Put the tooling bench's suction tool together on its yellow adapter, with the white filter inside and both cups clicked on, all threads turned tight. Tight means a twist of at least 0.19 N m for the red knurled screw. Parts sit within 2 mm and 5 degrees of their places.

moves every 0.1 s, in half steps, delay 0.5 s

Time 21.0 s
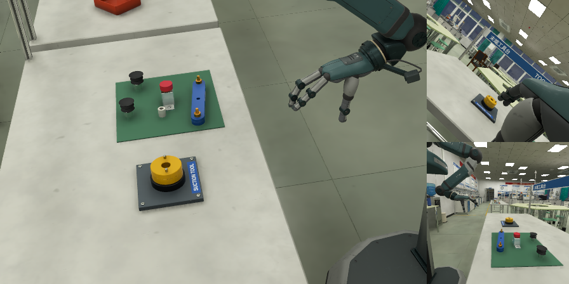C536 R537676513455588483414453479096t515488623i521606624m504606625e524580514

hold
Rm500498500
Ri498500500m500481499
Ri496500500m500456485
Ri495500500m501446462
Rm502460457
Ri498500500m502484470
Rm501496488
Rm500499494
Rt500501500i500499500m500500495
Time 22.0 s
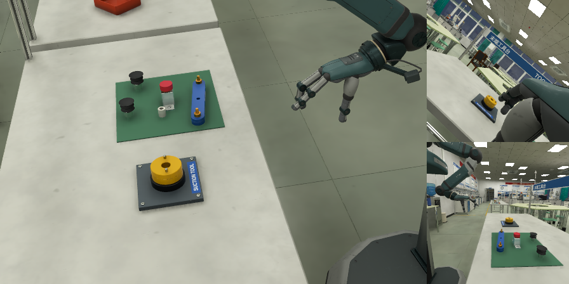C536 R537676513456588483414453479080t515488623i517606624m505560608e524580514

R487498505502502498500t500512501i500489501
R468496515508506497500t500513501i500487501
R445494524513508495500t500514501i500486501
R426492534519508494500t500513500i500486500
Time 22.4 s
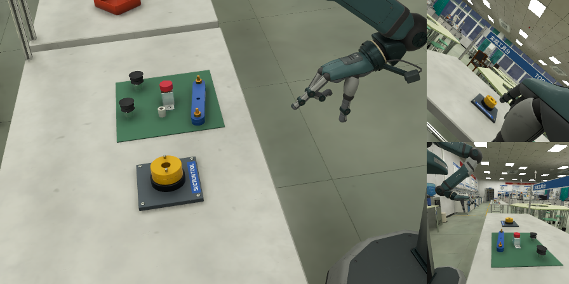C536 R537676513456588483414453479071t515488623i516605624m506544578e524580514

R413488541523508492500t500513500i500487500
R407488542523506492500t500513500i500488500
R407488544525502493500t500511500i500495500
R405488544525500491500t500502500i500495500
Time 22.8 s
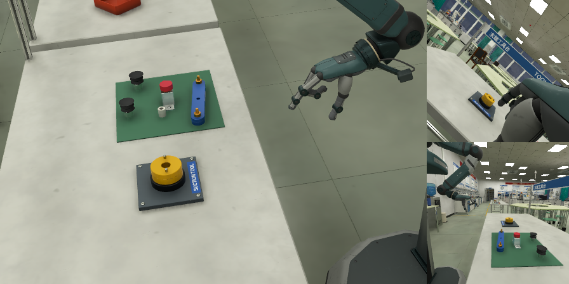C536 R530676516457590489413456480051t515501624i516591625m506544574e521573518

R405488544525498489500t500502500
R405488546525494491500t500498500i499500500
R406488546527492491500t500508499i500492499m500500499
R407490544527490491500t500501500i500499500m500499500
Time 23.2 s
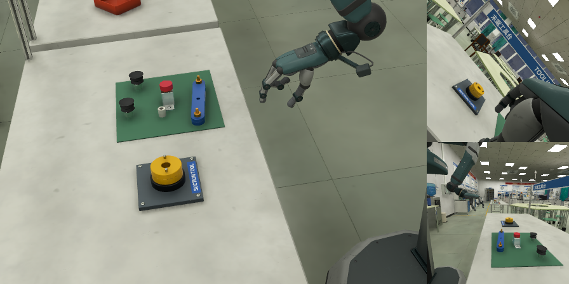C536 R511674525462592507410464476028t515517625i516576625m506544574e519555529

R407490544525490493500t501509499i501492499m500500499
R407490544525488493500t500499500i500503500m500500501
R409490544525486493500
R411490543525486495500
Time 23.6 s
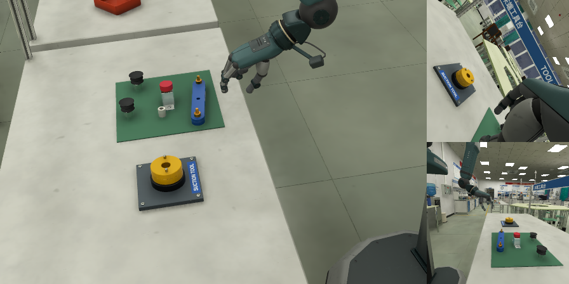C536 R490672536468592524409476467025t515519624i515573625m506544574e521541536

R421492538521488496500
R432494533516490498500
R447494524514492498500
R460494518510494499500
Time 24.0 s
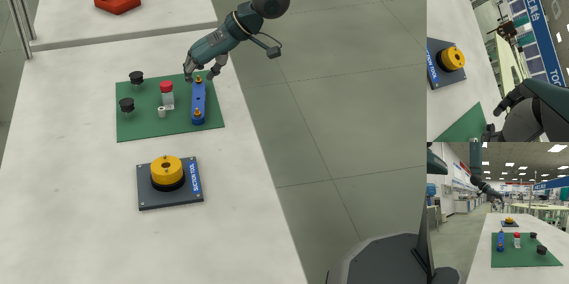C536 R470669546470587538411489455021t515522624i516572625m506544574e522537541

R477496512506496501500
R491500505
hold
hold
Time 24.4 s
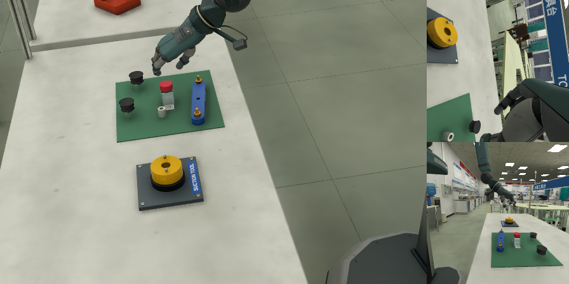C536 R455668553469582547415499447023t515520624i516573625m506544574e521539544

hold
R500504500
R500516500e500516500
R500532500e500532500
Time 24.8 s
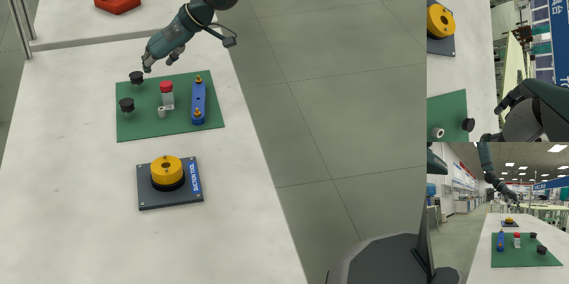C536 R451667555468581549416500446023t515520624i516573625m506544574e521540545

R500546500e500544500
R500550500e498550500
R500546500e500544500
R500544500e500544500
R500542500e500544500
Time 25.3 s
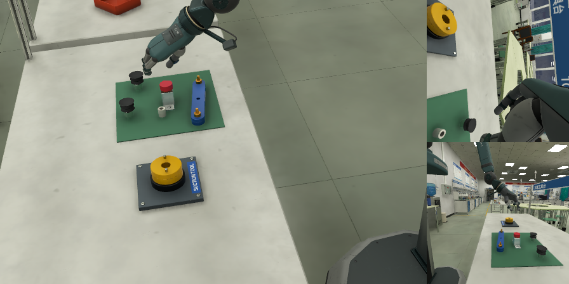C536 R452671555468581549416500446023t515520624i516573625m506544574e521544545

R500542500e500542500
R500540500e500540500
R500536500e500536500
R500528500e502528500
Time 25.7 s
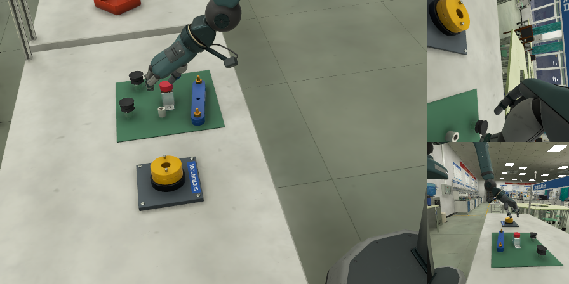C536 R451682555468581549416500446023t515520624i516573625m506544574e521554545

Re504514500
hold
hold
hold
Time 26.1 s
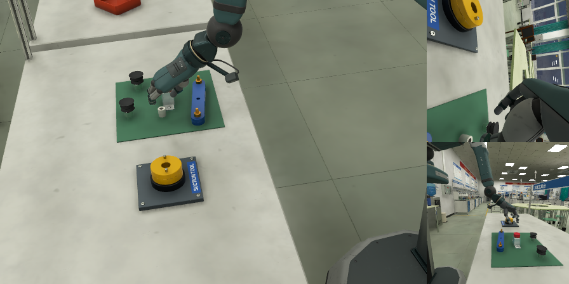C536 R451691555468581549416500446023t515520624i516573625m506544574e521563545

hold
R498512516500504500500t500504500i500497500
R494522534500506500500i500496500
R490532539500506500500
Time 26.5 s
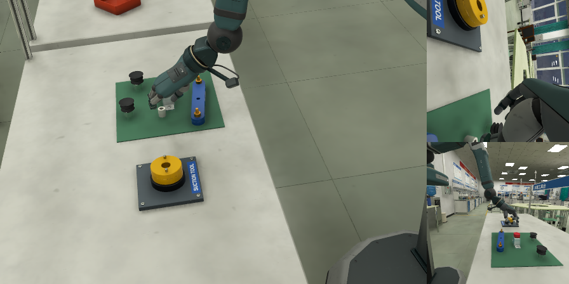C536 R451692555468581549416500446023t515520624i516573625m506544574e521565545

R486538537500506500500t500502500
R487536529500506500500t501511498i501490498m500500498
R489532523t500503500i500497500m500500499
R492524517500502500500t501510498i501490498m500500498
R493518511500502500500t499495501i499504501m500500501
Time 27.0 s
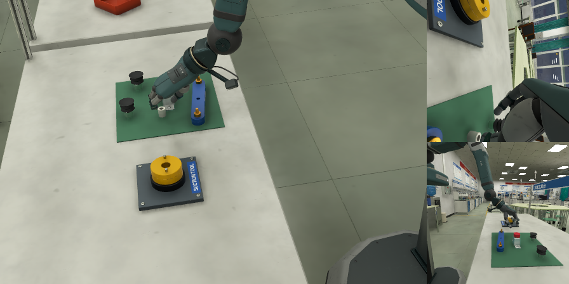C536 R451695559470581550414500448018t515524624i516571625m506544574e520569548

R495510506t499494501
Rt499493501i499507501
Ri500503501
Ri500501500
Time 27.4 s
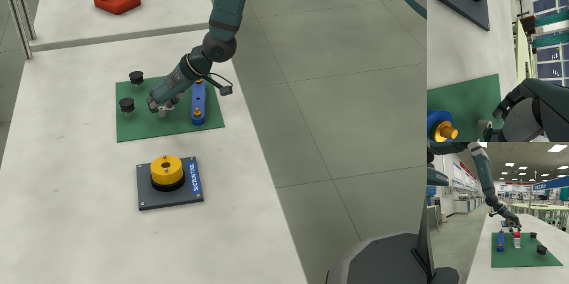C536 R448703565472581551413500451009t516530623i516565624m506544573e520577551

Rt500505500i499496500
R498498502i499495500
R496498502i500495500
Rt500504500i501495500
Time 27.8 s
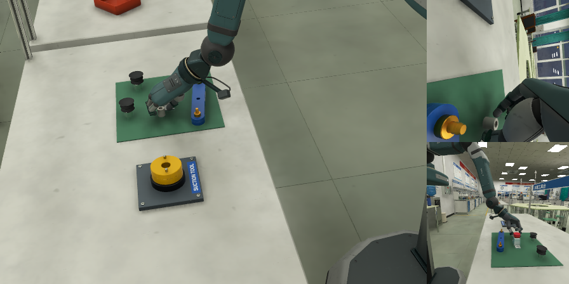C536 R447705567472581551412500452016t515525624i516569625m506544574e519579551

Ri501494500
Rt500503500i500495500
Rt500501499i500498499
Rt501507498i501494498m500500499
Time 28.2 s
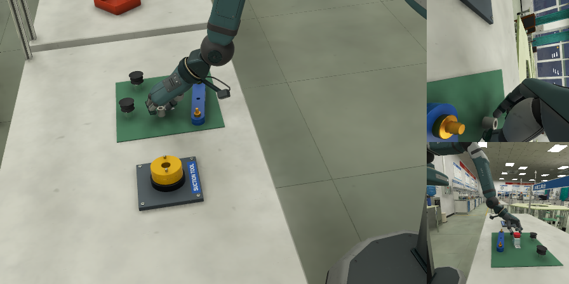C536 R447705567472581551412500452010t515529624i515565626m506544574e519579551

R500500502t501512496i502489496m500500497
Rt501513496i502488496
Rm500500497
Rm500500497
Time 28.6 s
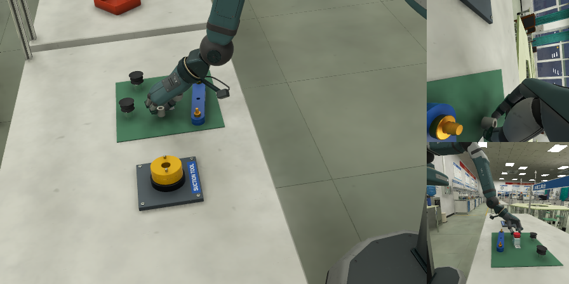C536 R447705567472581551412500452007t515531624i515561626m506544574e519579551

R500498496m500500497
R502484484500498500500m500500497
R505470468500494500500
R510462445500490500500t501511497m500500497
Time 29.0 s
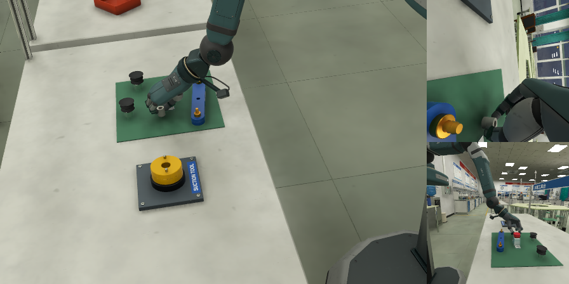C536 R447705567472581551412500452004t515532624i516561625m506544571e520579551

R512458423500486500500
R514460409500484500500m500500497
R516464403500482500500
R517468401500482500500
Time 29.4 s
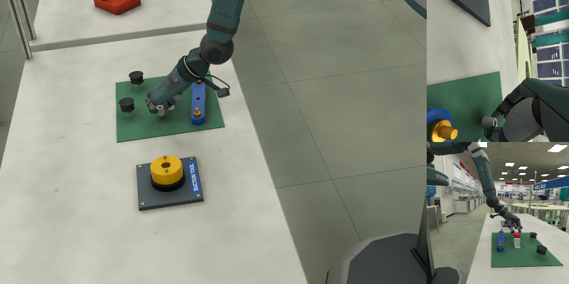C536 R447701563471581551413500450004t515533624i516561625m507544567e520575549

R515470399500482500500m500501498
R515476397500480500500
R515480395500480500500
R517484397500480500500
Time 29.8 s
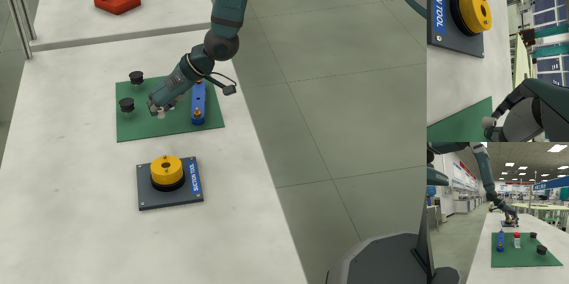C536 R450693545465581547420500440005t515532624i516561625m507544564e521565539

R515490401500482500500
R513502413498484498500
R512512429498488498500
R507520451500490500500
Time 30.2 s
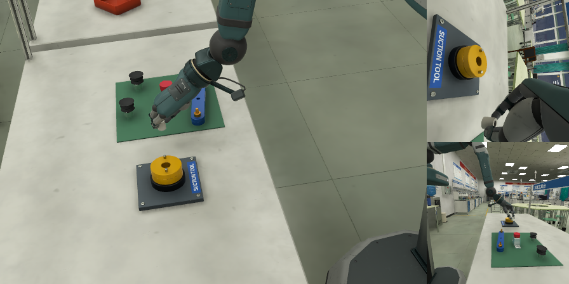C536 R453687523458581542429500429005t515532624i516561625m507545562e523559528

R505524472
R503516486
hold
R500500498
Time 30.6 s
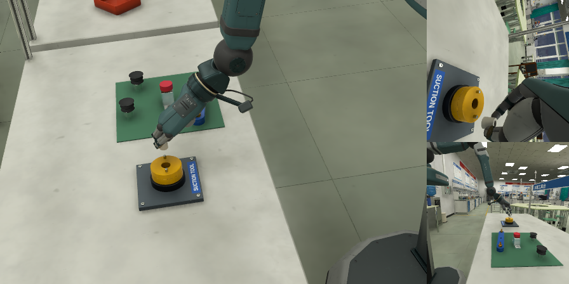C536 R456687505454581536438500421005t515532624i516561625m507545562e525559518

R500500500500500500500
hold
R500504500500500502500
R502506500500498504500
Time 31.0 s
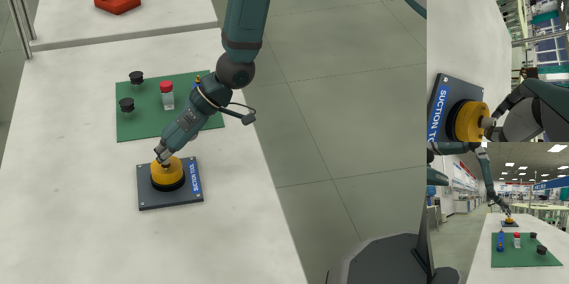C536 R457690501453581535440500420005t515532624i516561625m507545562e524562516

R502508500
R500510500
R500510500
R500510500
R500510500
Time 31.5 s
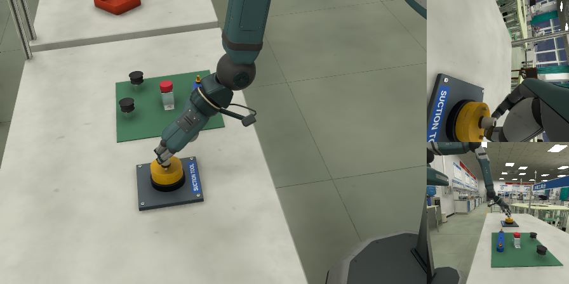C536 R457691501452581535441499420005t515532624i516561625m507545562e524563515

R502508500
R500504500500500500500
hold
hold
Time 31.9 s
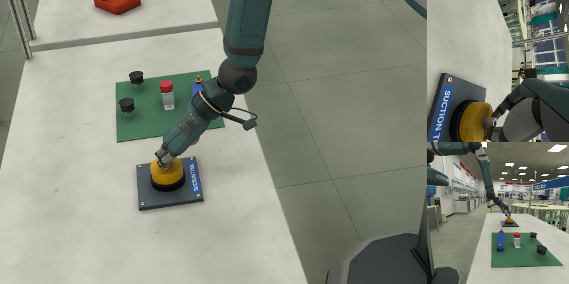C536 R457693501452580535441499419005t515532624i516561625m507545562e524565515

Rt501506498i501494498
Rt500501500i500500501
Rt500498500i500502500
Rt500496500i500504500
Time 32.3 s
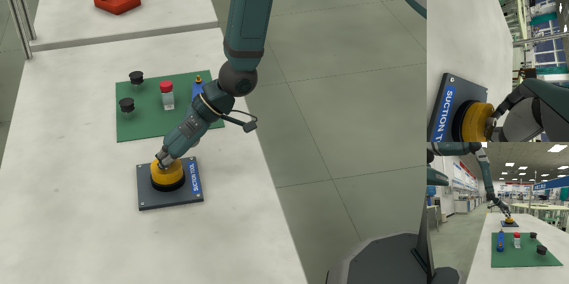C536 R457694501451580535441499419005t515532624i516560625m507545562e523566515

Rt500494500i500508500m500500502
Rt501493500i500509500m500499507
Rt501493500i500509500m500499505
Ri500506500m500499507
R506494497t501496501i499504500m500500506
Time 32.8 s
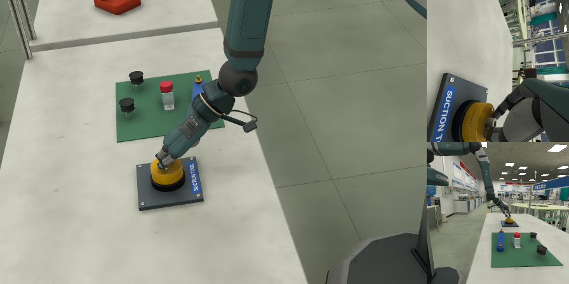C536 R457694501451580535441499419008t515530624i516562625m507545562e523566515

R515478492500498498500t501502500i500499500
R522466486500496500500t501509499i501492499m500500501
R524462484500496500500t501515498i502487498m500500497
R517470488500496500500t499500500i500501500m500500501
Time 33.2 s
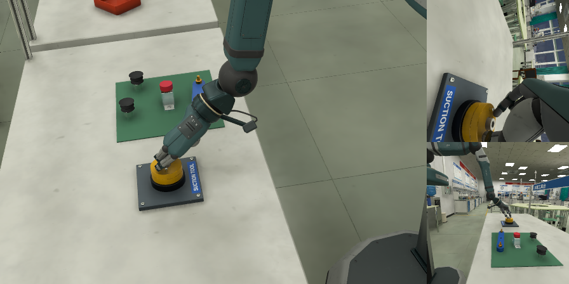C536 R457694501451580535441499419018t514523624i516570625m507544568e523566515

R507484495t499495501i499505501
hold
hold
hold
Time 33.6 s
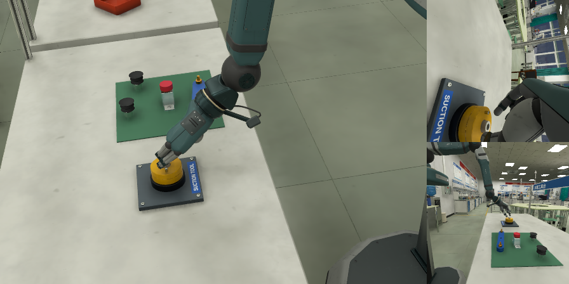C536 R460689499451580534442499418013t516527623i516567624m507544573e526560514

R502500522498506498500t500492500i499507500
R503498549497514494500t500492500
R504496575493522491500
R506498591491528491500i500502500
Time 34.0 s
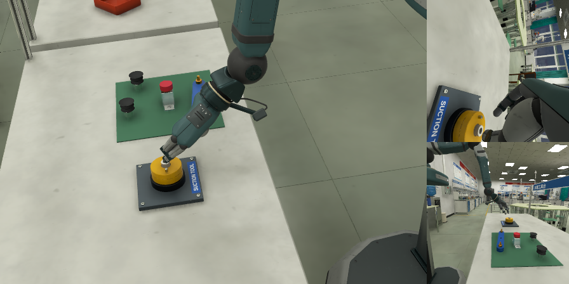C536 R462686497451580533443499418016t515525624i515569625m507544574e527558513

R507498601491530489500
R507498605491532489500
R507498605489534491500
R507498603489534493500
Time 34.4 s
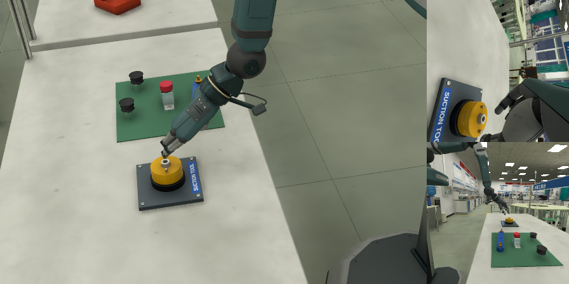C536 R463686509459584536434499425027t515518624i515576625m507544574e526556518

R505498601489534493500
R505500599489534493500
R507502599489534493500
R508504597488534495500
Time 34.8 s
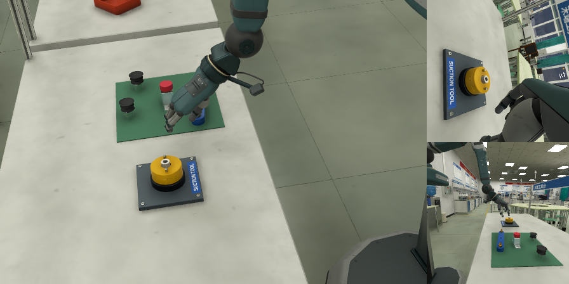C536 R465686528472589537419499441028t515517624i515577625m507544574e525553531

R508504597488534497500
R508506595488532497500
R507510587490530497500
R506512577490526499500
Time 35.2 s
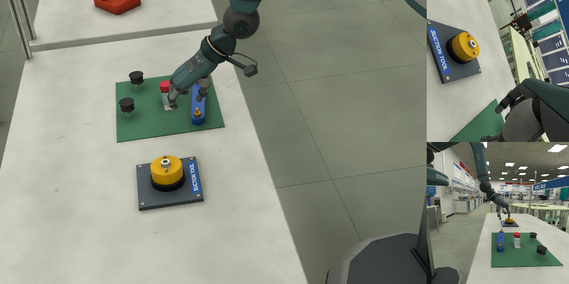C536 R467686552488594533406500466028t515517624i515577625m507544574e525552543

R504514557492520499500
R504516539494514499500
R504512521498508500500
hold
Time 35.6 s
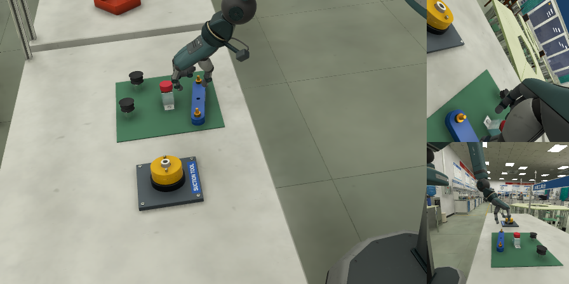C536 R468688568496596527401500487028t515517624i515577625m507544574e527553555

hold
hold
R500516500
R500534500
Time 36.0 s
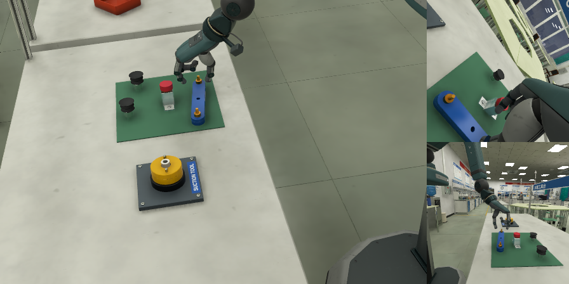C536 R469691577500597523400500499028t515517624i515577625m507544574e527556560

R500546500
R498546500
R500540500
R500532500
R500526500
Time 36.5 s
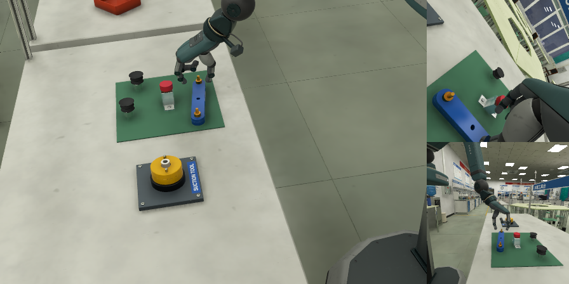C536 R469693577500597523400500499028t515517624i515577625m507544574e526559561

R500520498
R500510500
hold
hold
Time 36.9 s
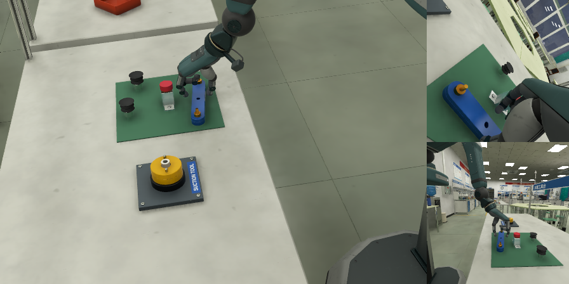C536 R469702577500597524400500499028t515517624i515577625m507544574e524567561

hold
Rt500505500i500495500
R500500498
Rt500505500
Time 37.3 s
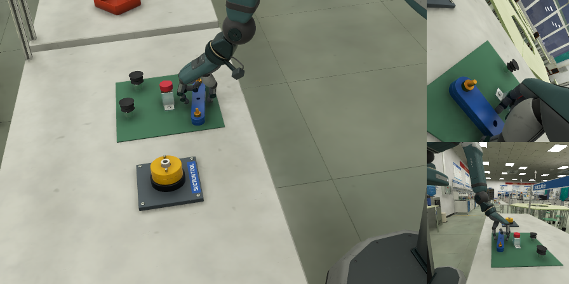C536 R469706577500597524400500499028t515517624i515577625m507544574e523570561

Rt500504500i500496500
Rt500503500i500496500
Rt500503500i500496500
Rt500499500i500496500
Rt501504499i501496499
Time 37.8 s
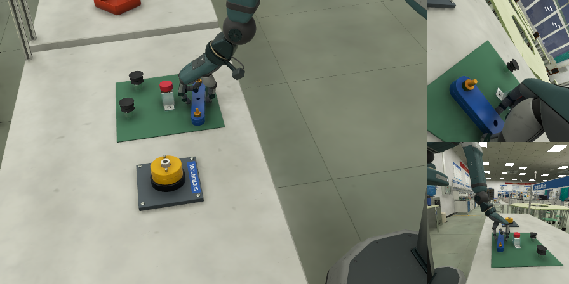C536 R469706577500597524400500499021t515522624i515572625m507544574e523570561

Rt501511497i502489497m500500498
Rt502519495i503483495m500500497
R500486500t501519495i502483495m500500497
R500466500i502482495m500500497
R498442500t501518495m500500497
R500422500m500500497
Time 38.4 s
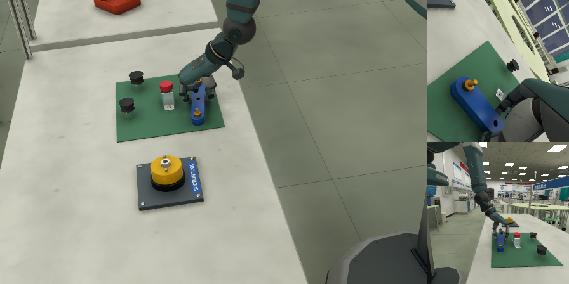C536 R469706577500597524400500499016t515524624i515568625m507544573e523570561

R500420500m500500497
R500432500
R500454500m500500497
R500478500
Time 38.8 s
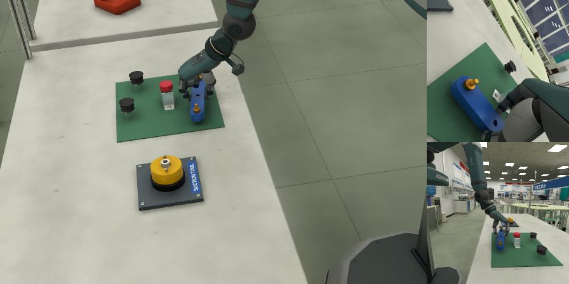C536 R469700577500597524400500499015t515525624i515567625m507544569e524564561

Rm500500497
hold
hold
Rm500501499 B500500503
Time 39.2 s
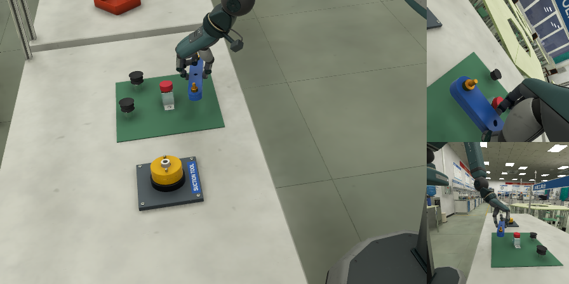C536 R469686577500597524400500499015t515525624i515567625m507544566e528552560

B500500511
B500500524
R500496498 B500500537
R500496496 B500500547
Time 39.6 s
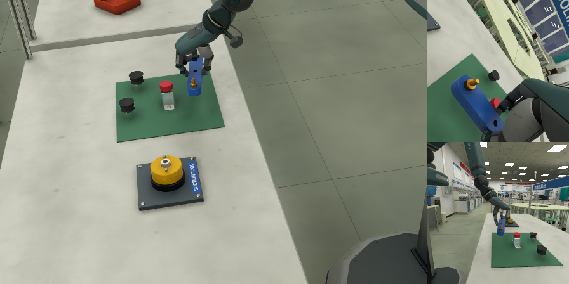C536 R469686577500597524400500499015t515525624i515567625m507544563e529551560

R500496498502498500500 B500500556
B500500565
R502496498500500500500 B500500571
B500500575
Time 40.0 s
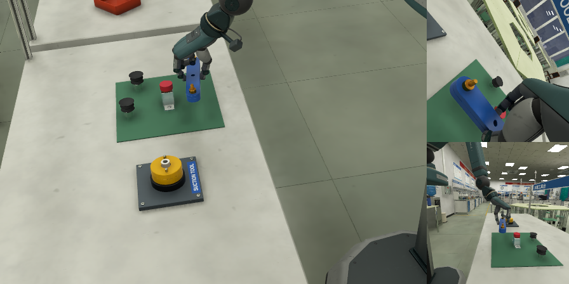C536 R467686567498597523400500492016t515525624i515567625m507545562e528551554

B500500576
B500500577
B500500575
B500500571
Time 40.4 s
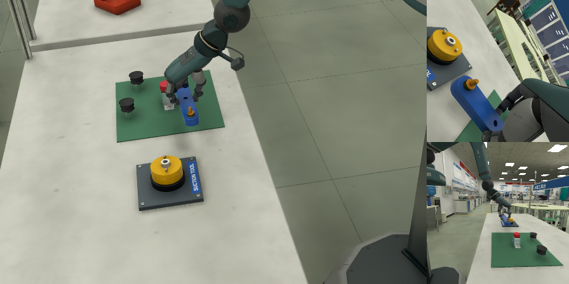C536 R465686538494597523404500473016t515525624i515567625m507545562e527551536

B500500564
B500500556
B500500546
B500500536
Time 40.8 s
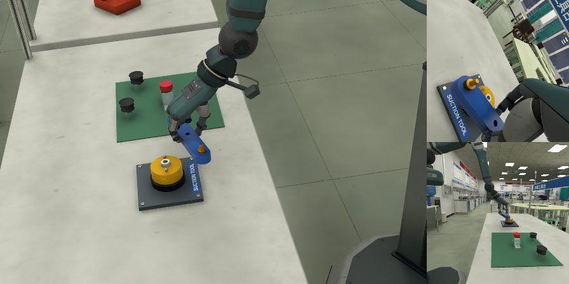C536 R471686499488597521414500449016t515525624i515567625m507545562e530551516

R500498502 B500500524
B500500511
R498496502 B504500502
B515500499
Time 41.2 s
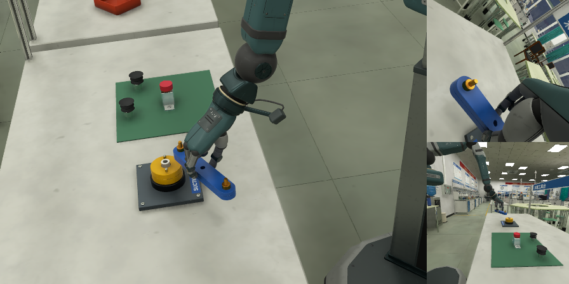C536 R479686478485597519422500437016t515525624i515567625m507545562e536551501

B529500499
B541500500
R498500496 B551500500
B558500500
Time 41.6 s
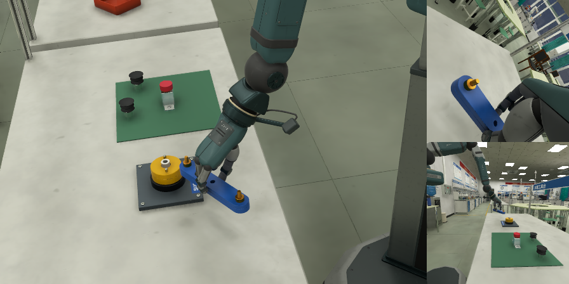C536 R482686472484597518425500434016t515525624i515567625m507545562e538551497

B562500500
B562500500
B560500500
B554500500
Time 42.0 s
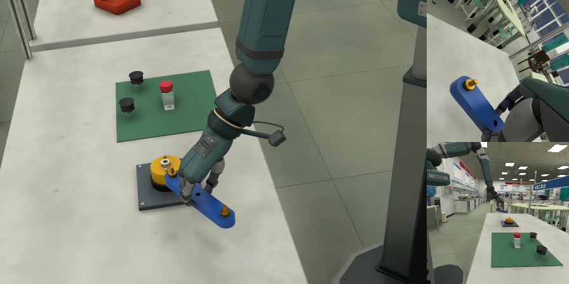C536 R472686458484597518425500434016t515525624i515567625m507545562e528551483

B546500500
B535500500
B522500500
hold
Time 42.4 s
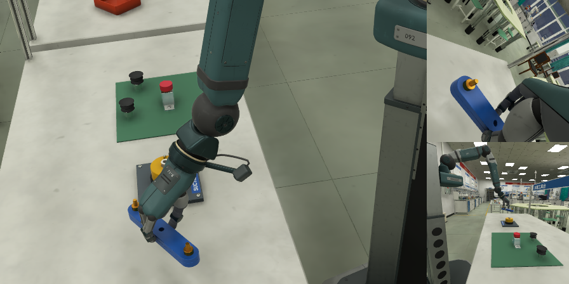C536 R456686436484597518425500434016t515525624i515567625m507545562e513551462

hold
hold
hold
hold
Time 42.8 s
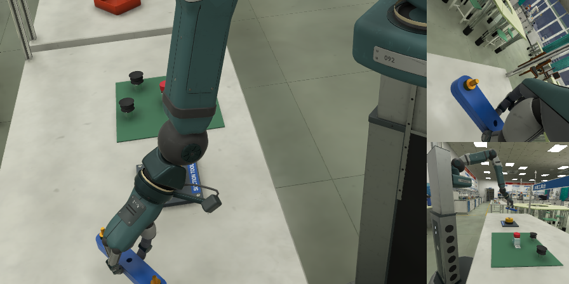C536 R447686423484597518425500434016t515525624i515567625m507545562e504551449

hold
hold
R504496521500504500500
R505496543500508500500
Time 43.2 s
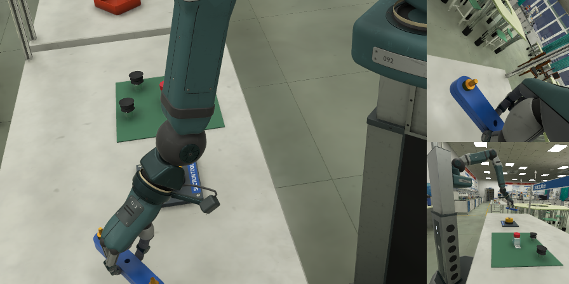C536 R448686423484597518425500434016t515525624i515567625m507545562e504551449

R507496567500512500500
R509496583502514500500
R510496594502516500500
R509498600502518500500
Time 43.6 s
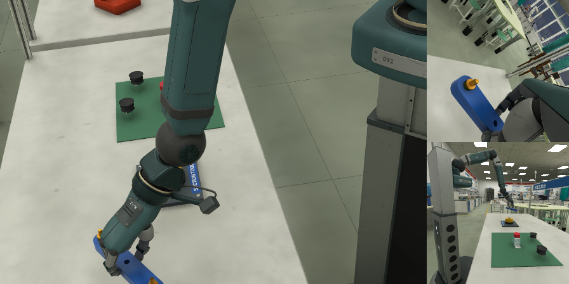C536 R448686426485597518424500435016t515525624i515567625m507545562e503551449

R509498602502520500500
R509498602502520500500
R511498604502522500500
R511498604502522500500
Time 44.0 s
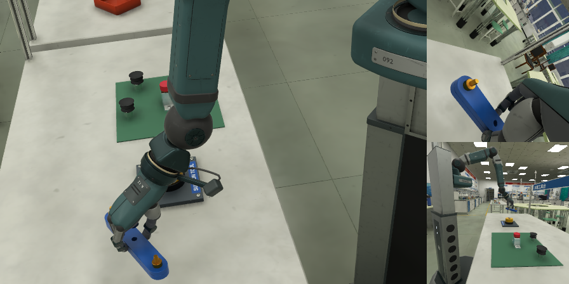C536 R450686441486597520418500443016t515525624i515567625m507545562e501549458

R509498604502522500500
R509500604502522500500
R509502600502522500500
R510502594502520500500
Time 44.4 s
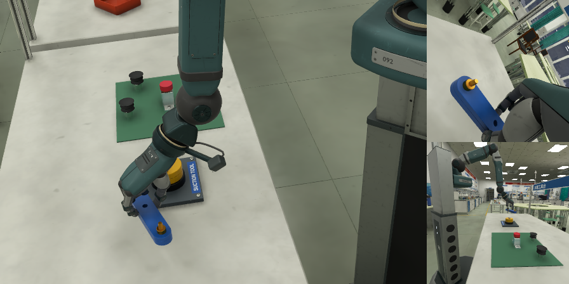C536 R452686463490597522410501456016t515525624i515567625m507545562e499548470

R509502581502518500500
R509504569502514500500
R506506553502510500500
R504506537500508500500
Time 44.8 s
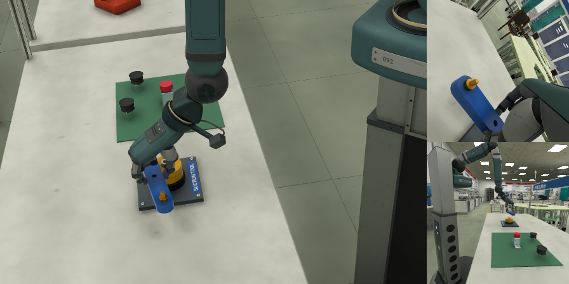C536 R454687484493597524404501471016t515525624i515567625m507545562e499548483

R502502520
hold
R502496502502500500500
hold
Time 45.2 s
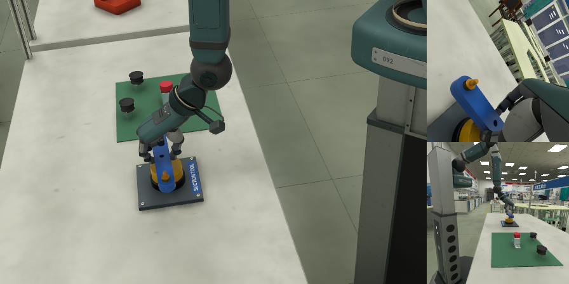C536 R456688499496597526402501482016t515525624i515567625m507545562e499549492

R500496500500500500500
R500500500
R500504500
R502506500
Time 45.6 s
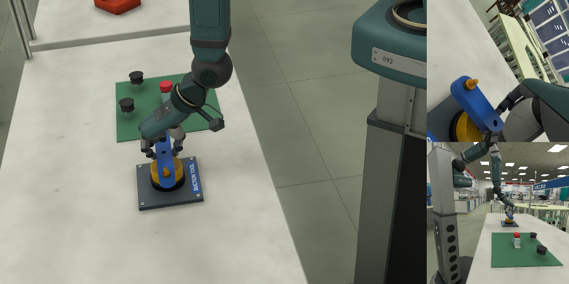C536 R456689501496596526401501483016t515525624i515567625m507545562e499550494

R502506500
R502506498
R500506498
R500508500
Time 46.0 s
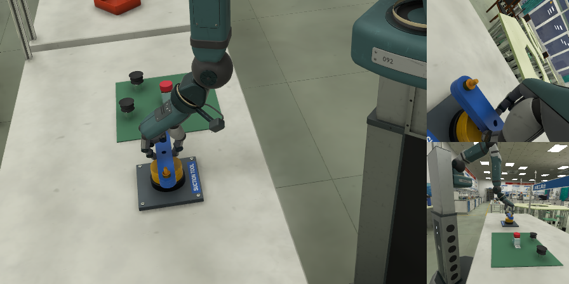C536 R456690501497596526401501484016t515525624i515567625m507545562e498551494

R502506500
R502502500
hold
hold
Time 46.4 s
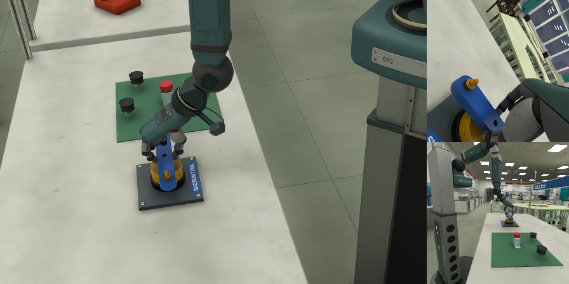C536 R456692501497596526401501484015t515525624i515568625m507545562e498553494

R500500500t500509498i501491498
Rt501500500i500500501
Rt500498500i500502500
Rt500496500i500504500
Rt500491500i500509499m500499503
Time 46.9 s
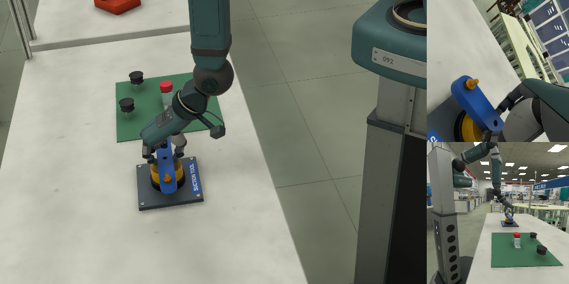C536 R456693501496596526401501483018t516524624i515569626m507545562e497554494

Rm500499507
Rt500495500i500505500m500499508
Rm499500506
R500490504m499500505
R501468510500502500500
R499454532498510500500m500500502
R495454564494522499500
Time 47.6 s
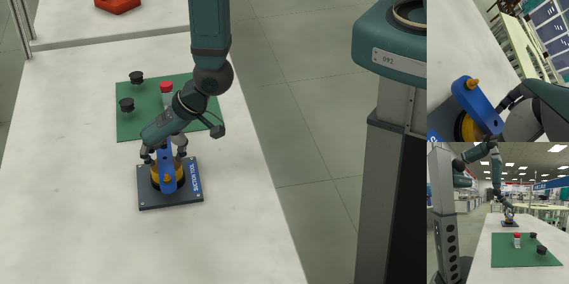C536 R456693501497596526401501484029t515516624i515577625m507544567e497554494

R492464590492530501500
R491474602490534501500
R492482608490534501500
R492486610490534501500
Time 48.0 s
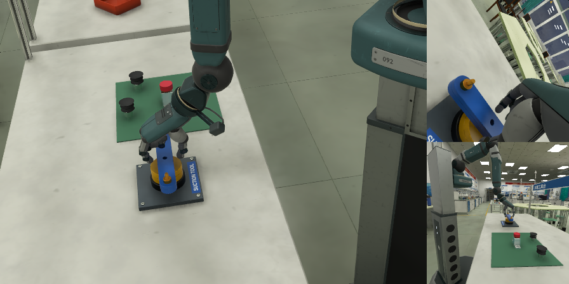C536 R456687504497597526401501487030t515515624i515578625m506543574e500549495

R494490612490534501500
R494494614492534503500
R494498614491534505500
R494502614491534505500
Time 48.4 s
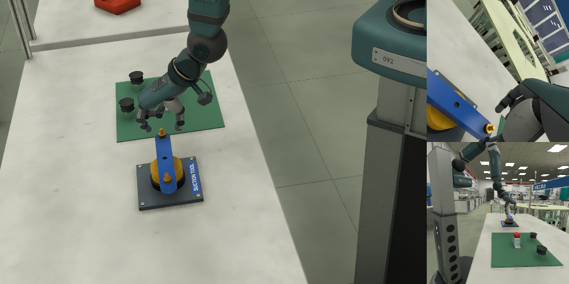C536 R454682522502598520400500508030t515515624i515578625m506543574e505544506

R496506614491532505500
R496508612493530505500
R495510602493526505500
R497512586493522505500
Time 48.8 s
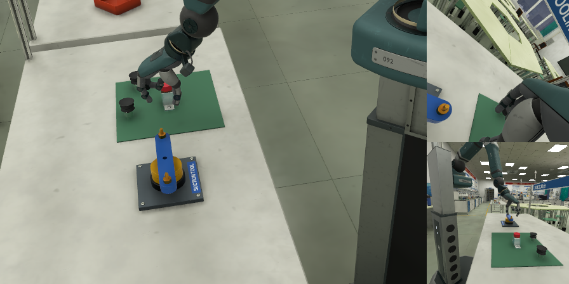C536 R452680545504599511406500533030t515515624i515578625m506543574e509547518

R499516566495518506500
R499520546498512504500
R499516526500506502500
R501508512500504502500
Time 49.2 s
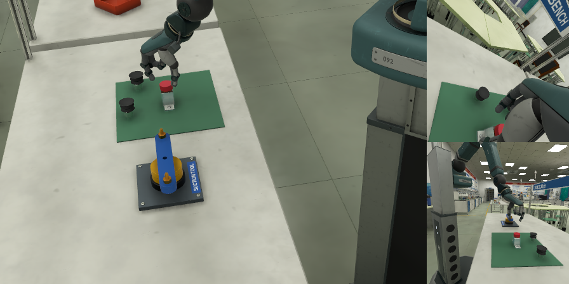C536 R451682568503600504416500554030t515515624i515578625m506543574e512554528

hold
hold
hold
R500516500t500503500i500497500
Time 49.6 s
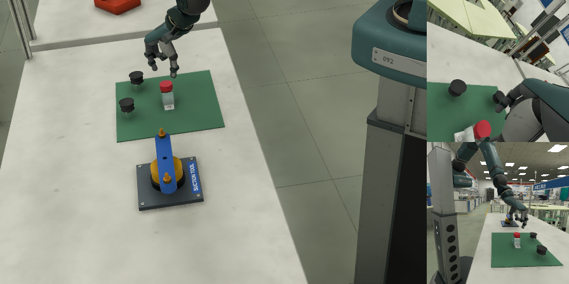C536 R450685581500600500423500564030t515515624i515578625m506543574e513561533

R500532500t500508499i501492499m500500498
R500538500t500504500i500497500m500500501
R500534498t500499500i500501500m500500501
R500528498t500497501
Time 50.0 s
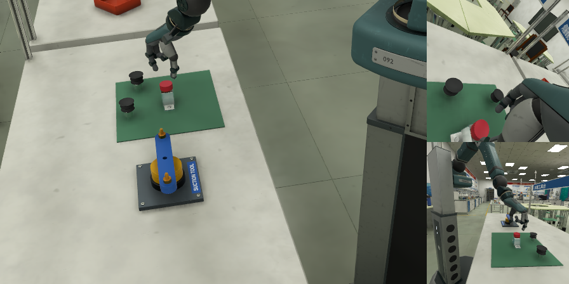C536 R450686582500600500424500565030t515515624i515578625m506543574e513561533

R502520498i500502500
R500510500
hold
hold
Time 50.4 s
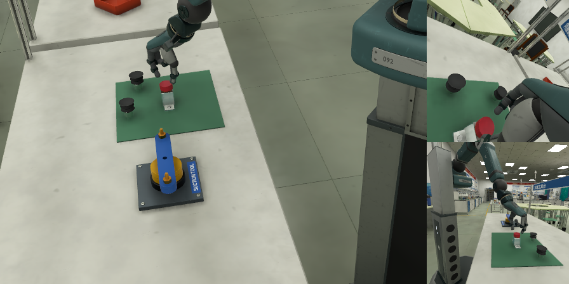C536 R450692582500600500424500565023t515520624i515574625m506543574e512567534

hold
Rt500506500i500496500
hold
Rt500506500i500496500
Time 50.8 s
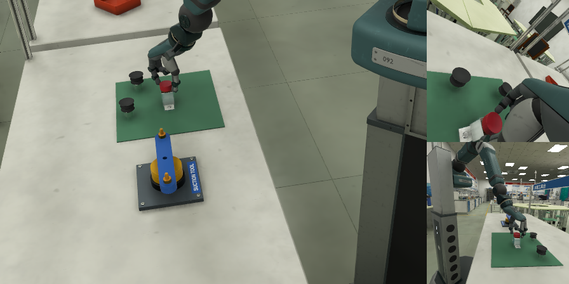C536 R450696582500600500424500565027t515517625i515576625m506543574e511570535

Rt500505500i500496500
Rt500504500i500496500
Rt500505500i500496500
Rt500501500i500499500
Rt500505498i500495499m500500499
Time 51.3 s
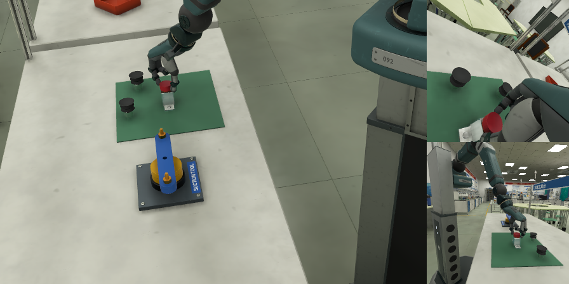C536 R450696582500600500424500565020t515523625i515573625m506543574e511570534

Rt500510497i501490498m500500497
Rt501513497i502487497
R500486500m500500497
R500466500t501512497i501487497m500500497
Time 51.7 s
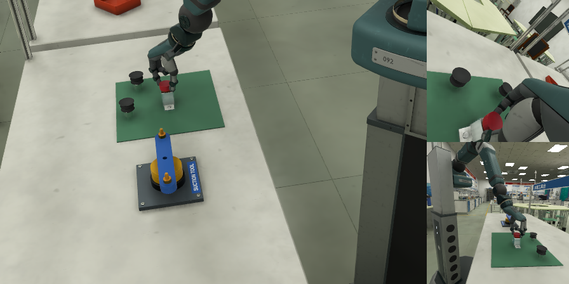C536 R450696582500600500424500565016t515526625i515571626m506543574e511570534

R501446490500498500500m500500497
R503434470500496500500m500500497
R504436444500492500500
R507448418500488498500m500500497
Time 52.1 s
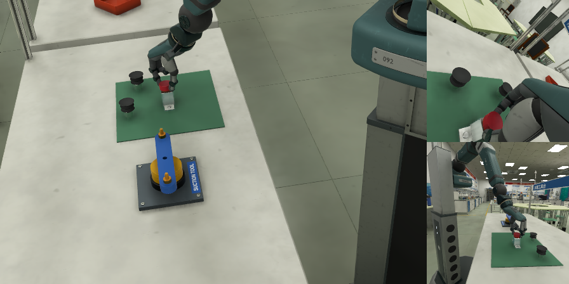C536 R450695582500600500424500565014t515528624i516569625m506544571e511569534

R507460402500486498500
R505468398500486500500m500500497
R505474396498484500500
R507478394498484498500
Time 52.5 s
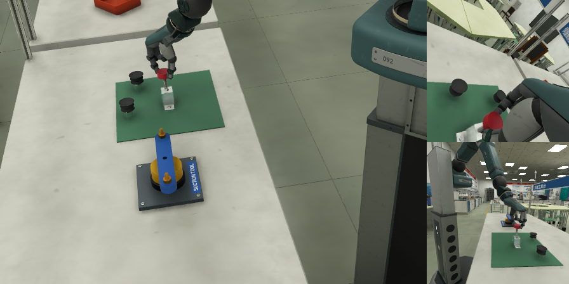C536 R450682575499600500422499563014t515528624i515569625m506544567e513556530

R507480394498482500500m500501499
R505482394500482500500
R506486392500480500500
R506490390498480500500
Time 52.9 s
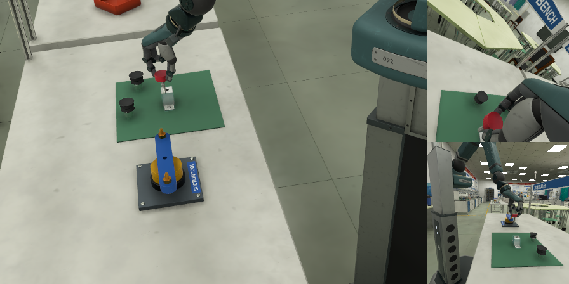C536 R452675554499600501415499553014t515528624i515569625m506544564e512544520

R506496392498480498500
R505504394498478500500
R504514404500480500500
R503522420500484500500
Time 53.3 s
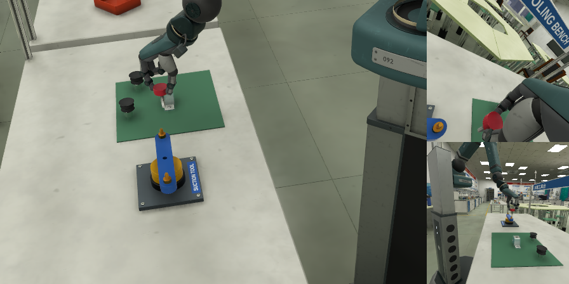C536 R454671532499600501409499541014t515528624i515569625m506545563e512537509

R502530442498488500500
R502534466
R500524484500496500500
R499510494500498500500
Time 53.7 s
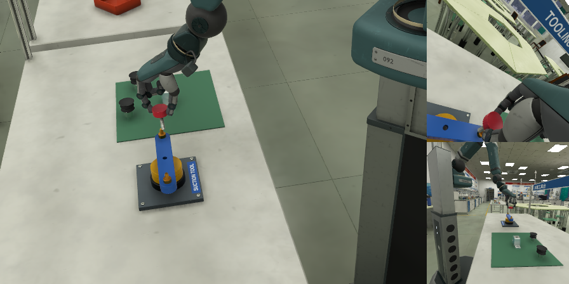C536 R456672508500600501403500525014t515528624i515569625m506545563e509535499

R500502498
hold
hold
R500502498500502502500
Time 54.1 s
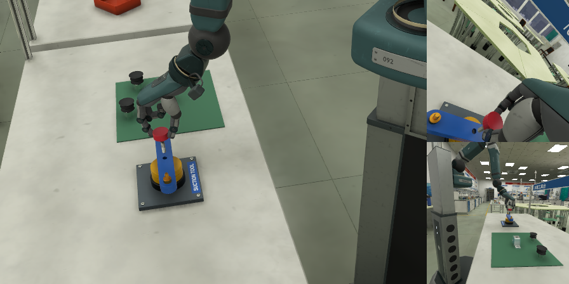C536 R456678502500600500402500520014t515528624i515569625m506545563e505540495

R502504498498502504500
R504506498500502504500
R502508500500502504500
R500510500
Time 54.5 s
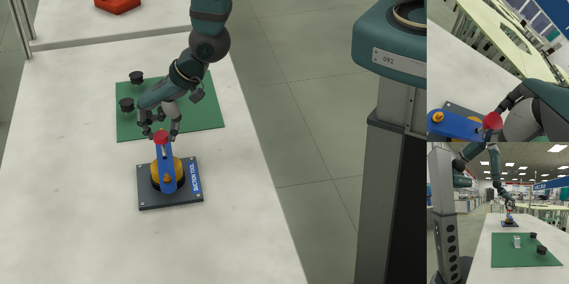C536 R456678502500600500402500521014t515528624i515569625m506545563e505540495

R500512500
R500512500
R500510500
R500510500
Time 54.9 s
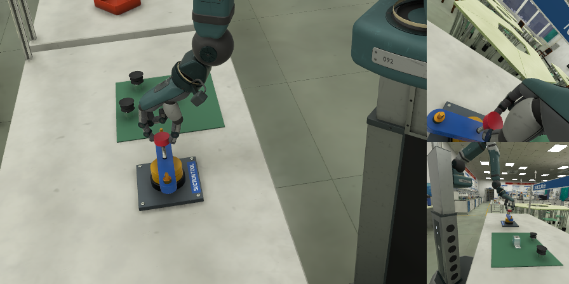C536 R456680501497600499403497522014t515528624i515569625m506545563e504541495

R500510500
R500512500
R502512500
R500510500
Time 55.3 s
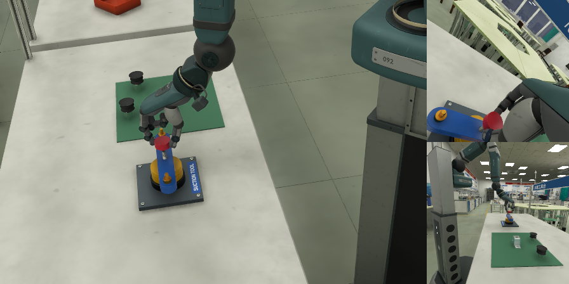C536 R456682501497600499403497522014t515528624i515569625m506545563e502544496

R500510500
R500510500
R500510500
R500508500
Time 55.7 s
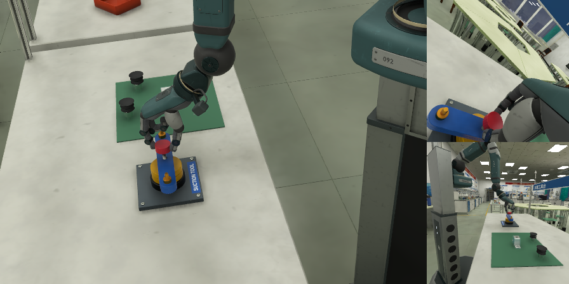C536 R456685502497600499403497522014t515528624i515569625m506545563e501546496

hold
hold
R500502500500498496500t500509498i502490498
R500500500501496494500t500503499i501497499
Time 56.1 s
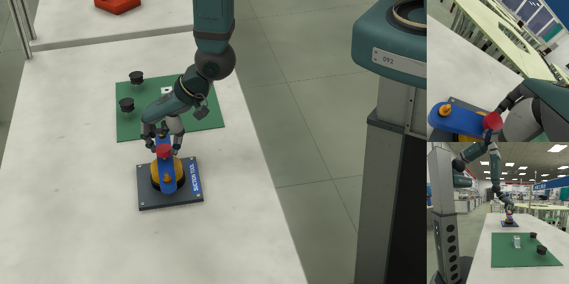C536 R456687502497600499403497522014t515528624i515569625m506545563e500548496

R504500498t500499500i500501500
R506502499t500497500i500503500
R508502497t500494500i500504500
R512502497t500490500i500506500m500499505
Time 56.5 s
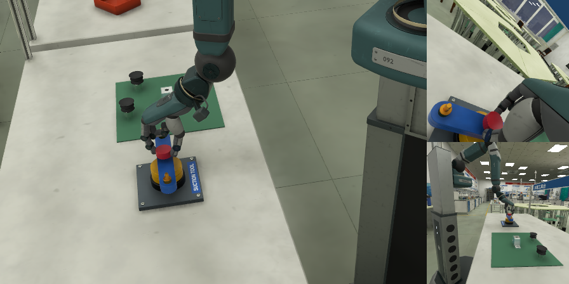C536 R456687501498600500402498522014t516528624i515569625m506545563e500548496

R510500497i500505500m500500506
R508500499i500503500m500500506
Rm500500506
R502500500i500499500m500499505
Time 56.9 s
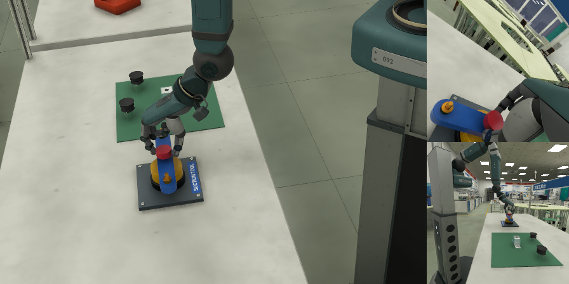C536 R458688501499600500402499521022t515523624i515576625m506545563e500548496

Ri500497500
hold
R502500502i500496500
R509500511500502498500
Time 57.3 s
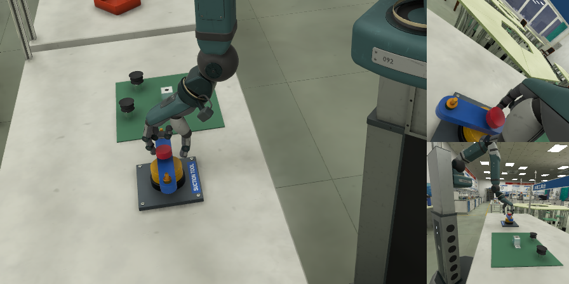C536 R459688501499600500402499521030t515517624i515582625m506544572e500548496

R518500522500506498500i500495499
R528500521500506500500
R535500512500504500500i500493499
R535500496i501493500
R530500483500498500500i501493500
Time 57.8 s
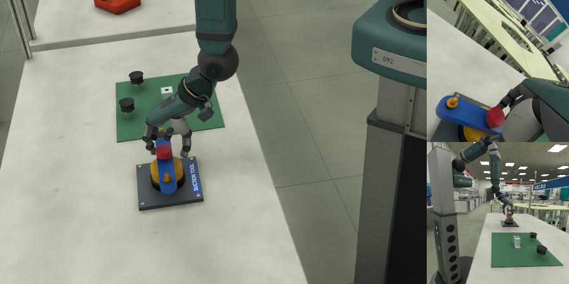C536 R459688501499600500402499521030t515517624i515582625m506543574e500548497

R521500472500494500500
R510502465500492500500
R494502463500490500500i502500501
R481502468500492500500i502502501
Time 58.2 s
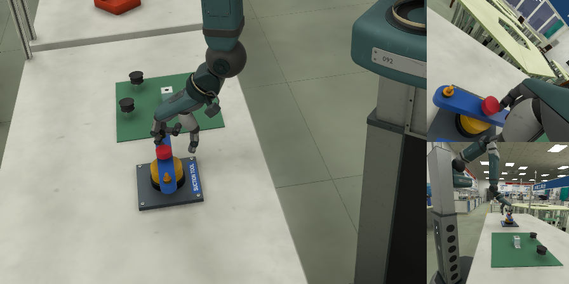C536 R465688505500600500403500525030t515517624i514580625m506543574e501547499

R472502477500494500500i501505501
R467500488500496500500i500506501
R466500502i500507501
R468500515500502500500i499508500
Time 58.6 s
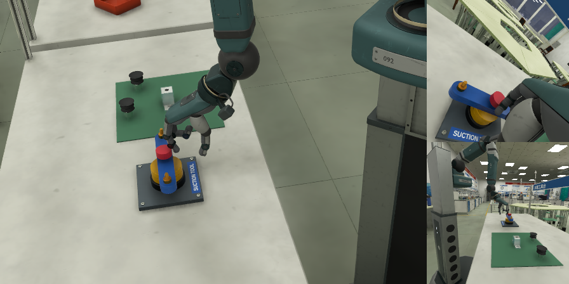C536 R469687499500600500402500521026t515517624i515572624m506543574e501547496

R479500526500506500500i499507500
R490500535500508500500i498506500
R504500537500508500500i498502500
R517500532500508500500i498499500
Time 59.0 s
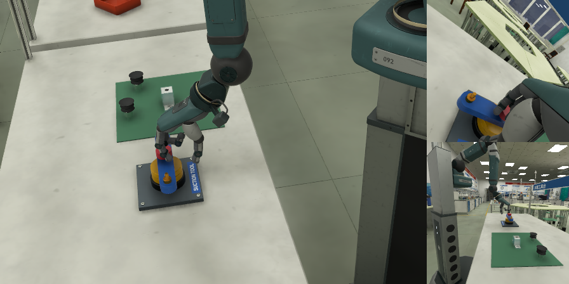C536 R463688495499600500401499517026t515517624i517573626m506543574e500547493

R528500523500508500500i498497500
R533500514i499495500
R532500497i500493499
R530500485500498500500i501493499
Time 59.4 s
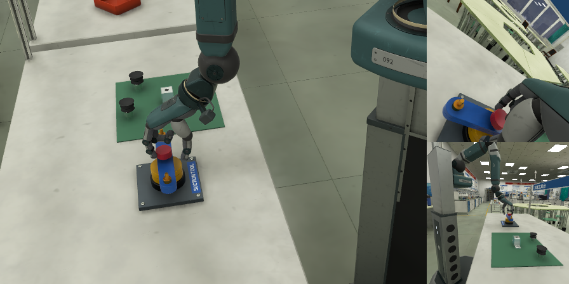C536 R460688501500600500402500521031t515517624i516584626m506543574e500548496

R521500474500494500500i502493499
R508500465500492500500i502495500
R492500463500490500500
R479500468500490498500i501501501
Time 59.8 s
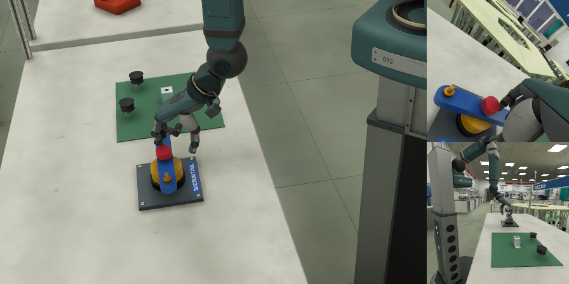C536 R465688504499600500403499525031t515517624i514583626m506543574e501547499

R470500477i501504501
R465500488500496500500i501506501
R466502502i500507501
R468502515500502500500i499508501
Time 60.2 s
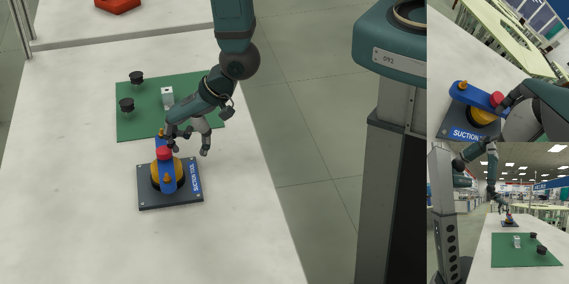C536 R469687499499600500402499521027t515516624i515574624m506543574e501547496

R477500526500506500500i498508500
R486500533500508500500i498507500
R495500526i498502500
Ri498499500
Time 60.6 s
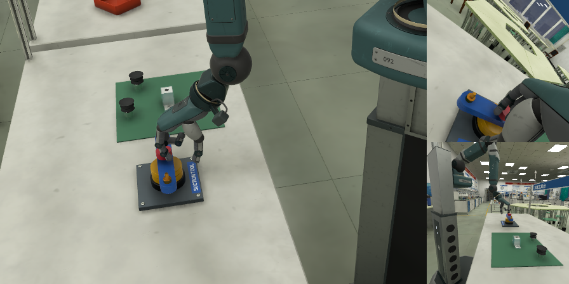C536 R463687495500600500401500517026t515517624i517573625m506543574e500547493

Ri498498500
Ri499496500
R500500502
Ri500495500
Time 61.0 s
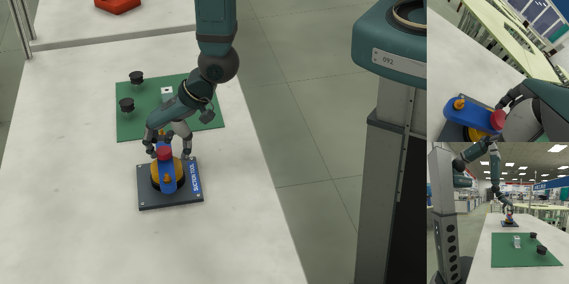C536 R459688500500600500402500520031t515517624i516583626m506543574e500548496

hold
Ri501495499
Ri501494499
R504500502
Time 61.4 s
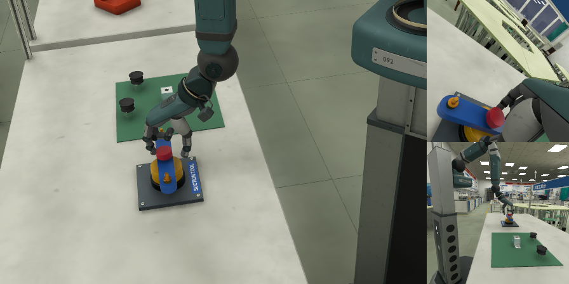C536 R459688501500600500402500521031t515517624i514582626m506543574e500548496

R511500511500504500500i501493500
R518498520500506500500
R528498519500506500500i501492500
R535500510500504500500i501491499
R535500496i501491499
R530500483500498500500i501493499
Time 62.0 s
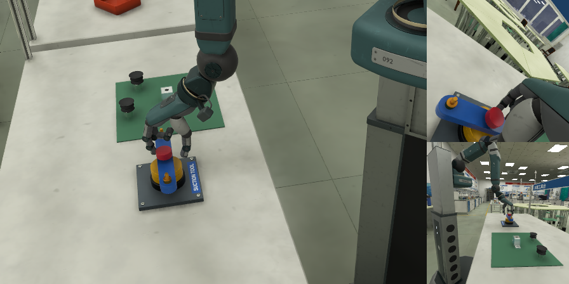C536 R459688502500600500402500522030t515516624i515581625m506543574e500548497

R521500472500494500500i501498500
R510500467500492500500
R495500467500492500500i500502501
R481502470500492500500i500503501
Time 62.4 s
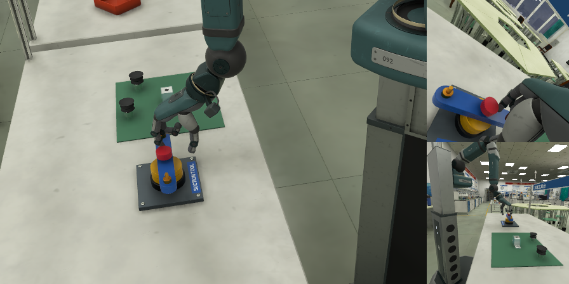C536 R466688504500600500403500525027t515516624i515575625m506543574e501547499

R472500479500494500500i500504501
R469500491500496500500i500506500
R468500503i499507500
R470500515500502500500
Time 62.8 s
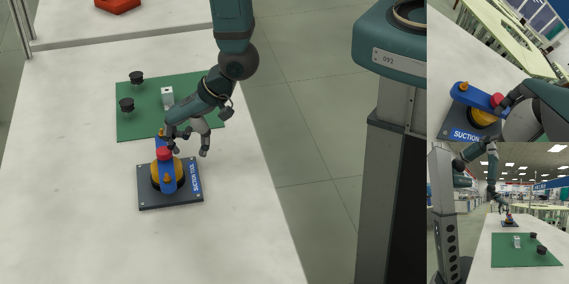C536 R468687499500600500402500521026t515517624i516572625m506543574e501547495

R477500526500506500500i498506500
R490500535500508500500i498505500
R506500539500510500500i498502500
R518500534500510500500i498499500
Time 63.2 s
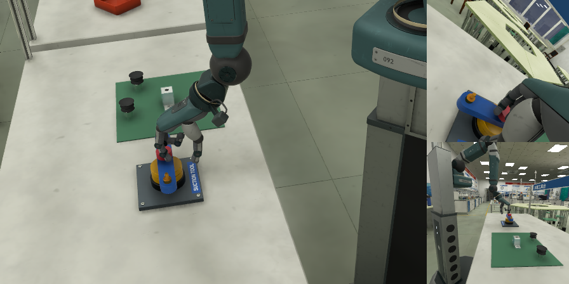C536 R463688495500600500401500517026t515517624i516573625m506543574e500547493

R528500523i499496500
R533500512500504500500i500494500
R532500497i501493500
R530500485500498500500i501492500
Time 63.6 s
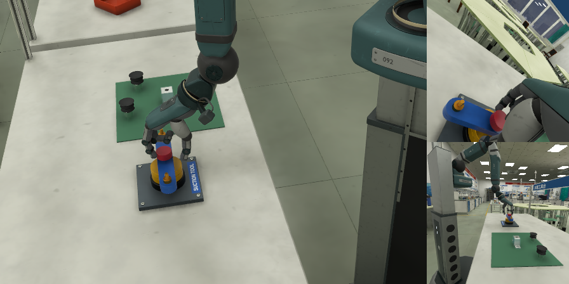C536 R459688500500600500402500520031t515517624i515582625m506543574e500548496

R521500474500494500500i502492500
R510500465500492498500i502494500
R494500463500490498500
R481500468500490500500
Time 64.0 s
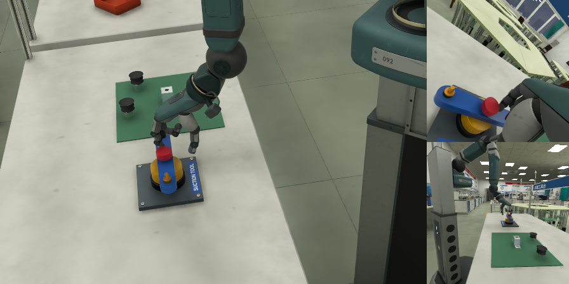C536 R465688504499600500403499525031t515517624i513582625m506543574e501547499

R472500479i501502501
R467502488500496500500
R464500500500498500500i500505501
R463500510500502500500i500506500
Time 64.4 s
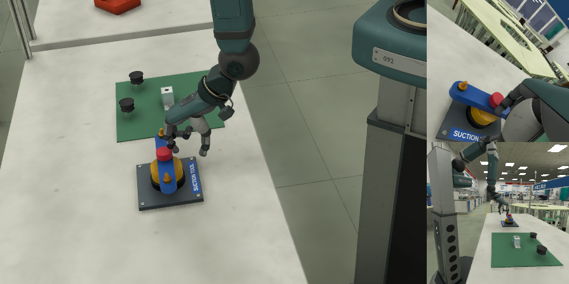C536 R469688499500600500402500521026t515516624i515573625m506543574e501547495

R473500525500506500500i499505500
R488498537500508500500
R506498541500510500500
R520500536500510500500i499499499
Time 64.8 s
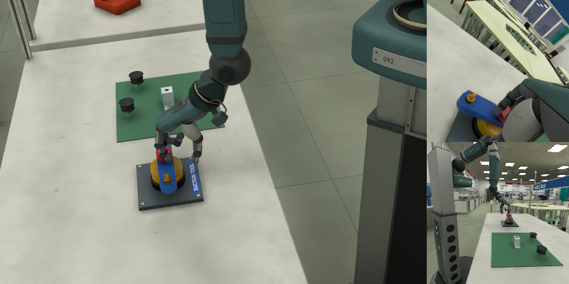C536 R463688495500600500401500516026t515517624i516572626m506543574e500547493

R532500522
R538500506i500497499
R537500492
R532500485i501496500
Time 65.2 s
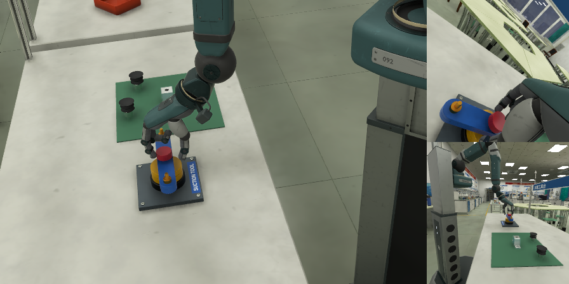C536 R458688501500600500402500521029t515517624i515579626m506543574e500548497

R523500490500500500500
R514500500i502496500
R495502513500502500500i501499500
R472500521500504500500i500501500
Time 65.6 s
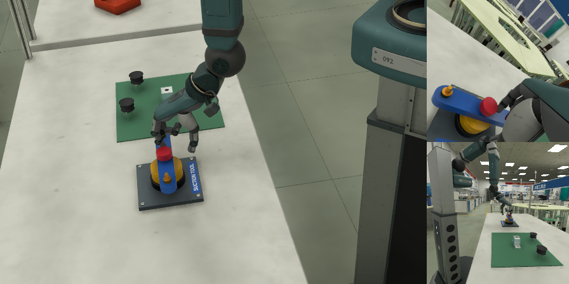C536 R465688505500600500403500524029t515517624i514580625m506543574e501547499

R458500514500500500500
R454500497500496500500
R456502479500494500500
R461502470500492500500
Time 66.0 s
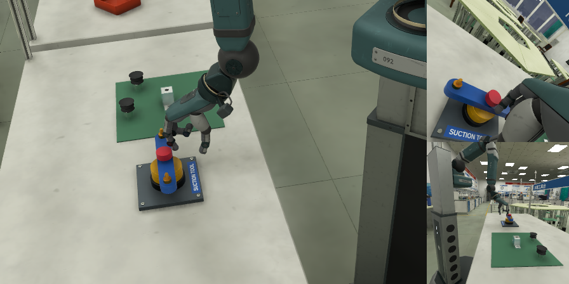C536 R469688504500600500403500525027t515517624i516575625m506543574e501547500

R478502478500494500500
R493500491
hold
hold
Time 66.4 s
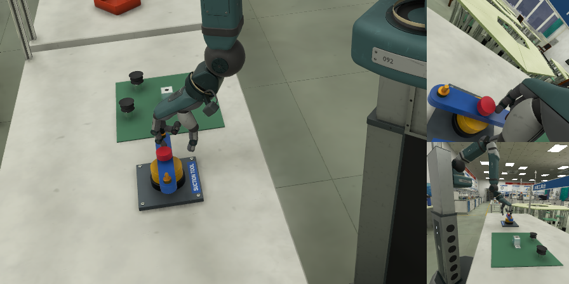C536 R460688505500600500403500524028t515517624i515576625m506543574e500548498

Rt500505500i500496500
hold
Ri500496500
Rt500503500i500496500
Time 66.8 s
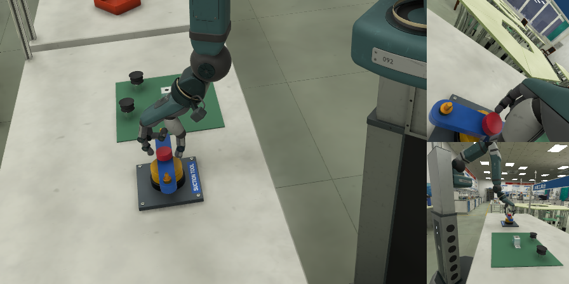C536 R456688502500600500402500521028t515517624i515577625m506543574e500549496

Rt500503500
Rt500503500i500497500
Rt500504500i500496500
Ri499501500
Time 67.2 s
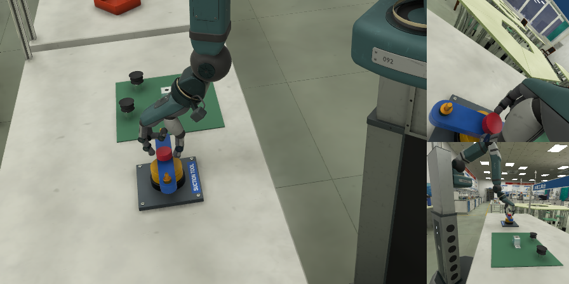C536 R456688501500600500402500521022t516521624i515573625m506543574e500549496

Rt500499500i500501500
Rt500503499i501495499
Rt500509498i501490498m500500497
Rt500512497i501487497
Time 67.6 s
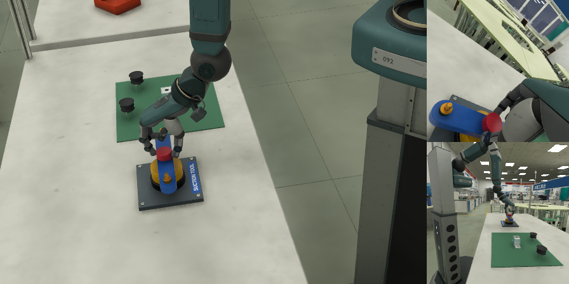C536 R456688501500600500402500521017t516524624i515571625m506543574e500549496

Rm500500497
Rt500512497m500500497
Rm500500497
Rm500500497
Rm500500497
hold
Rm500500497
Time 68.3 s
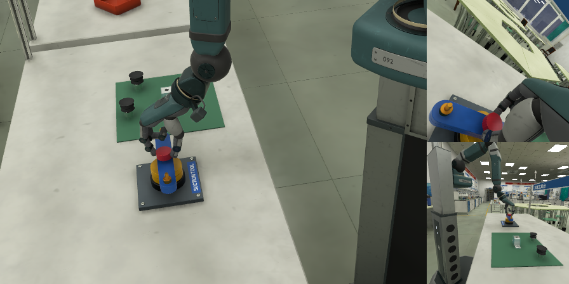C536 R456688501500600500402500521014t516526624i515569625m506543570e500549496

hold
hold
Rm500501499
hold
hold
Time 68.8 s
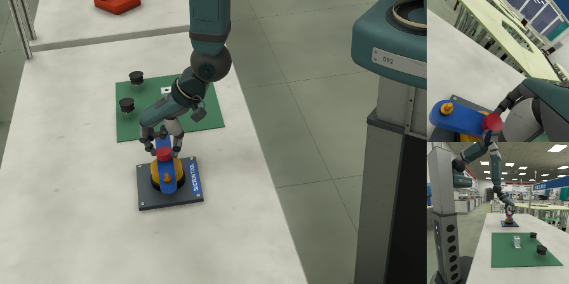C536 R456688501500600500402500521014t516526624i515569625m506543566e500549496

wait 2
Rt501507498i501493498m500500501
Rt500496500i500504500m500500502
Rt498495500i502505500m500500503
Rt492497500i508503500m500500503
R500500500t485503500i514497500
Rt483507500i515493500m500500502
Rt488509500i510491500
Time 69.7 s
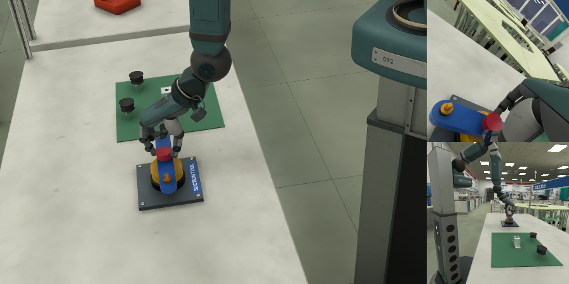C536 R456688501500600500402500521017t516525624i515570625m506544564e500549496

Rt498510500i502490499m500500502
Rt508513499i495488497
Rt511514498i492487496
Rt512509499i493491497
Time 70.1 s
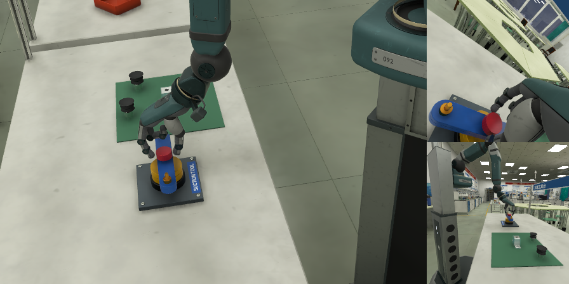C536 R456688501500600500402500521016t501525624i529569625m506544567e500549496

Rt512508499
Rt513508499i494491497m500500501
Rt514509498i493492497
Rt515510497i492491496
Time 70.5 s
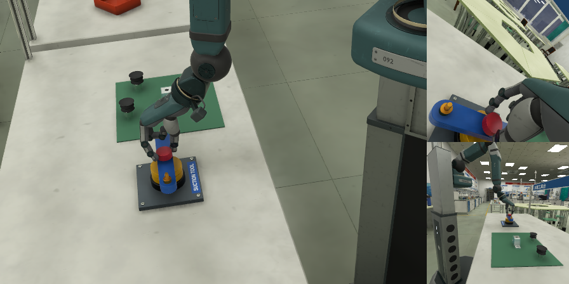C536 R456688502500600500402500521003t499534624i531561624m506544569e500549496

Rt515511496i492491496
Rt515513496i493489496
Rt514514496i494488497
hold
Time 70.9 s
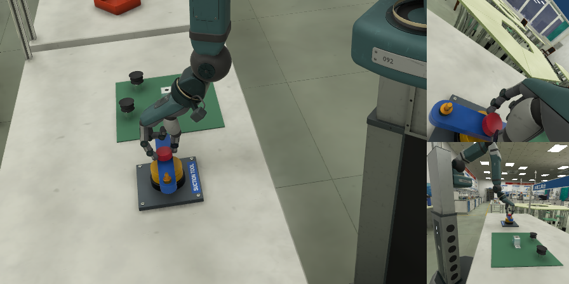C536 R456688501500600500402500521008t502530624i527563625m506544570e500549496

Rt506499500i497502500
Rt505496500i498505500
R502500502500500500500t504496500i499505500
Rt496497500i504503500
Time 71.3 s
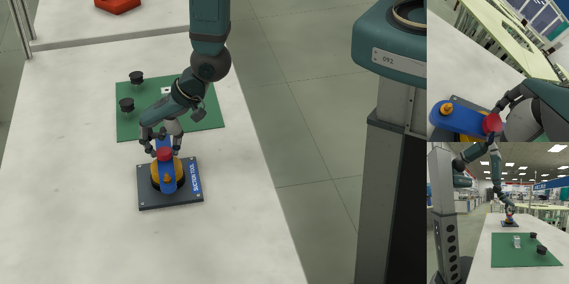C536 R456688501500600500402500521014t511526624i517567625m506544570e500549496

Rt487501500i512499500
Rt482506500i517494500
Rt484509499i515492499
Rt493510499i506491499
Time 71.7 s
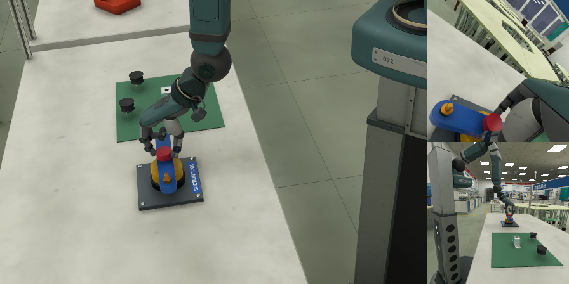C536 R456688501500600500402500521020t517523624i514572625m506544570e500549496

Rt504512499i498489498
Rt510514499i492486497
Rt512509500
Rt513508500i494491497
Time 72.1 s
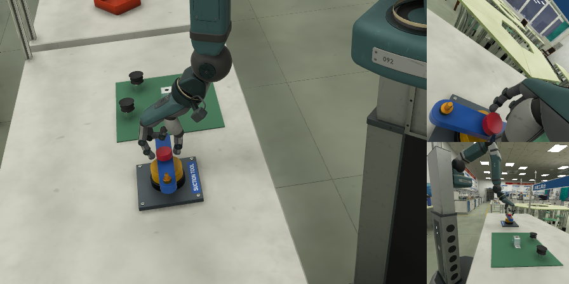C536 R456688501500600500402500521014t499527624i532568625m506544570e500549496

Rt514508499i494491497
Rt514508498i493491496
Rt515509497i492491496
R500500500t515510497i491491496
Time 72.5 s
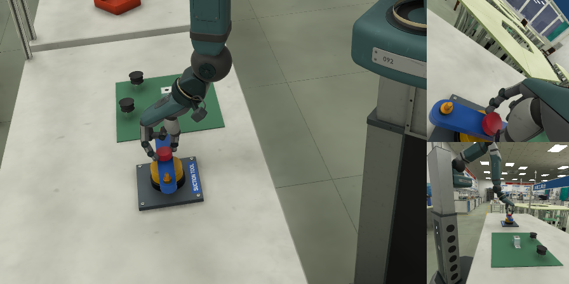C536 R456688501500600500402500521004t498534624i530561625m506544570e500549496

Rt516512496i492490496
Rt515513496i493489496
Rt515514496
Rt512499500i495502500
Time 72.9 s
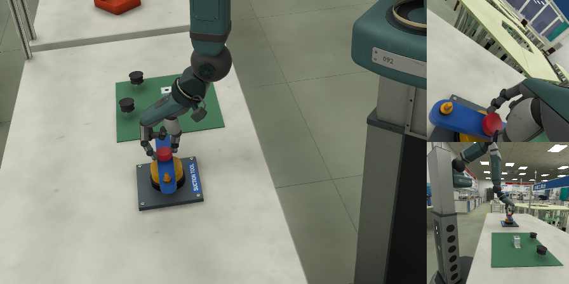C536 R456688501500600500402500521009t502530624i526564625m506544570e500549496

Rt513497500i497505500
Rt511496500i498506500
Rt501497500i502504500
Rt491499500i509501500
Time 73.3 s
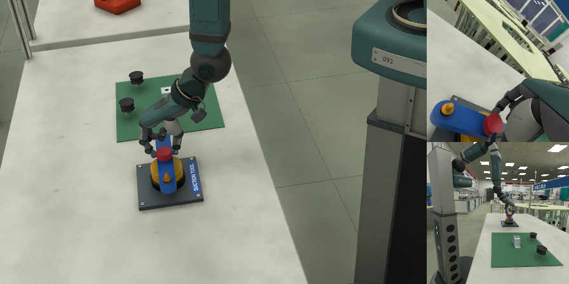C536 R456688501500600500402500520013t505527623i517567625m506544570e500549496

Rt483504500i515496500
Rt482508500i516492500
Rt489509500i510491500
Rt500511500i501490499
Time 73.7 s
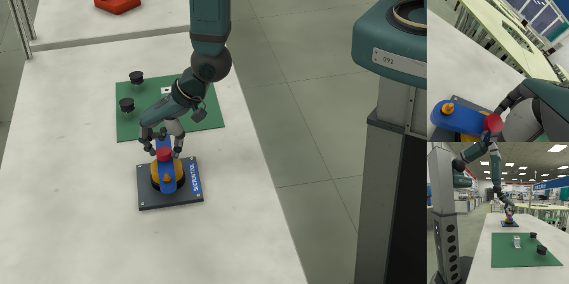C536 R456688501500600500402500521021t517523623i515573625m506544570e500549496

Rt508513499i494487497
Rt511514498i492486496
Rt512509499i494491497
Rt512508499i493491497
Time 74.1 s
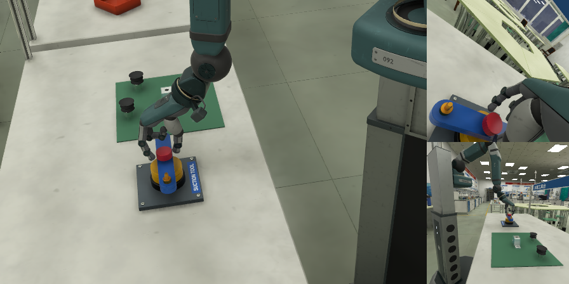C536 R456688501500600500402500521011t497529624i533566625m506544570e500549496

Rt513508498i493491496
Rt514509498i492491496
Rt516510497i492492496
Rt518510497i492491496
Rt518511497i492490496
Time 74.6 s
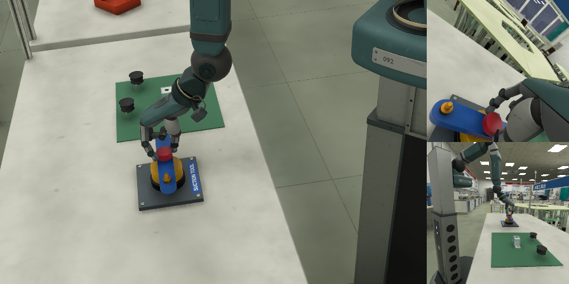C536 R456688501500600500402500521005t500532624i530561625m506544570e500549496

Rt519512497
Ri496489497
Rt516497502i495505501
Rt517494502i496508501
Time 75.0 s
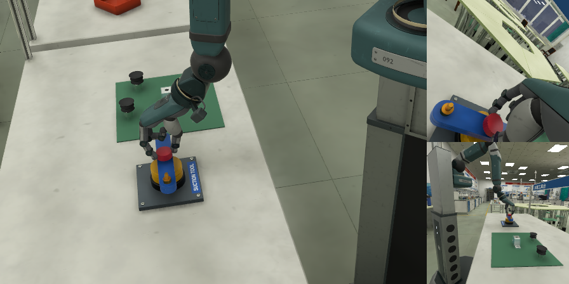C536 R456688501500600500402500520009t501530622i523564625m506544570e500549496

Rt510496501i497507500
Rt496498500i505503500
Rt486502500i513498500
Rt482507500i517493500
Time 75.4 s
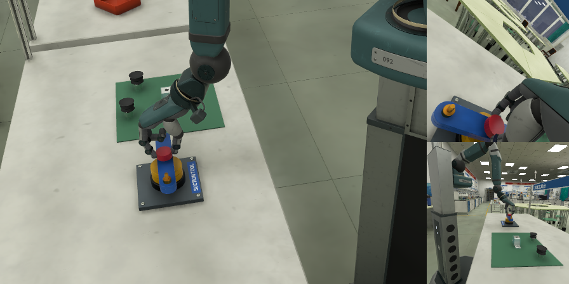C536 R456688500500600500402500520014t506526623i517566625m506544570e500549495

Rt486509499i513491499
Rt496510499i505491499
Rt505512499i496489498
Rt510514499i492487497
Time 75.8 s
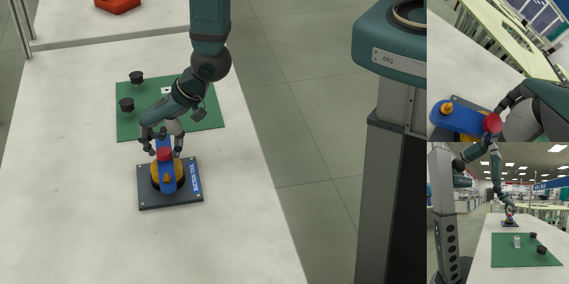C536 R456688501500600500402500521019t506523624i524571626m506544570e500549496

Rt512509500
Rt512509499i494491497
Rt513509498i494491496
Rt514509498i493491496
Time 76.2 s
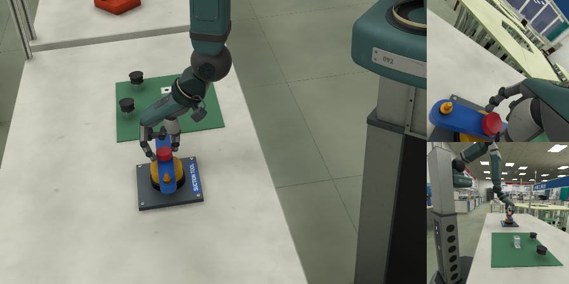C536 R456688502500600500402500521005t498532624i532561625m506544570e500549496

Rt516509497i492491496
Rt517510497i491491496
Rt518511497i492491496
Rt518512497i493490496
Rt519513497
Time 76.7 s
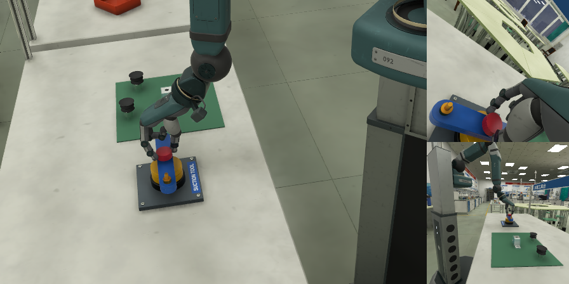C536 R456688501500600500402500520006t500532623i528562625m506544570e500549496

Rt516511498i497490497
Rt516505500i497497499
Rt517496501i497506500
Rt516495501i497508500
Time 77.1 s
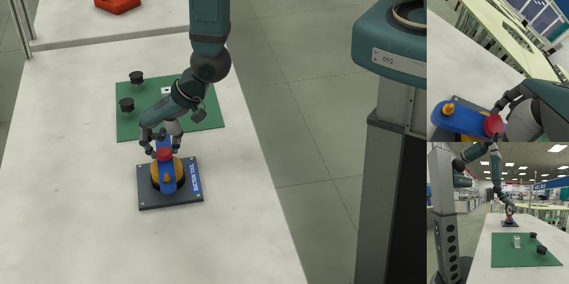C536 R456688501500600500402500520011t501529622i519565624m506544570e500549496

Rt506496500
Rt500498500
Ri500501500
Ri501500500
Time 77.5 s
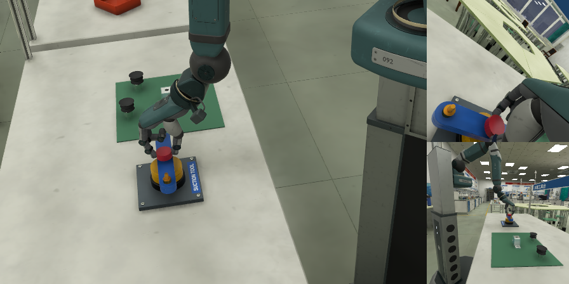C536 R456688500500600500402500520015t511525624i516568625m506544570e500549495

Ri500499500
Rt499499501i501499501m500499503
Rm500499504
R500498500t499493501i500506501m500500502
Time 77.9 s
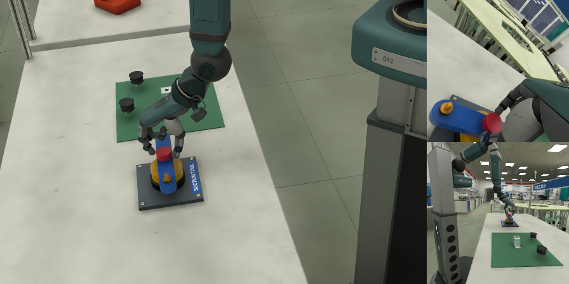C536 R456688501500600500402500521022t517522623i514573624m506544570e500549496

R500488500m500500502
R500474500
R500466500m500500501
R500466500
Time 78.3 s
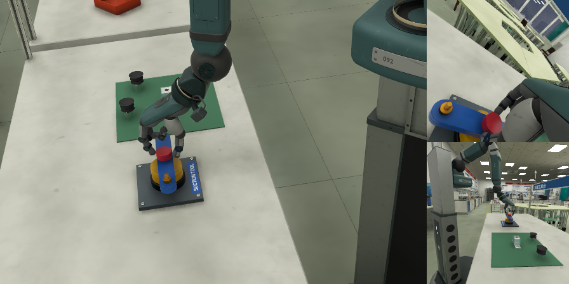C536 R456688502500600500402500521022t516521624i515573625m506543573e500549496

R500478500
hold
hold
hold
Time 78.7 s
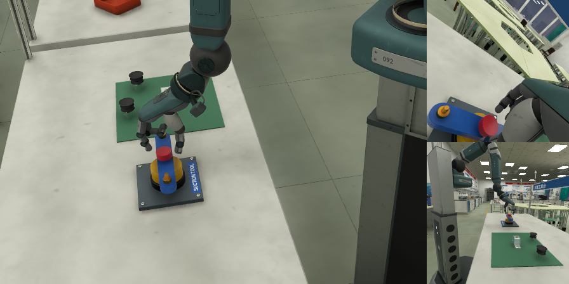C536 R456683501500600500402500521031t515515625i515579626m506543575e502545496

Rt500497500i501504500m500500503
Rt500490501i503512501m499503519
Rt500481500i505521500m498524541
Rt500478498i506520498m499547543
Rt500484498i506513498m501557528
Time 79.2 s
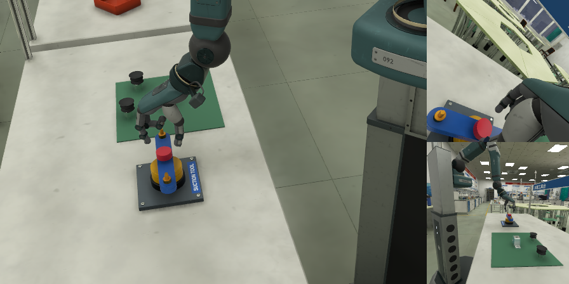C536 R456681501500600500402500521031t515515625i515579626m506543575e503542495

Rt500491498i504506498m502535509
Ri502503499m502520500
hold
hold
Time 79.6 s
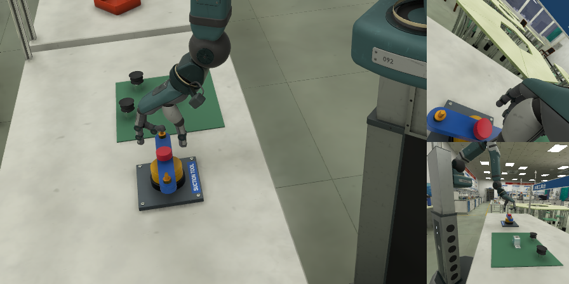C536 R456681501500600500402500521071t515496625i520599626m504566616e503542495

R496494518496510502500t500504501i500494501m500494500
R490490539492520503500t500512501i500484501m500487500
R486492553490528503500t500514501i500485501m500487500
R486498559487530505500t500513500i500488500m500487500
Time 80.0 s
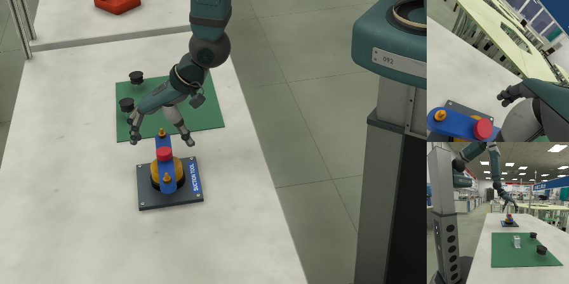C536 R456681501500600500402500521096t515488623i524606624m507605625e503542495

R487502561487532505500t500512500m500488500
R487504563487532507500t500506500i500495500m500495500
R487506563489530507500t500506500i500495500m500495500
R485506565489530509500t500502500i500499500m500499500
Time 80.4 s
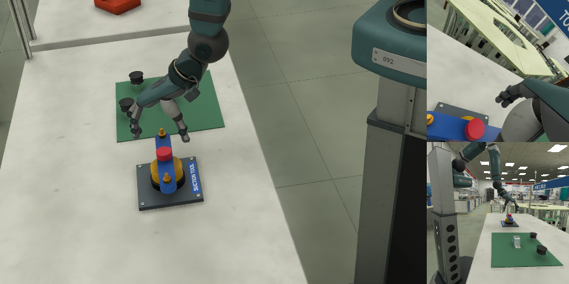C536 R454679508498600495406500533079t515499624i524592625m507595625e504542499

R485508565489530509500t500506500i500498500m500496500
R487508565489530511500t500502500m500499500
R487508567489530511500t500506500i500495500m500497500
R487510569489530511500t500499500i500499500m500499500
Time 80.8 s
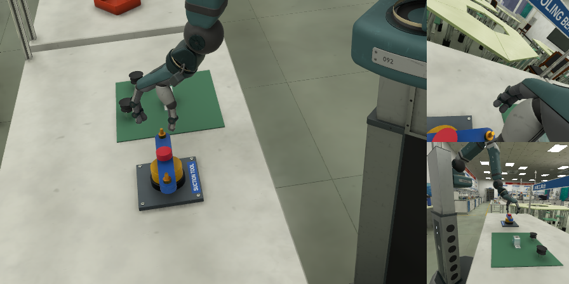C536 R451680521491599486416500554060t515509624i524584625m507585625e505544506

R484512571491530513500t500499500
R484512573490528515500
R484514575492528515500
R482514576492528517500
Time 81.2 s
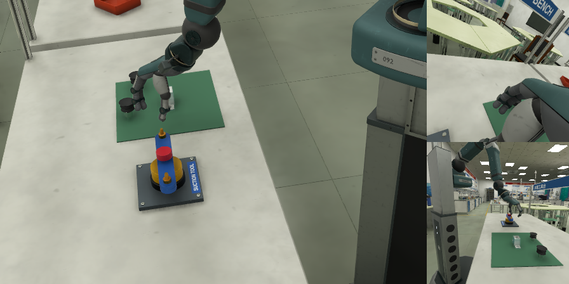C536 R447682534480596481430500572053t515514624i524581625m507582625e506549514

R479518578492528517500
R479520578492526517500
R480522572494522515500
R481522560494518515500
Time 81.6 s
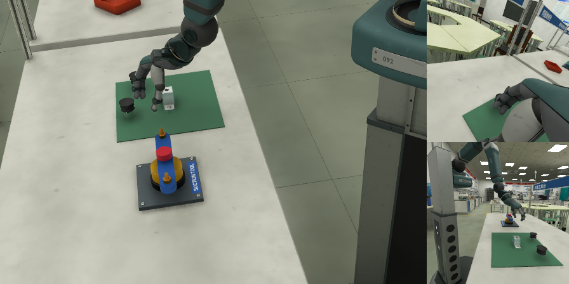C536 R442685549466592479448500585053t515513624i524581625m507581625e506556521

R483520542497514512500
R487518525499508508500
R493512513500504504500
hold
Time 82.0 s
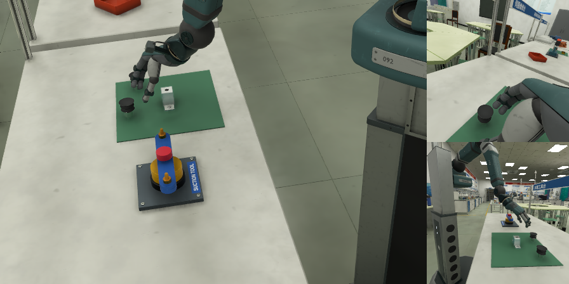C536 R436689567450585482466500594053t515513624i524581625m507581625e507566527

hold
hold
R490516497500498500500t500501500i500499500
R479532492m500499500
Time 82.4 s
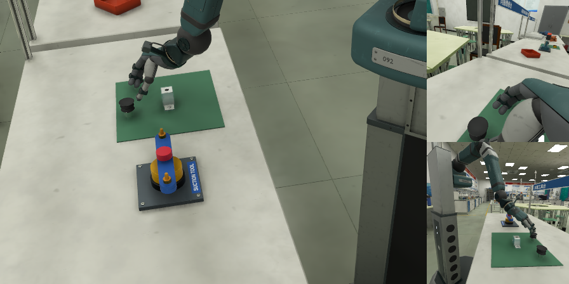C536 R433692572445582483471500596053t515513624i524581625m507581625e507573530

R475538491500496500500
R475534491502496500500
R483528494
R488520497500498502500
R494510497
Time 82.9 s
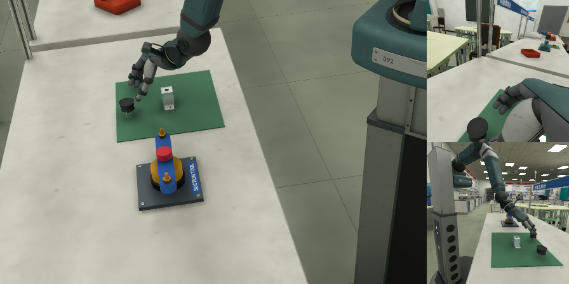C536 R432695572445582483471500596053t515513624i524581625m507581625e506577529

hold
R500500500500500500500
hold
Rt500505500i500495500m500495500
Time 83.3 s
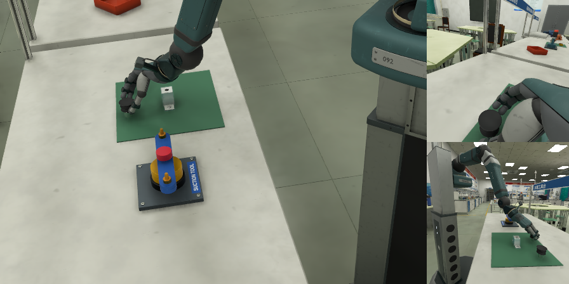C536 R427702570445582482468500595052t515513624i524580625m507580625e504585528

hold
Ri500495500m500495500
Rt500504500i500495500m500495500
Rt500504500i500495500m500495500
Rt500504500i500495500m500495500
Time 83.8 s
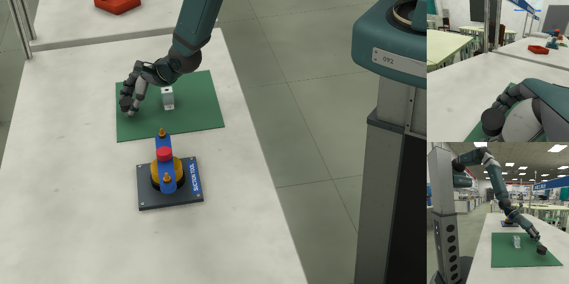C536 R426702570445582482468500595051t515514624i524580625m507580625e504586528

Rt500504500i500495500m500495500
Rt500504500i500495500m500495500
Rt500501500i500499500m499500500
Rt501512497i499495498m500496498
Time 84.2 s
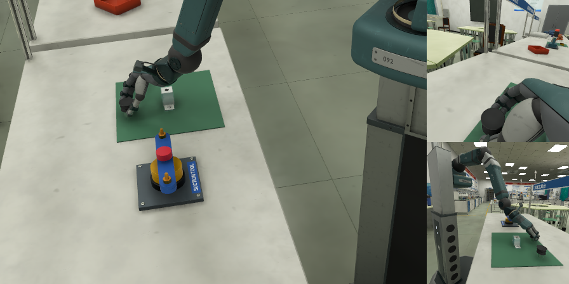C536 R427702570445582482468500595038t515519624i524573625m507573625e504586528

Rt502524493i499490497m500491496
Rt503531489i498485495m500486494
R500498496t502529490i498485496
R506484485500498500500t502529490i498484495m499485494
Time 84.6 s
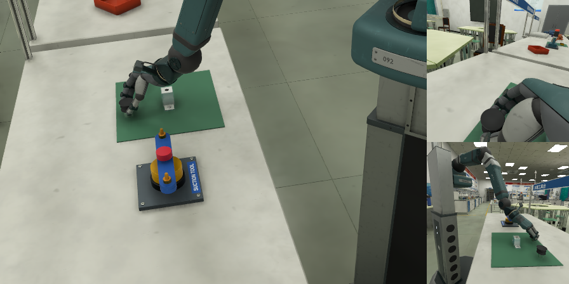C536 R427702570445582482468500595032t515521625i524569626m507568625e504586528

R514470467500496500500
R520460444500494500500m499485495
R528458423500492500500
R532458411500490500500
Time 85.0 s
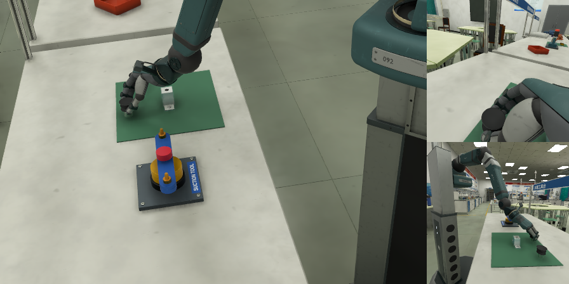C536 R427702570445582482468500595028t516525624i524568625m507568625e504585528

R532460405500488500500
R533462401500488500500
R533464399498486500500
R535466399498486498500
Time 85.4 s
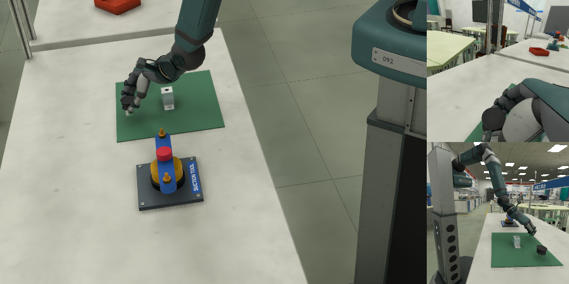C536 R431694558446581480464500593028t515525624i524568625m506568625e503573525

R535468399500484498500
R533472397500484500500
R533474397500482500500
R533476397500482500500
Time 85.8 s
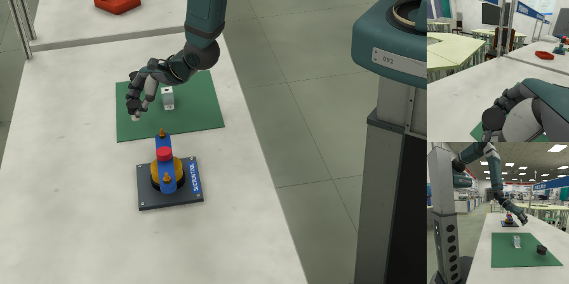C536 R438687541447581476457499590028t515525624i524568625m506568625e502560517

R533476397498482500500
R533480397498480500500
R533488401500480500500
R530496411500482500500
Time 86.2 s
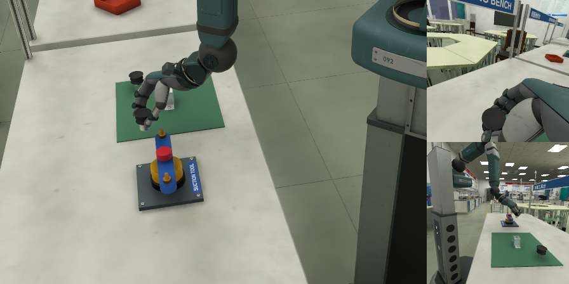C536 R446680520451582470447499585028t515525624i524568625m506568625e501551507

R524504424498484500500
R516514447500488500500
R510522467500492500500
R504516484
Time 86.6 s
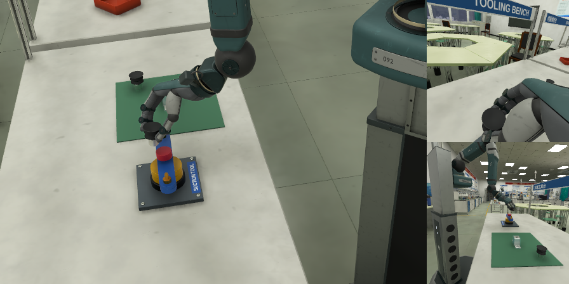C536 R454676498456582463436499576028t515525624i524568625m506568625e501547495

hold
hold
hold
hold
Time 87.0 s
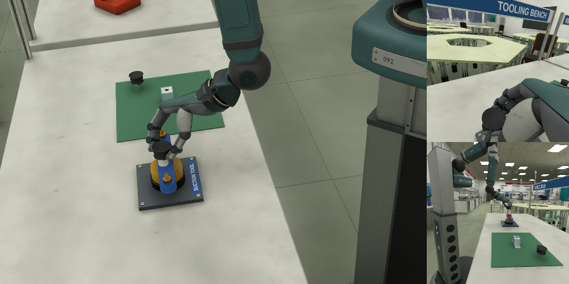C536 R459677485460582459428499569028t515525624i524568625m506568625e498549489

hold
R500502498504496496500
R498504498509492495500
R498506498506494497500
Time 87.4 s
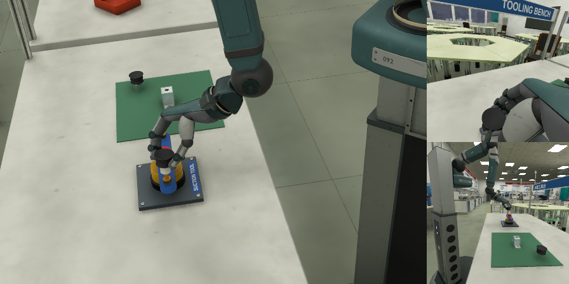C536 R459679483460582458427500569028t515525624i524568625m506568625e498550488

R500508500502498498500
R500508500
R500508500
R500508500
R500510500
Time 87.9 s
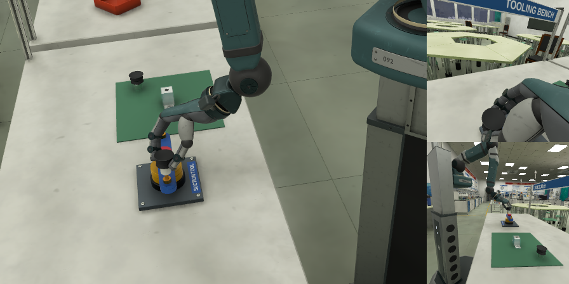C536 R459679483463584460425499566028t515525624i524568625m506568625e498550488

R500510500
R500510500
R500508500
R500510500
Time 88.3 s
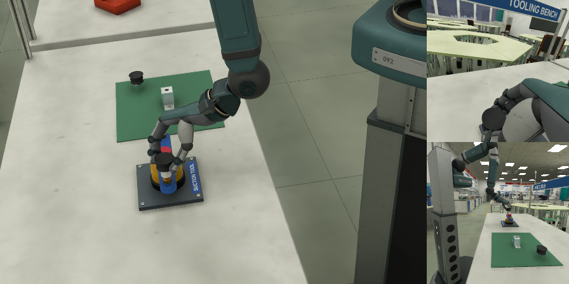C536 R459681483464584460425499566028t515525624i524568625m506568625e497551488

R500510500
hold
hold
R500512500
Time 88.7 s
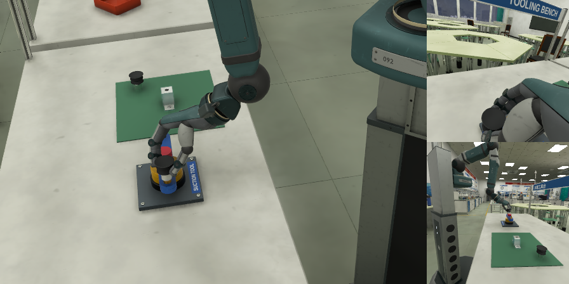C536 R459683483464584460425499566028t516525624i524568625m506567625e497553488

R500514500
R500516500
R500518500
hold
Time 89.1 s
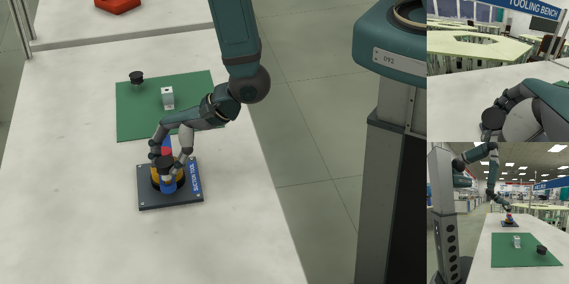C536 R459683483463584460425499566028t516525624i524568625m506567625e496553488

hold
R500520500t501533488i497483495m499485494
R500522500t502535486i497482495m499484493
R500524500i497481494m500484493
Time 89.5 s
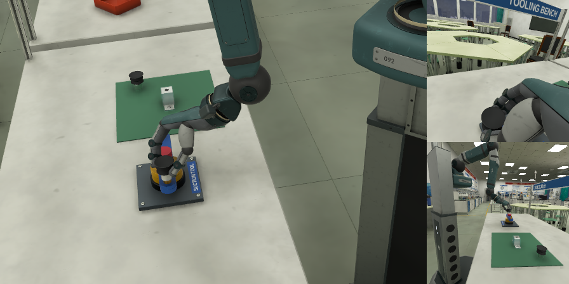C536 R459683483463584460425498566027t517525624i524568625m506567625e496554488

R500524502t500534486
hold
hold
R496506502
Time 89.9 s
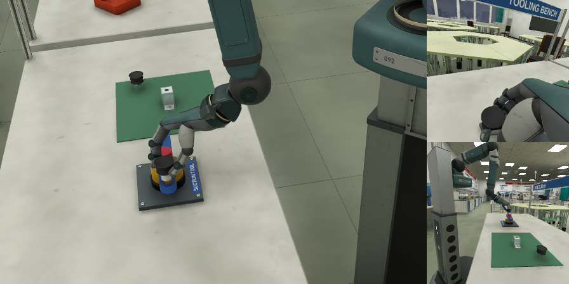C536 R459684483463584460425498566026t519526624i524569625m506565624e496555488

R496494502
R496494502
hold
R498496502
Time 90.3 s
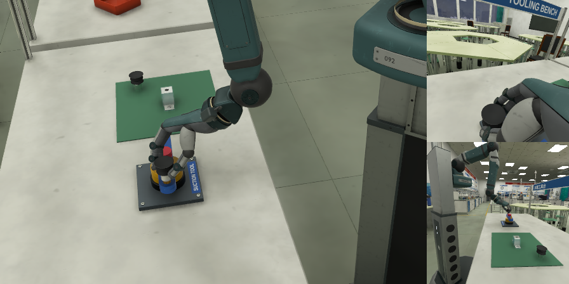C536 R460685483463584459425499566023t521528623i525570625m506563624e496555488

hold
R500500500500500500500
hold
hold
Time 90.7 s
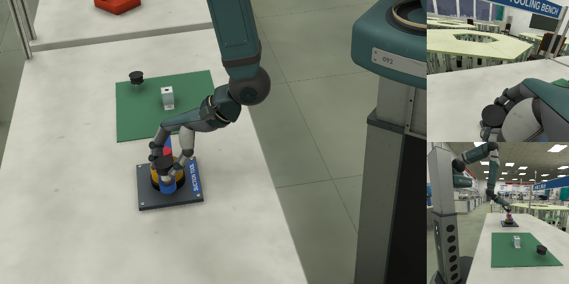C536 R460684483464584459425500566024t520528623i524570625m506564625e496554488

hold
R500500500500500500500
hold
hold
Rt501533487i497479494m499485493
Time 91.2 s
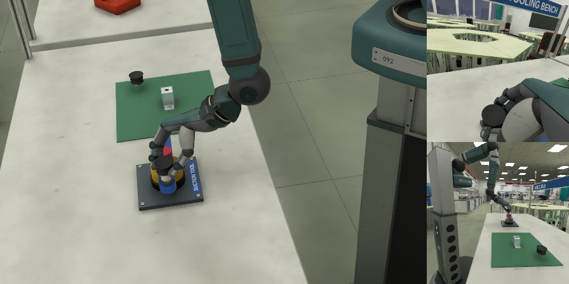C536 R460684483464584459425501566024t520528623i525570625m506564625e496554488

Rt501531488i497480494
Rt500516496i498490498m500493497
Rt500499500i499500500m501500500
Rt500498500i500502500m501502500
Rt500496500i500504500m501504500
Rt499488500i500511500m501514500
Rt497486501i500512500m501517500
Rt497490501i500505500
Rt497496501m500504500
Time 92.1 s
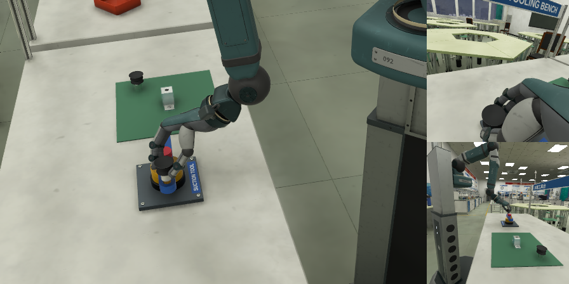C536 R460684483464584459425501566027t520526623i524572626m505566625e496554488

Rt498499500i499498500m500499500
hold
R502482504502500502500
R501456508
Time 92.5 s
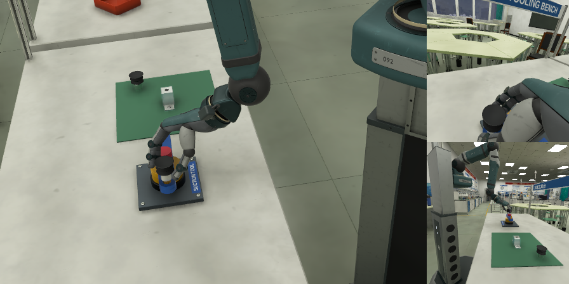C536 R460684483464584459425501566052t518514624i524583626m506581625e496554488

R502432520502504500500
R503418532500508500500
R501418550500514500500
R499426568498518500500
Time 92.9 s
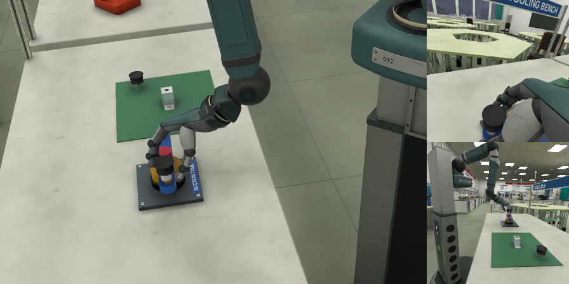C536 R460683483464584459425500566054t516512624i524582626m506582625e497553488

R493442584498522502500
R490460595500522502500
R487478603500524500500
R486492607500524500500
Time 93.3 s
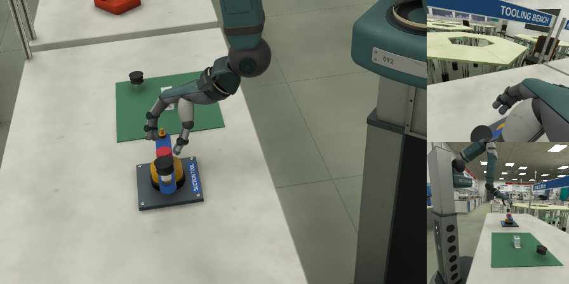C536 R460665492460584463430499572054t515512624i524582626m506582625e506537492

R484502609500522502500
R484510609500522502500
R484518607500520500500
R482522607500520500500
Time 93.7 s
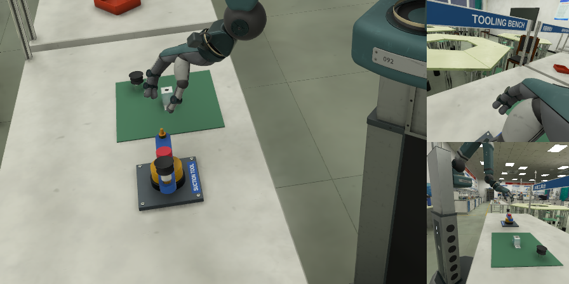C536 R457657510455583468442500581054t515512624i524582626m506582625e515529500

R482526607500518502500
R485530605502516502500
R483534603502516502500
R483538603500516500500
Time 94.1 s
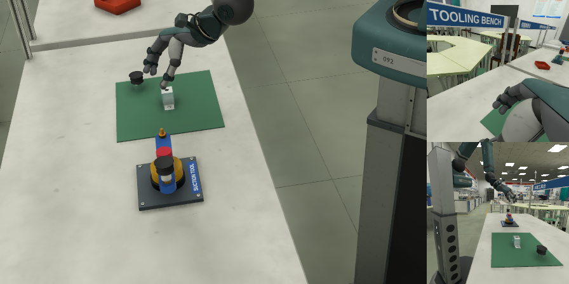C536 R453659533450583475456500590054t515512624i524582626m506582625e516533511

R483540601500514500500
R481542599500514502500
R481544599500512502500
R481548599502512502500
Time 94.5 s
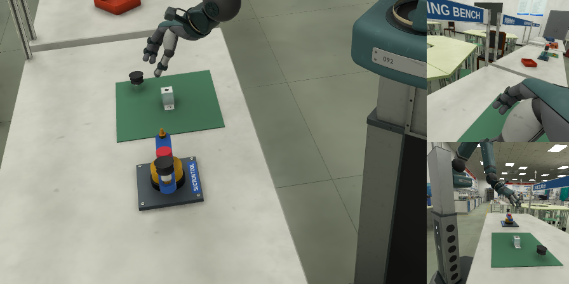C536 R449666555446582482468500595054t515512624i524582626m506582625e514542521

R480550594502510502500
R480550590500510502500
R481548580500508502500
R483544567502506502500
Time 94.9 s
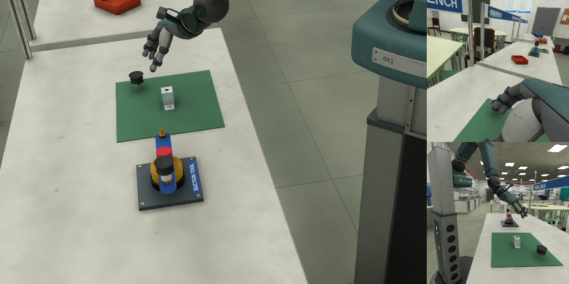C536 R444675576444582486477501597054t515512624i524582626m506582625e513555531

R485536549502504502500
R488528535
R492518519
R497508508500500500500
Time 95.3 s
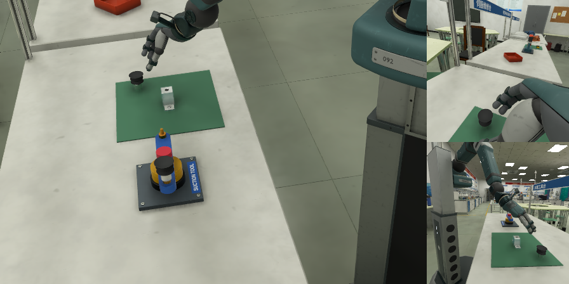C536 R439686595443581490484501599054t515512624i524582626m506582625e513573538

hold
hold
R498502500t500501500i500499500m500499500
R488516497t500503500
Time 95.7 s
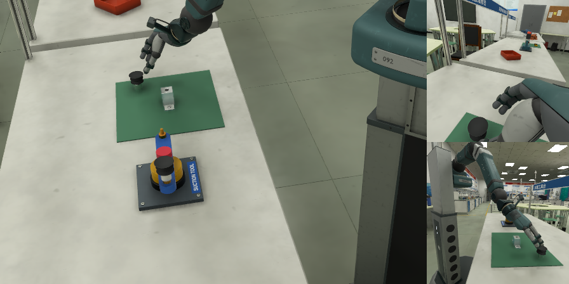C536 R436692603442581492486500599054t515512624i524582626m506582625e514584540

R476532495500498500500t500508500i500497500m500497500
R474538495500496500500t499500500i500499500m500499500
R476534495
R482528496m500501500
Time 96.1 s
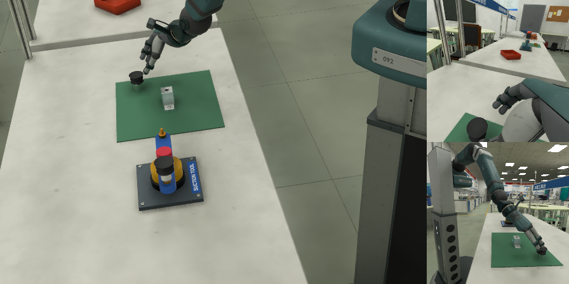C536 R436692604442581492486500599054t515512624i524581626m506581625e514585540

R486520498500498500500
R492510499
hold
hold
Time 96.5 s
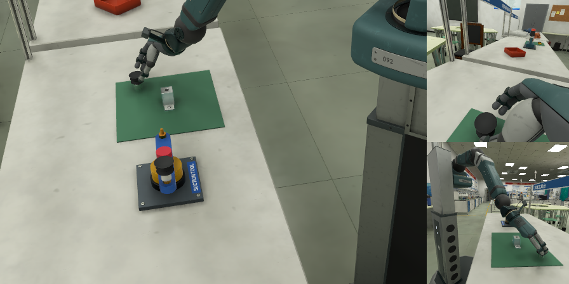C536 R431700603442581490484500599050t515515624i524580626m506580625e513595538

hold
R500500500t500505500i500495500m500495500
hold
Rt500505500i500495500m500495500
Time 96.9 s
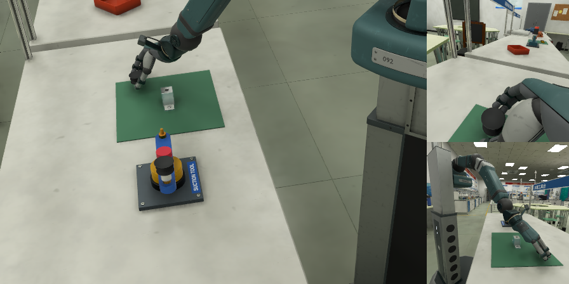C536 R429702602442581490483500599052t515513624i524580626m506580625e513600537

Rt500504500i500494500m500495500
Rt500504500i500494500m500495500
Rt500504500i500494500m500495500
Rt500504500i500494500m500495500
Rt500501500i500497500m500495500
Rt500499500i500500499m500495500
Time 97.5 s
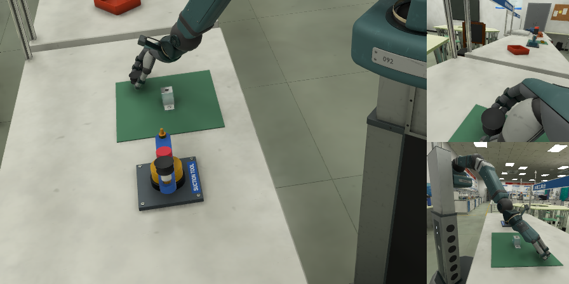C536 R429702602442581490483500599041t515518624i524574626m506575625e513600537

Rt501506499i500495499m500498499
Rt502520496i499490498m500494498
Rt502526493i499488497m500492496
R503492492t502523494i498488497
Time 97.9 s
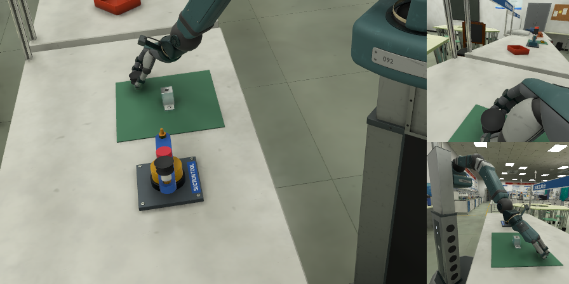C536 R429702602442581490483500599032t515521625i524568626m506569625e513600537

R506478481t502524493i498486496m499490496
R512468461500496500500
R519462438502494500500t502524493i498485496m500489496
R525462420500492500500t502526492m500488496
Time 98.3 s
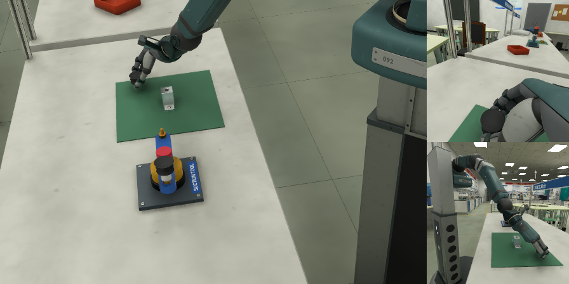C536 R429702602442581490483500599029t515522624i524567626m506567625e513600537

R526462412500492500500t503529491i497483495m500487496
R526464408498492500500t503532489i497482494m499486495
R526468406498490500500
R524470404500490500500
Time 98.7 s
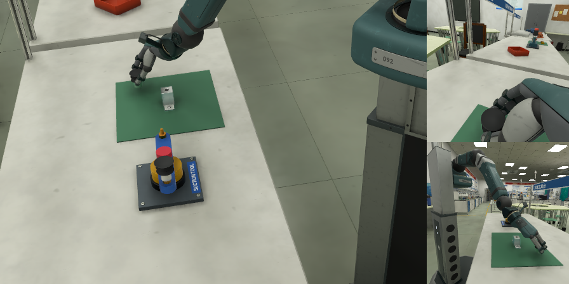C536 R431697596442581489482500598028t515523624i524567626m506567625e511586536

R524470404500490500500
R524472404498488500500
R526474404498488498500
R527476402498488498500
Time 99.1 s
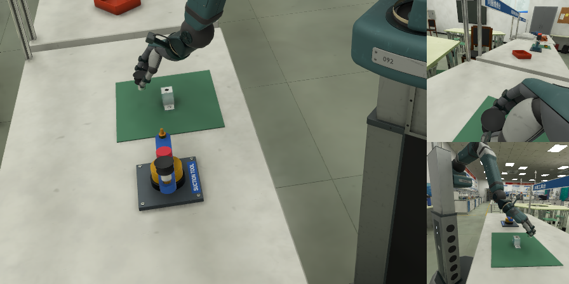C536 R437689578443581486476500597028t515523624i524566626m506566625e509569531

R525478402500486500500
R524480404500486500500
R524484406498486500500
R521488414498486500500
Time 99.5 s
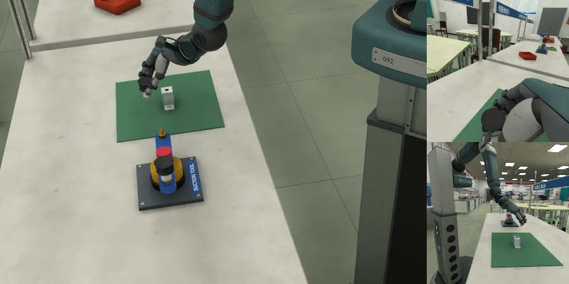C536 R443683558444581482469500595028t515523624i525566626m506566625e508558524

R518494426500488500500
R514502443500490500500
R508510459500494500500
R505512474498496500500
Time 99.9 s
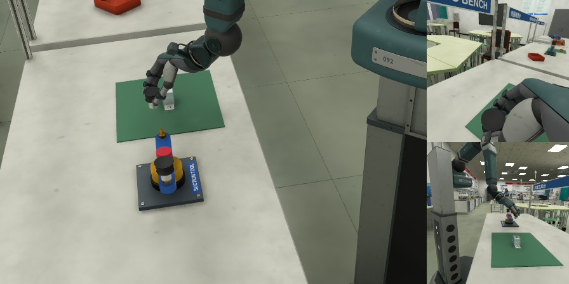C536 R449678538446581476459500591028t515523624i525566626m506566625e506550516

hold
hold
hold
hold
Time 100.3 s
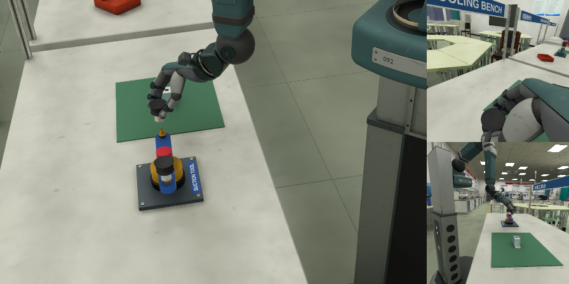C536 R454677524448581472452500588028t515523624i525566626m506566625e504550511

hold
R498500498
hold
hold
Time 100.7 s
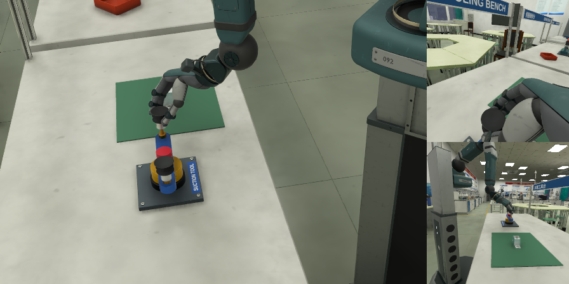C536 R454679521449581471451500587028t515523624i525566626m506566625e503550510

hold
R500500500502498498500
R498502502504496496500
R498506502504496496500
R498508500
R500508500t504531489i497481493
R500508500
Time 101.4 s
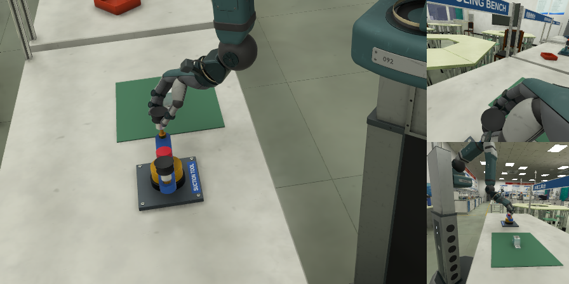C536 R454679521449581471451500587028t515523624i525566626m506566625e503550510

R502510500
R500512500
R500512500
R500510500
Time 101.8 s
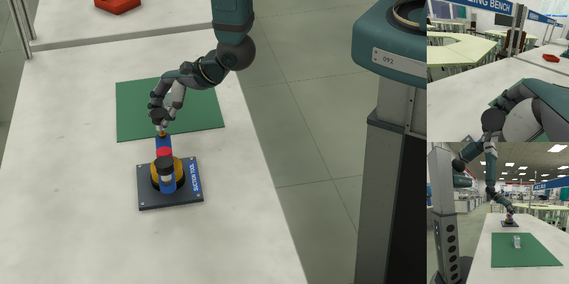C536 R453680521451582472449499586028t515523624i525566626m506566625e503551510

R500508500
R500510500
hold
R500508498
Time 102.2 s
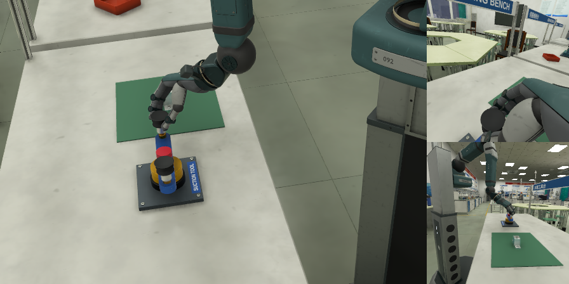C536 R454682521451582472449499586028t515523624i525566626m506566625e502553511

hold
R500508500
hold
R500510500
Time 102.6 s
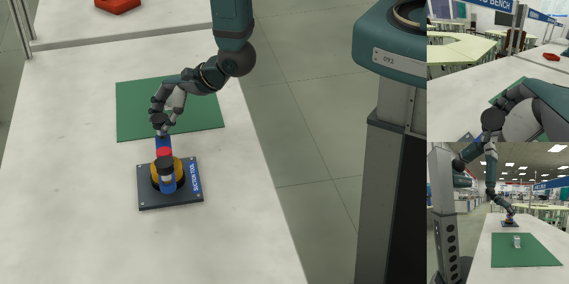C536 R454683521451582472449499586027t517523624i525566626m506566625e502554511

R500512500
R500514500
R500516500
R500516500t500531490m500488496
Ri496483495m500488495
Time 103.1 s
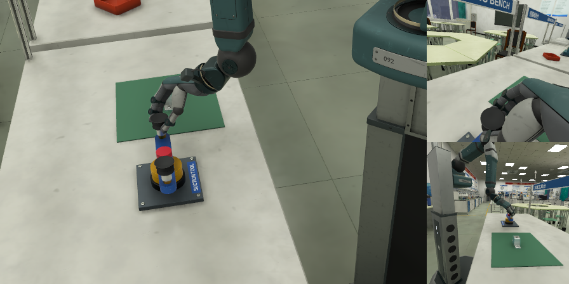C536 R453683521451582472449499586027t517523624i525566626m506566625e502555511

hold
hold
R500518500t501536486i497479493m499485493
R500520500t501537485
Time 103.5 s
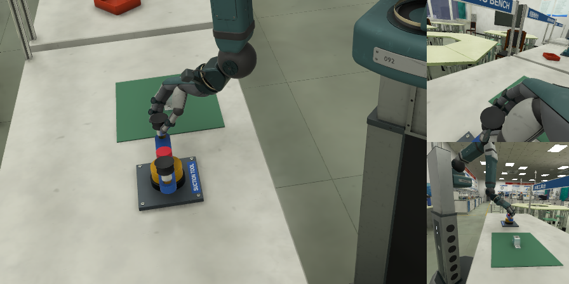C536 R454684521450582472449499586027t518524624i525566625m506565625e501555511

R500522502
R500522502
hold
hold
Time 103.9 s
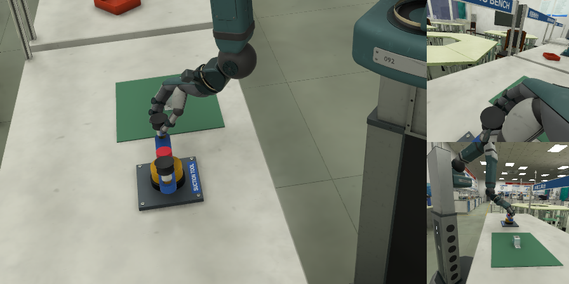C536 R454684521450582472449499586026t518524624i525567626m506564624e501555511

hold
R498506504
R498494504
R498494504
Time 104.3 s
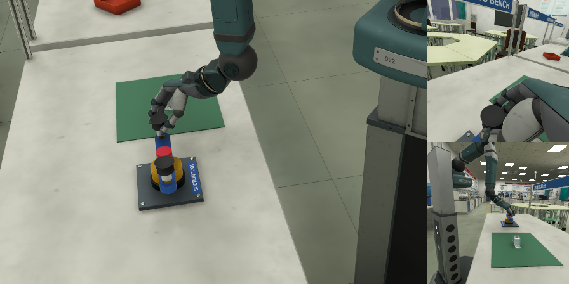C536 R454685521450582471449499586024t520526623i526568626m505563624e501556511

hold
R498496504
hold
R500500500500500500500
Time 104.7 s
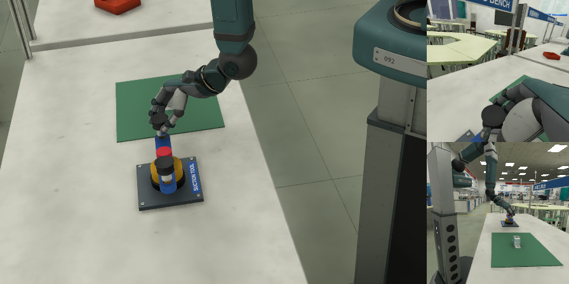C536 R454684521451582471449500586024t519527623i526568626m505564624e501555511

hold
hold
hold
Rt501530490i496480494m500487494
Rt500513497i498492498m500494498
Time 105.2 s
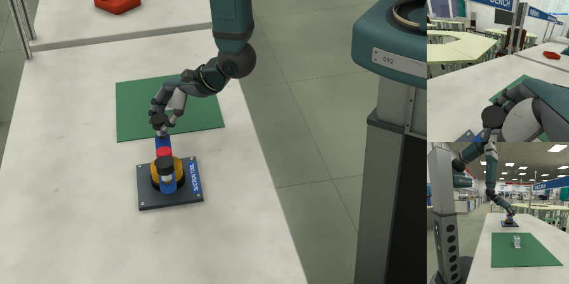C536 R454684521451582471449501586024t519527623i526568626m505564625e502555511

Rt500499500i500501500m500501500
Rt500497500i500502500m500503500
Rt500496500i500504500m500504500
Rt499486500i500513499m501515500
Rt498487500i499513499m502519499
Rt497491500i499507499m502512499
Ri499501500m501503500
Rt499499501i499499500
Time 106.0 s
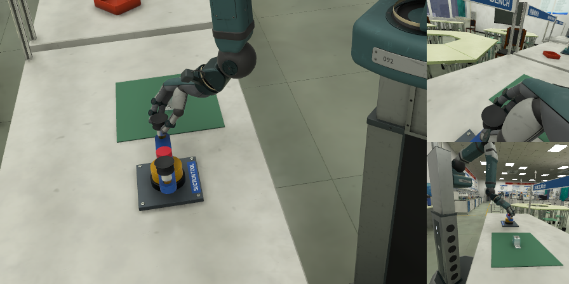C536 R454684521451582471449501586030t519524624i526571626m504567625e501555511

hold
R506486505502500500500
R511470509502502500500
R519454514502504500500
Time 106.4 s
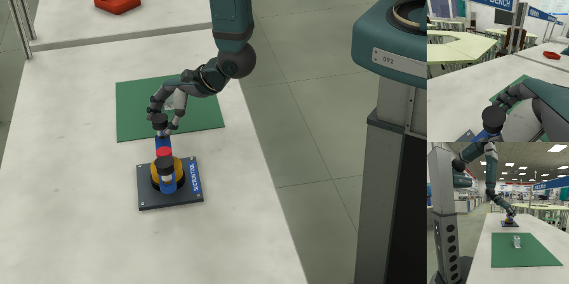C536 R454684521451582471449500586057t516511624i525583625m506583625e502555511

R526444517500506500500
R529442515500506500500t499500500
R527444515500506500500
R523452513500506500500
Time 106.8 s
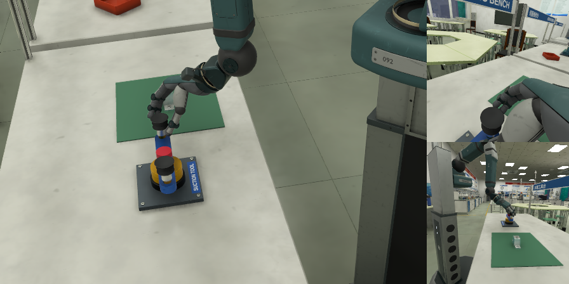C536 R455681522451583472450500586056t516511625i524583625m506582625e503552511

R519462510
R511478507500502500500
R504492502
hold
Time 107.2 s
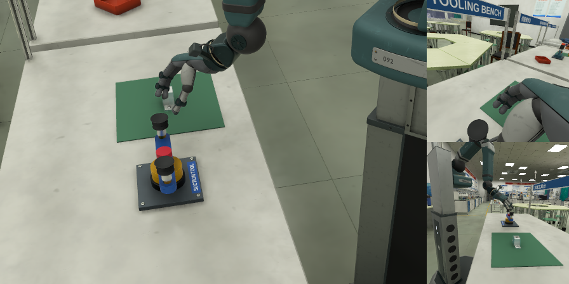C536 R461669525450583474453499588056t515511625i524583625m506582625e510540511

hold
hold
hold
hold
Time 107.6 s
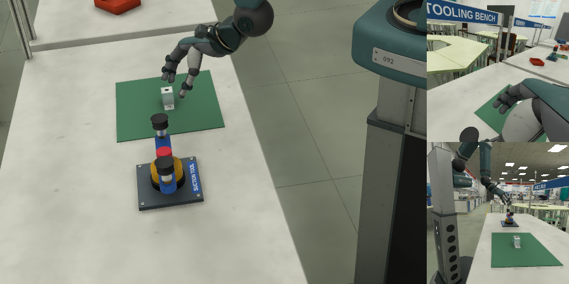C536 R463663527449582475455499589056t515511625i524583625m506582625e514535511

hold
hold
hold
hold
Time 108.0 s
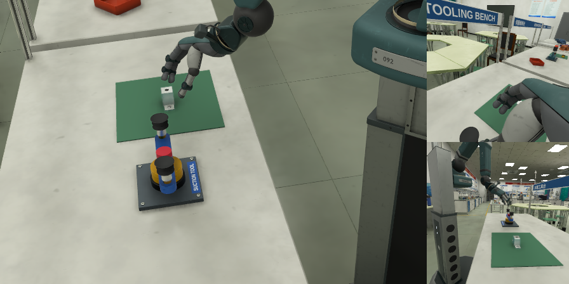C536 R463663527449582475455499589056t515511625i524583625m506582625e514535511

hold
hold
hold
hold
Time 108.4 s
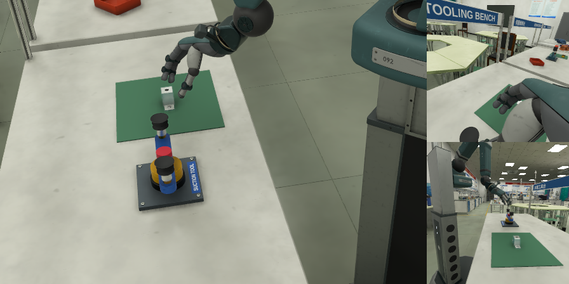C536 R463663527449582475455499589056t515511625i524583625m506582625e514535511

done
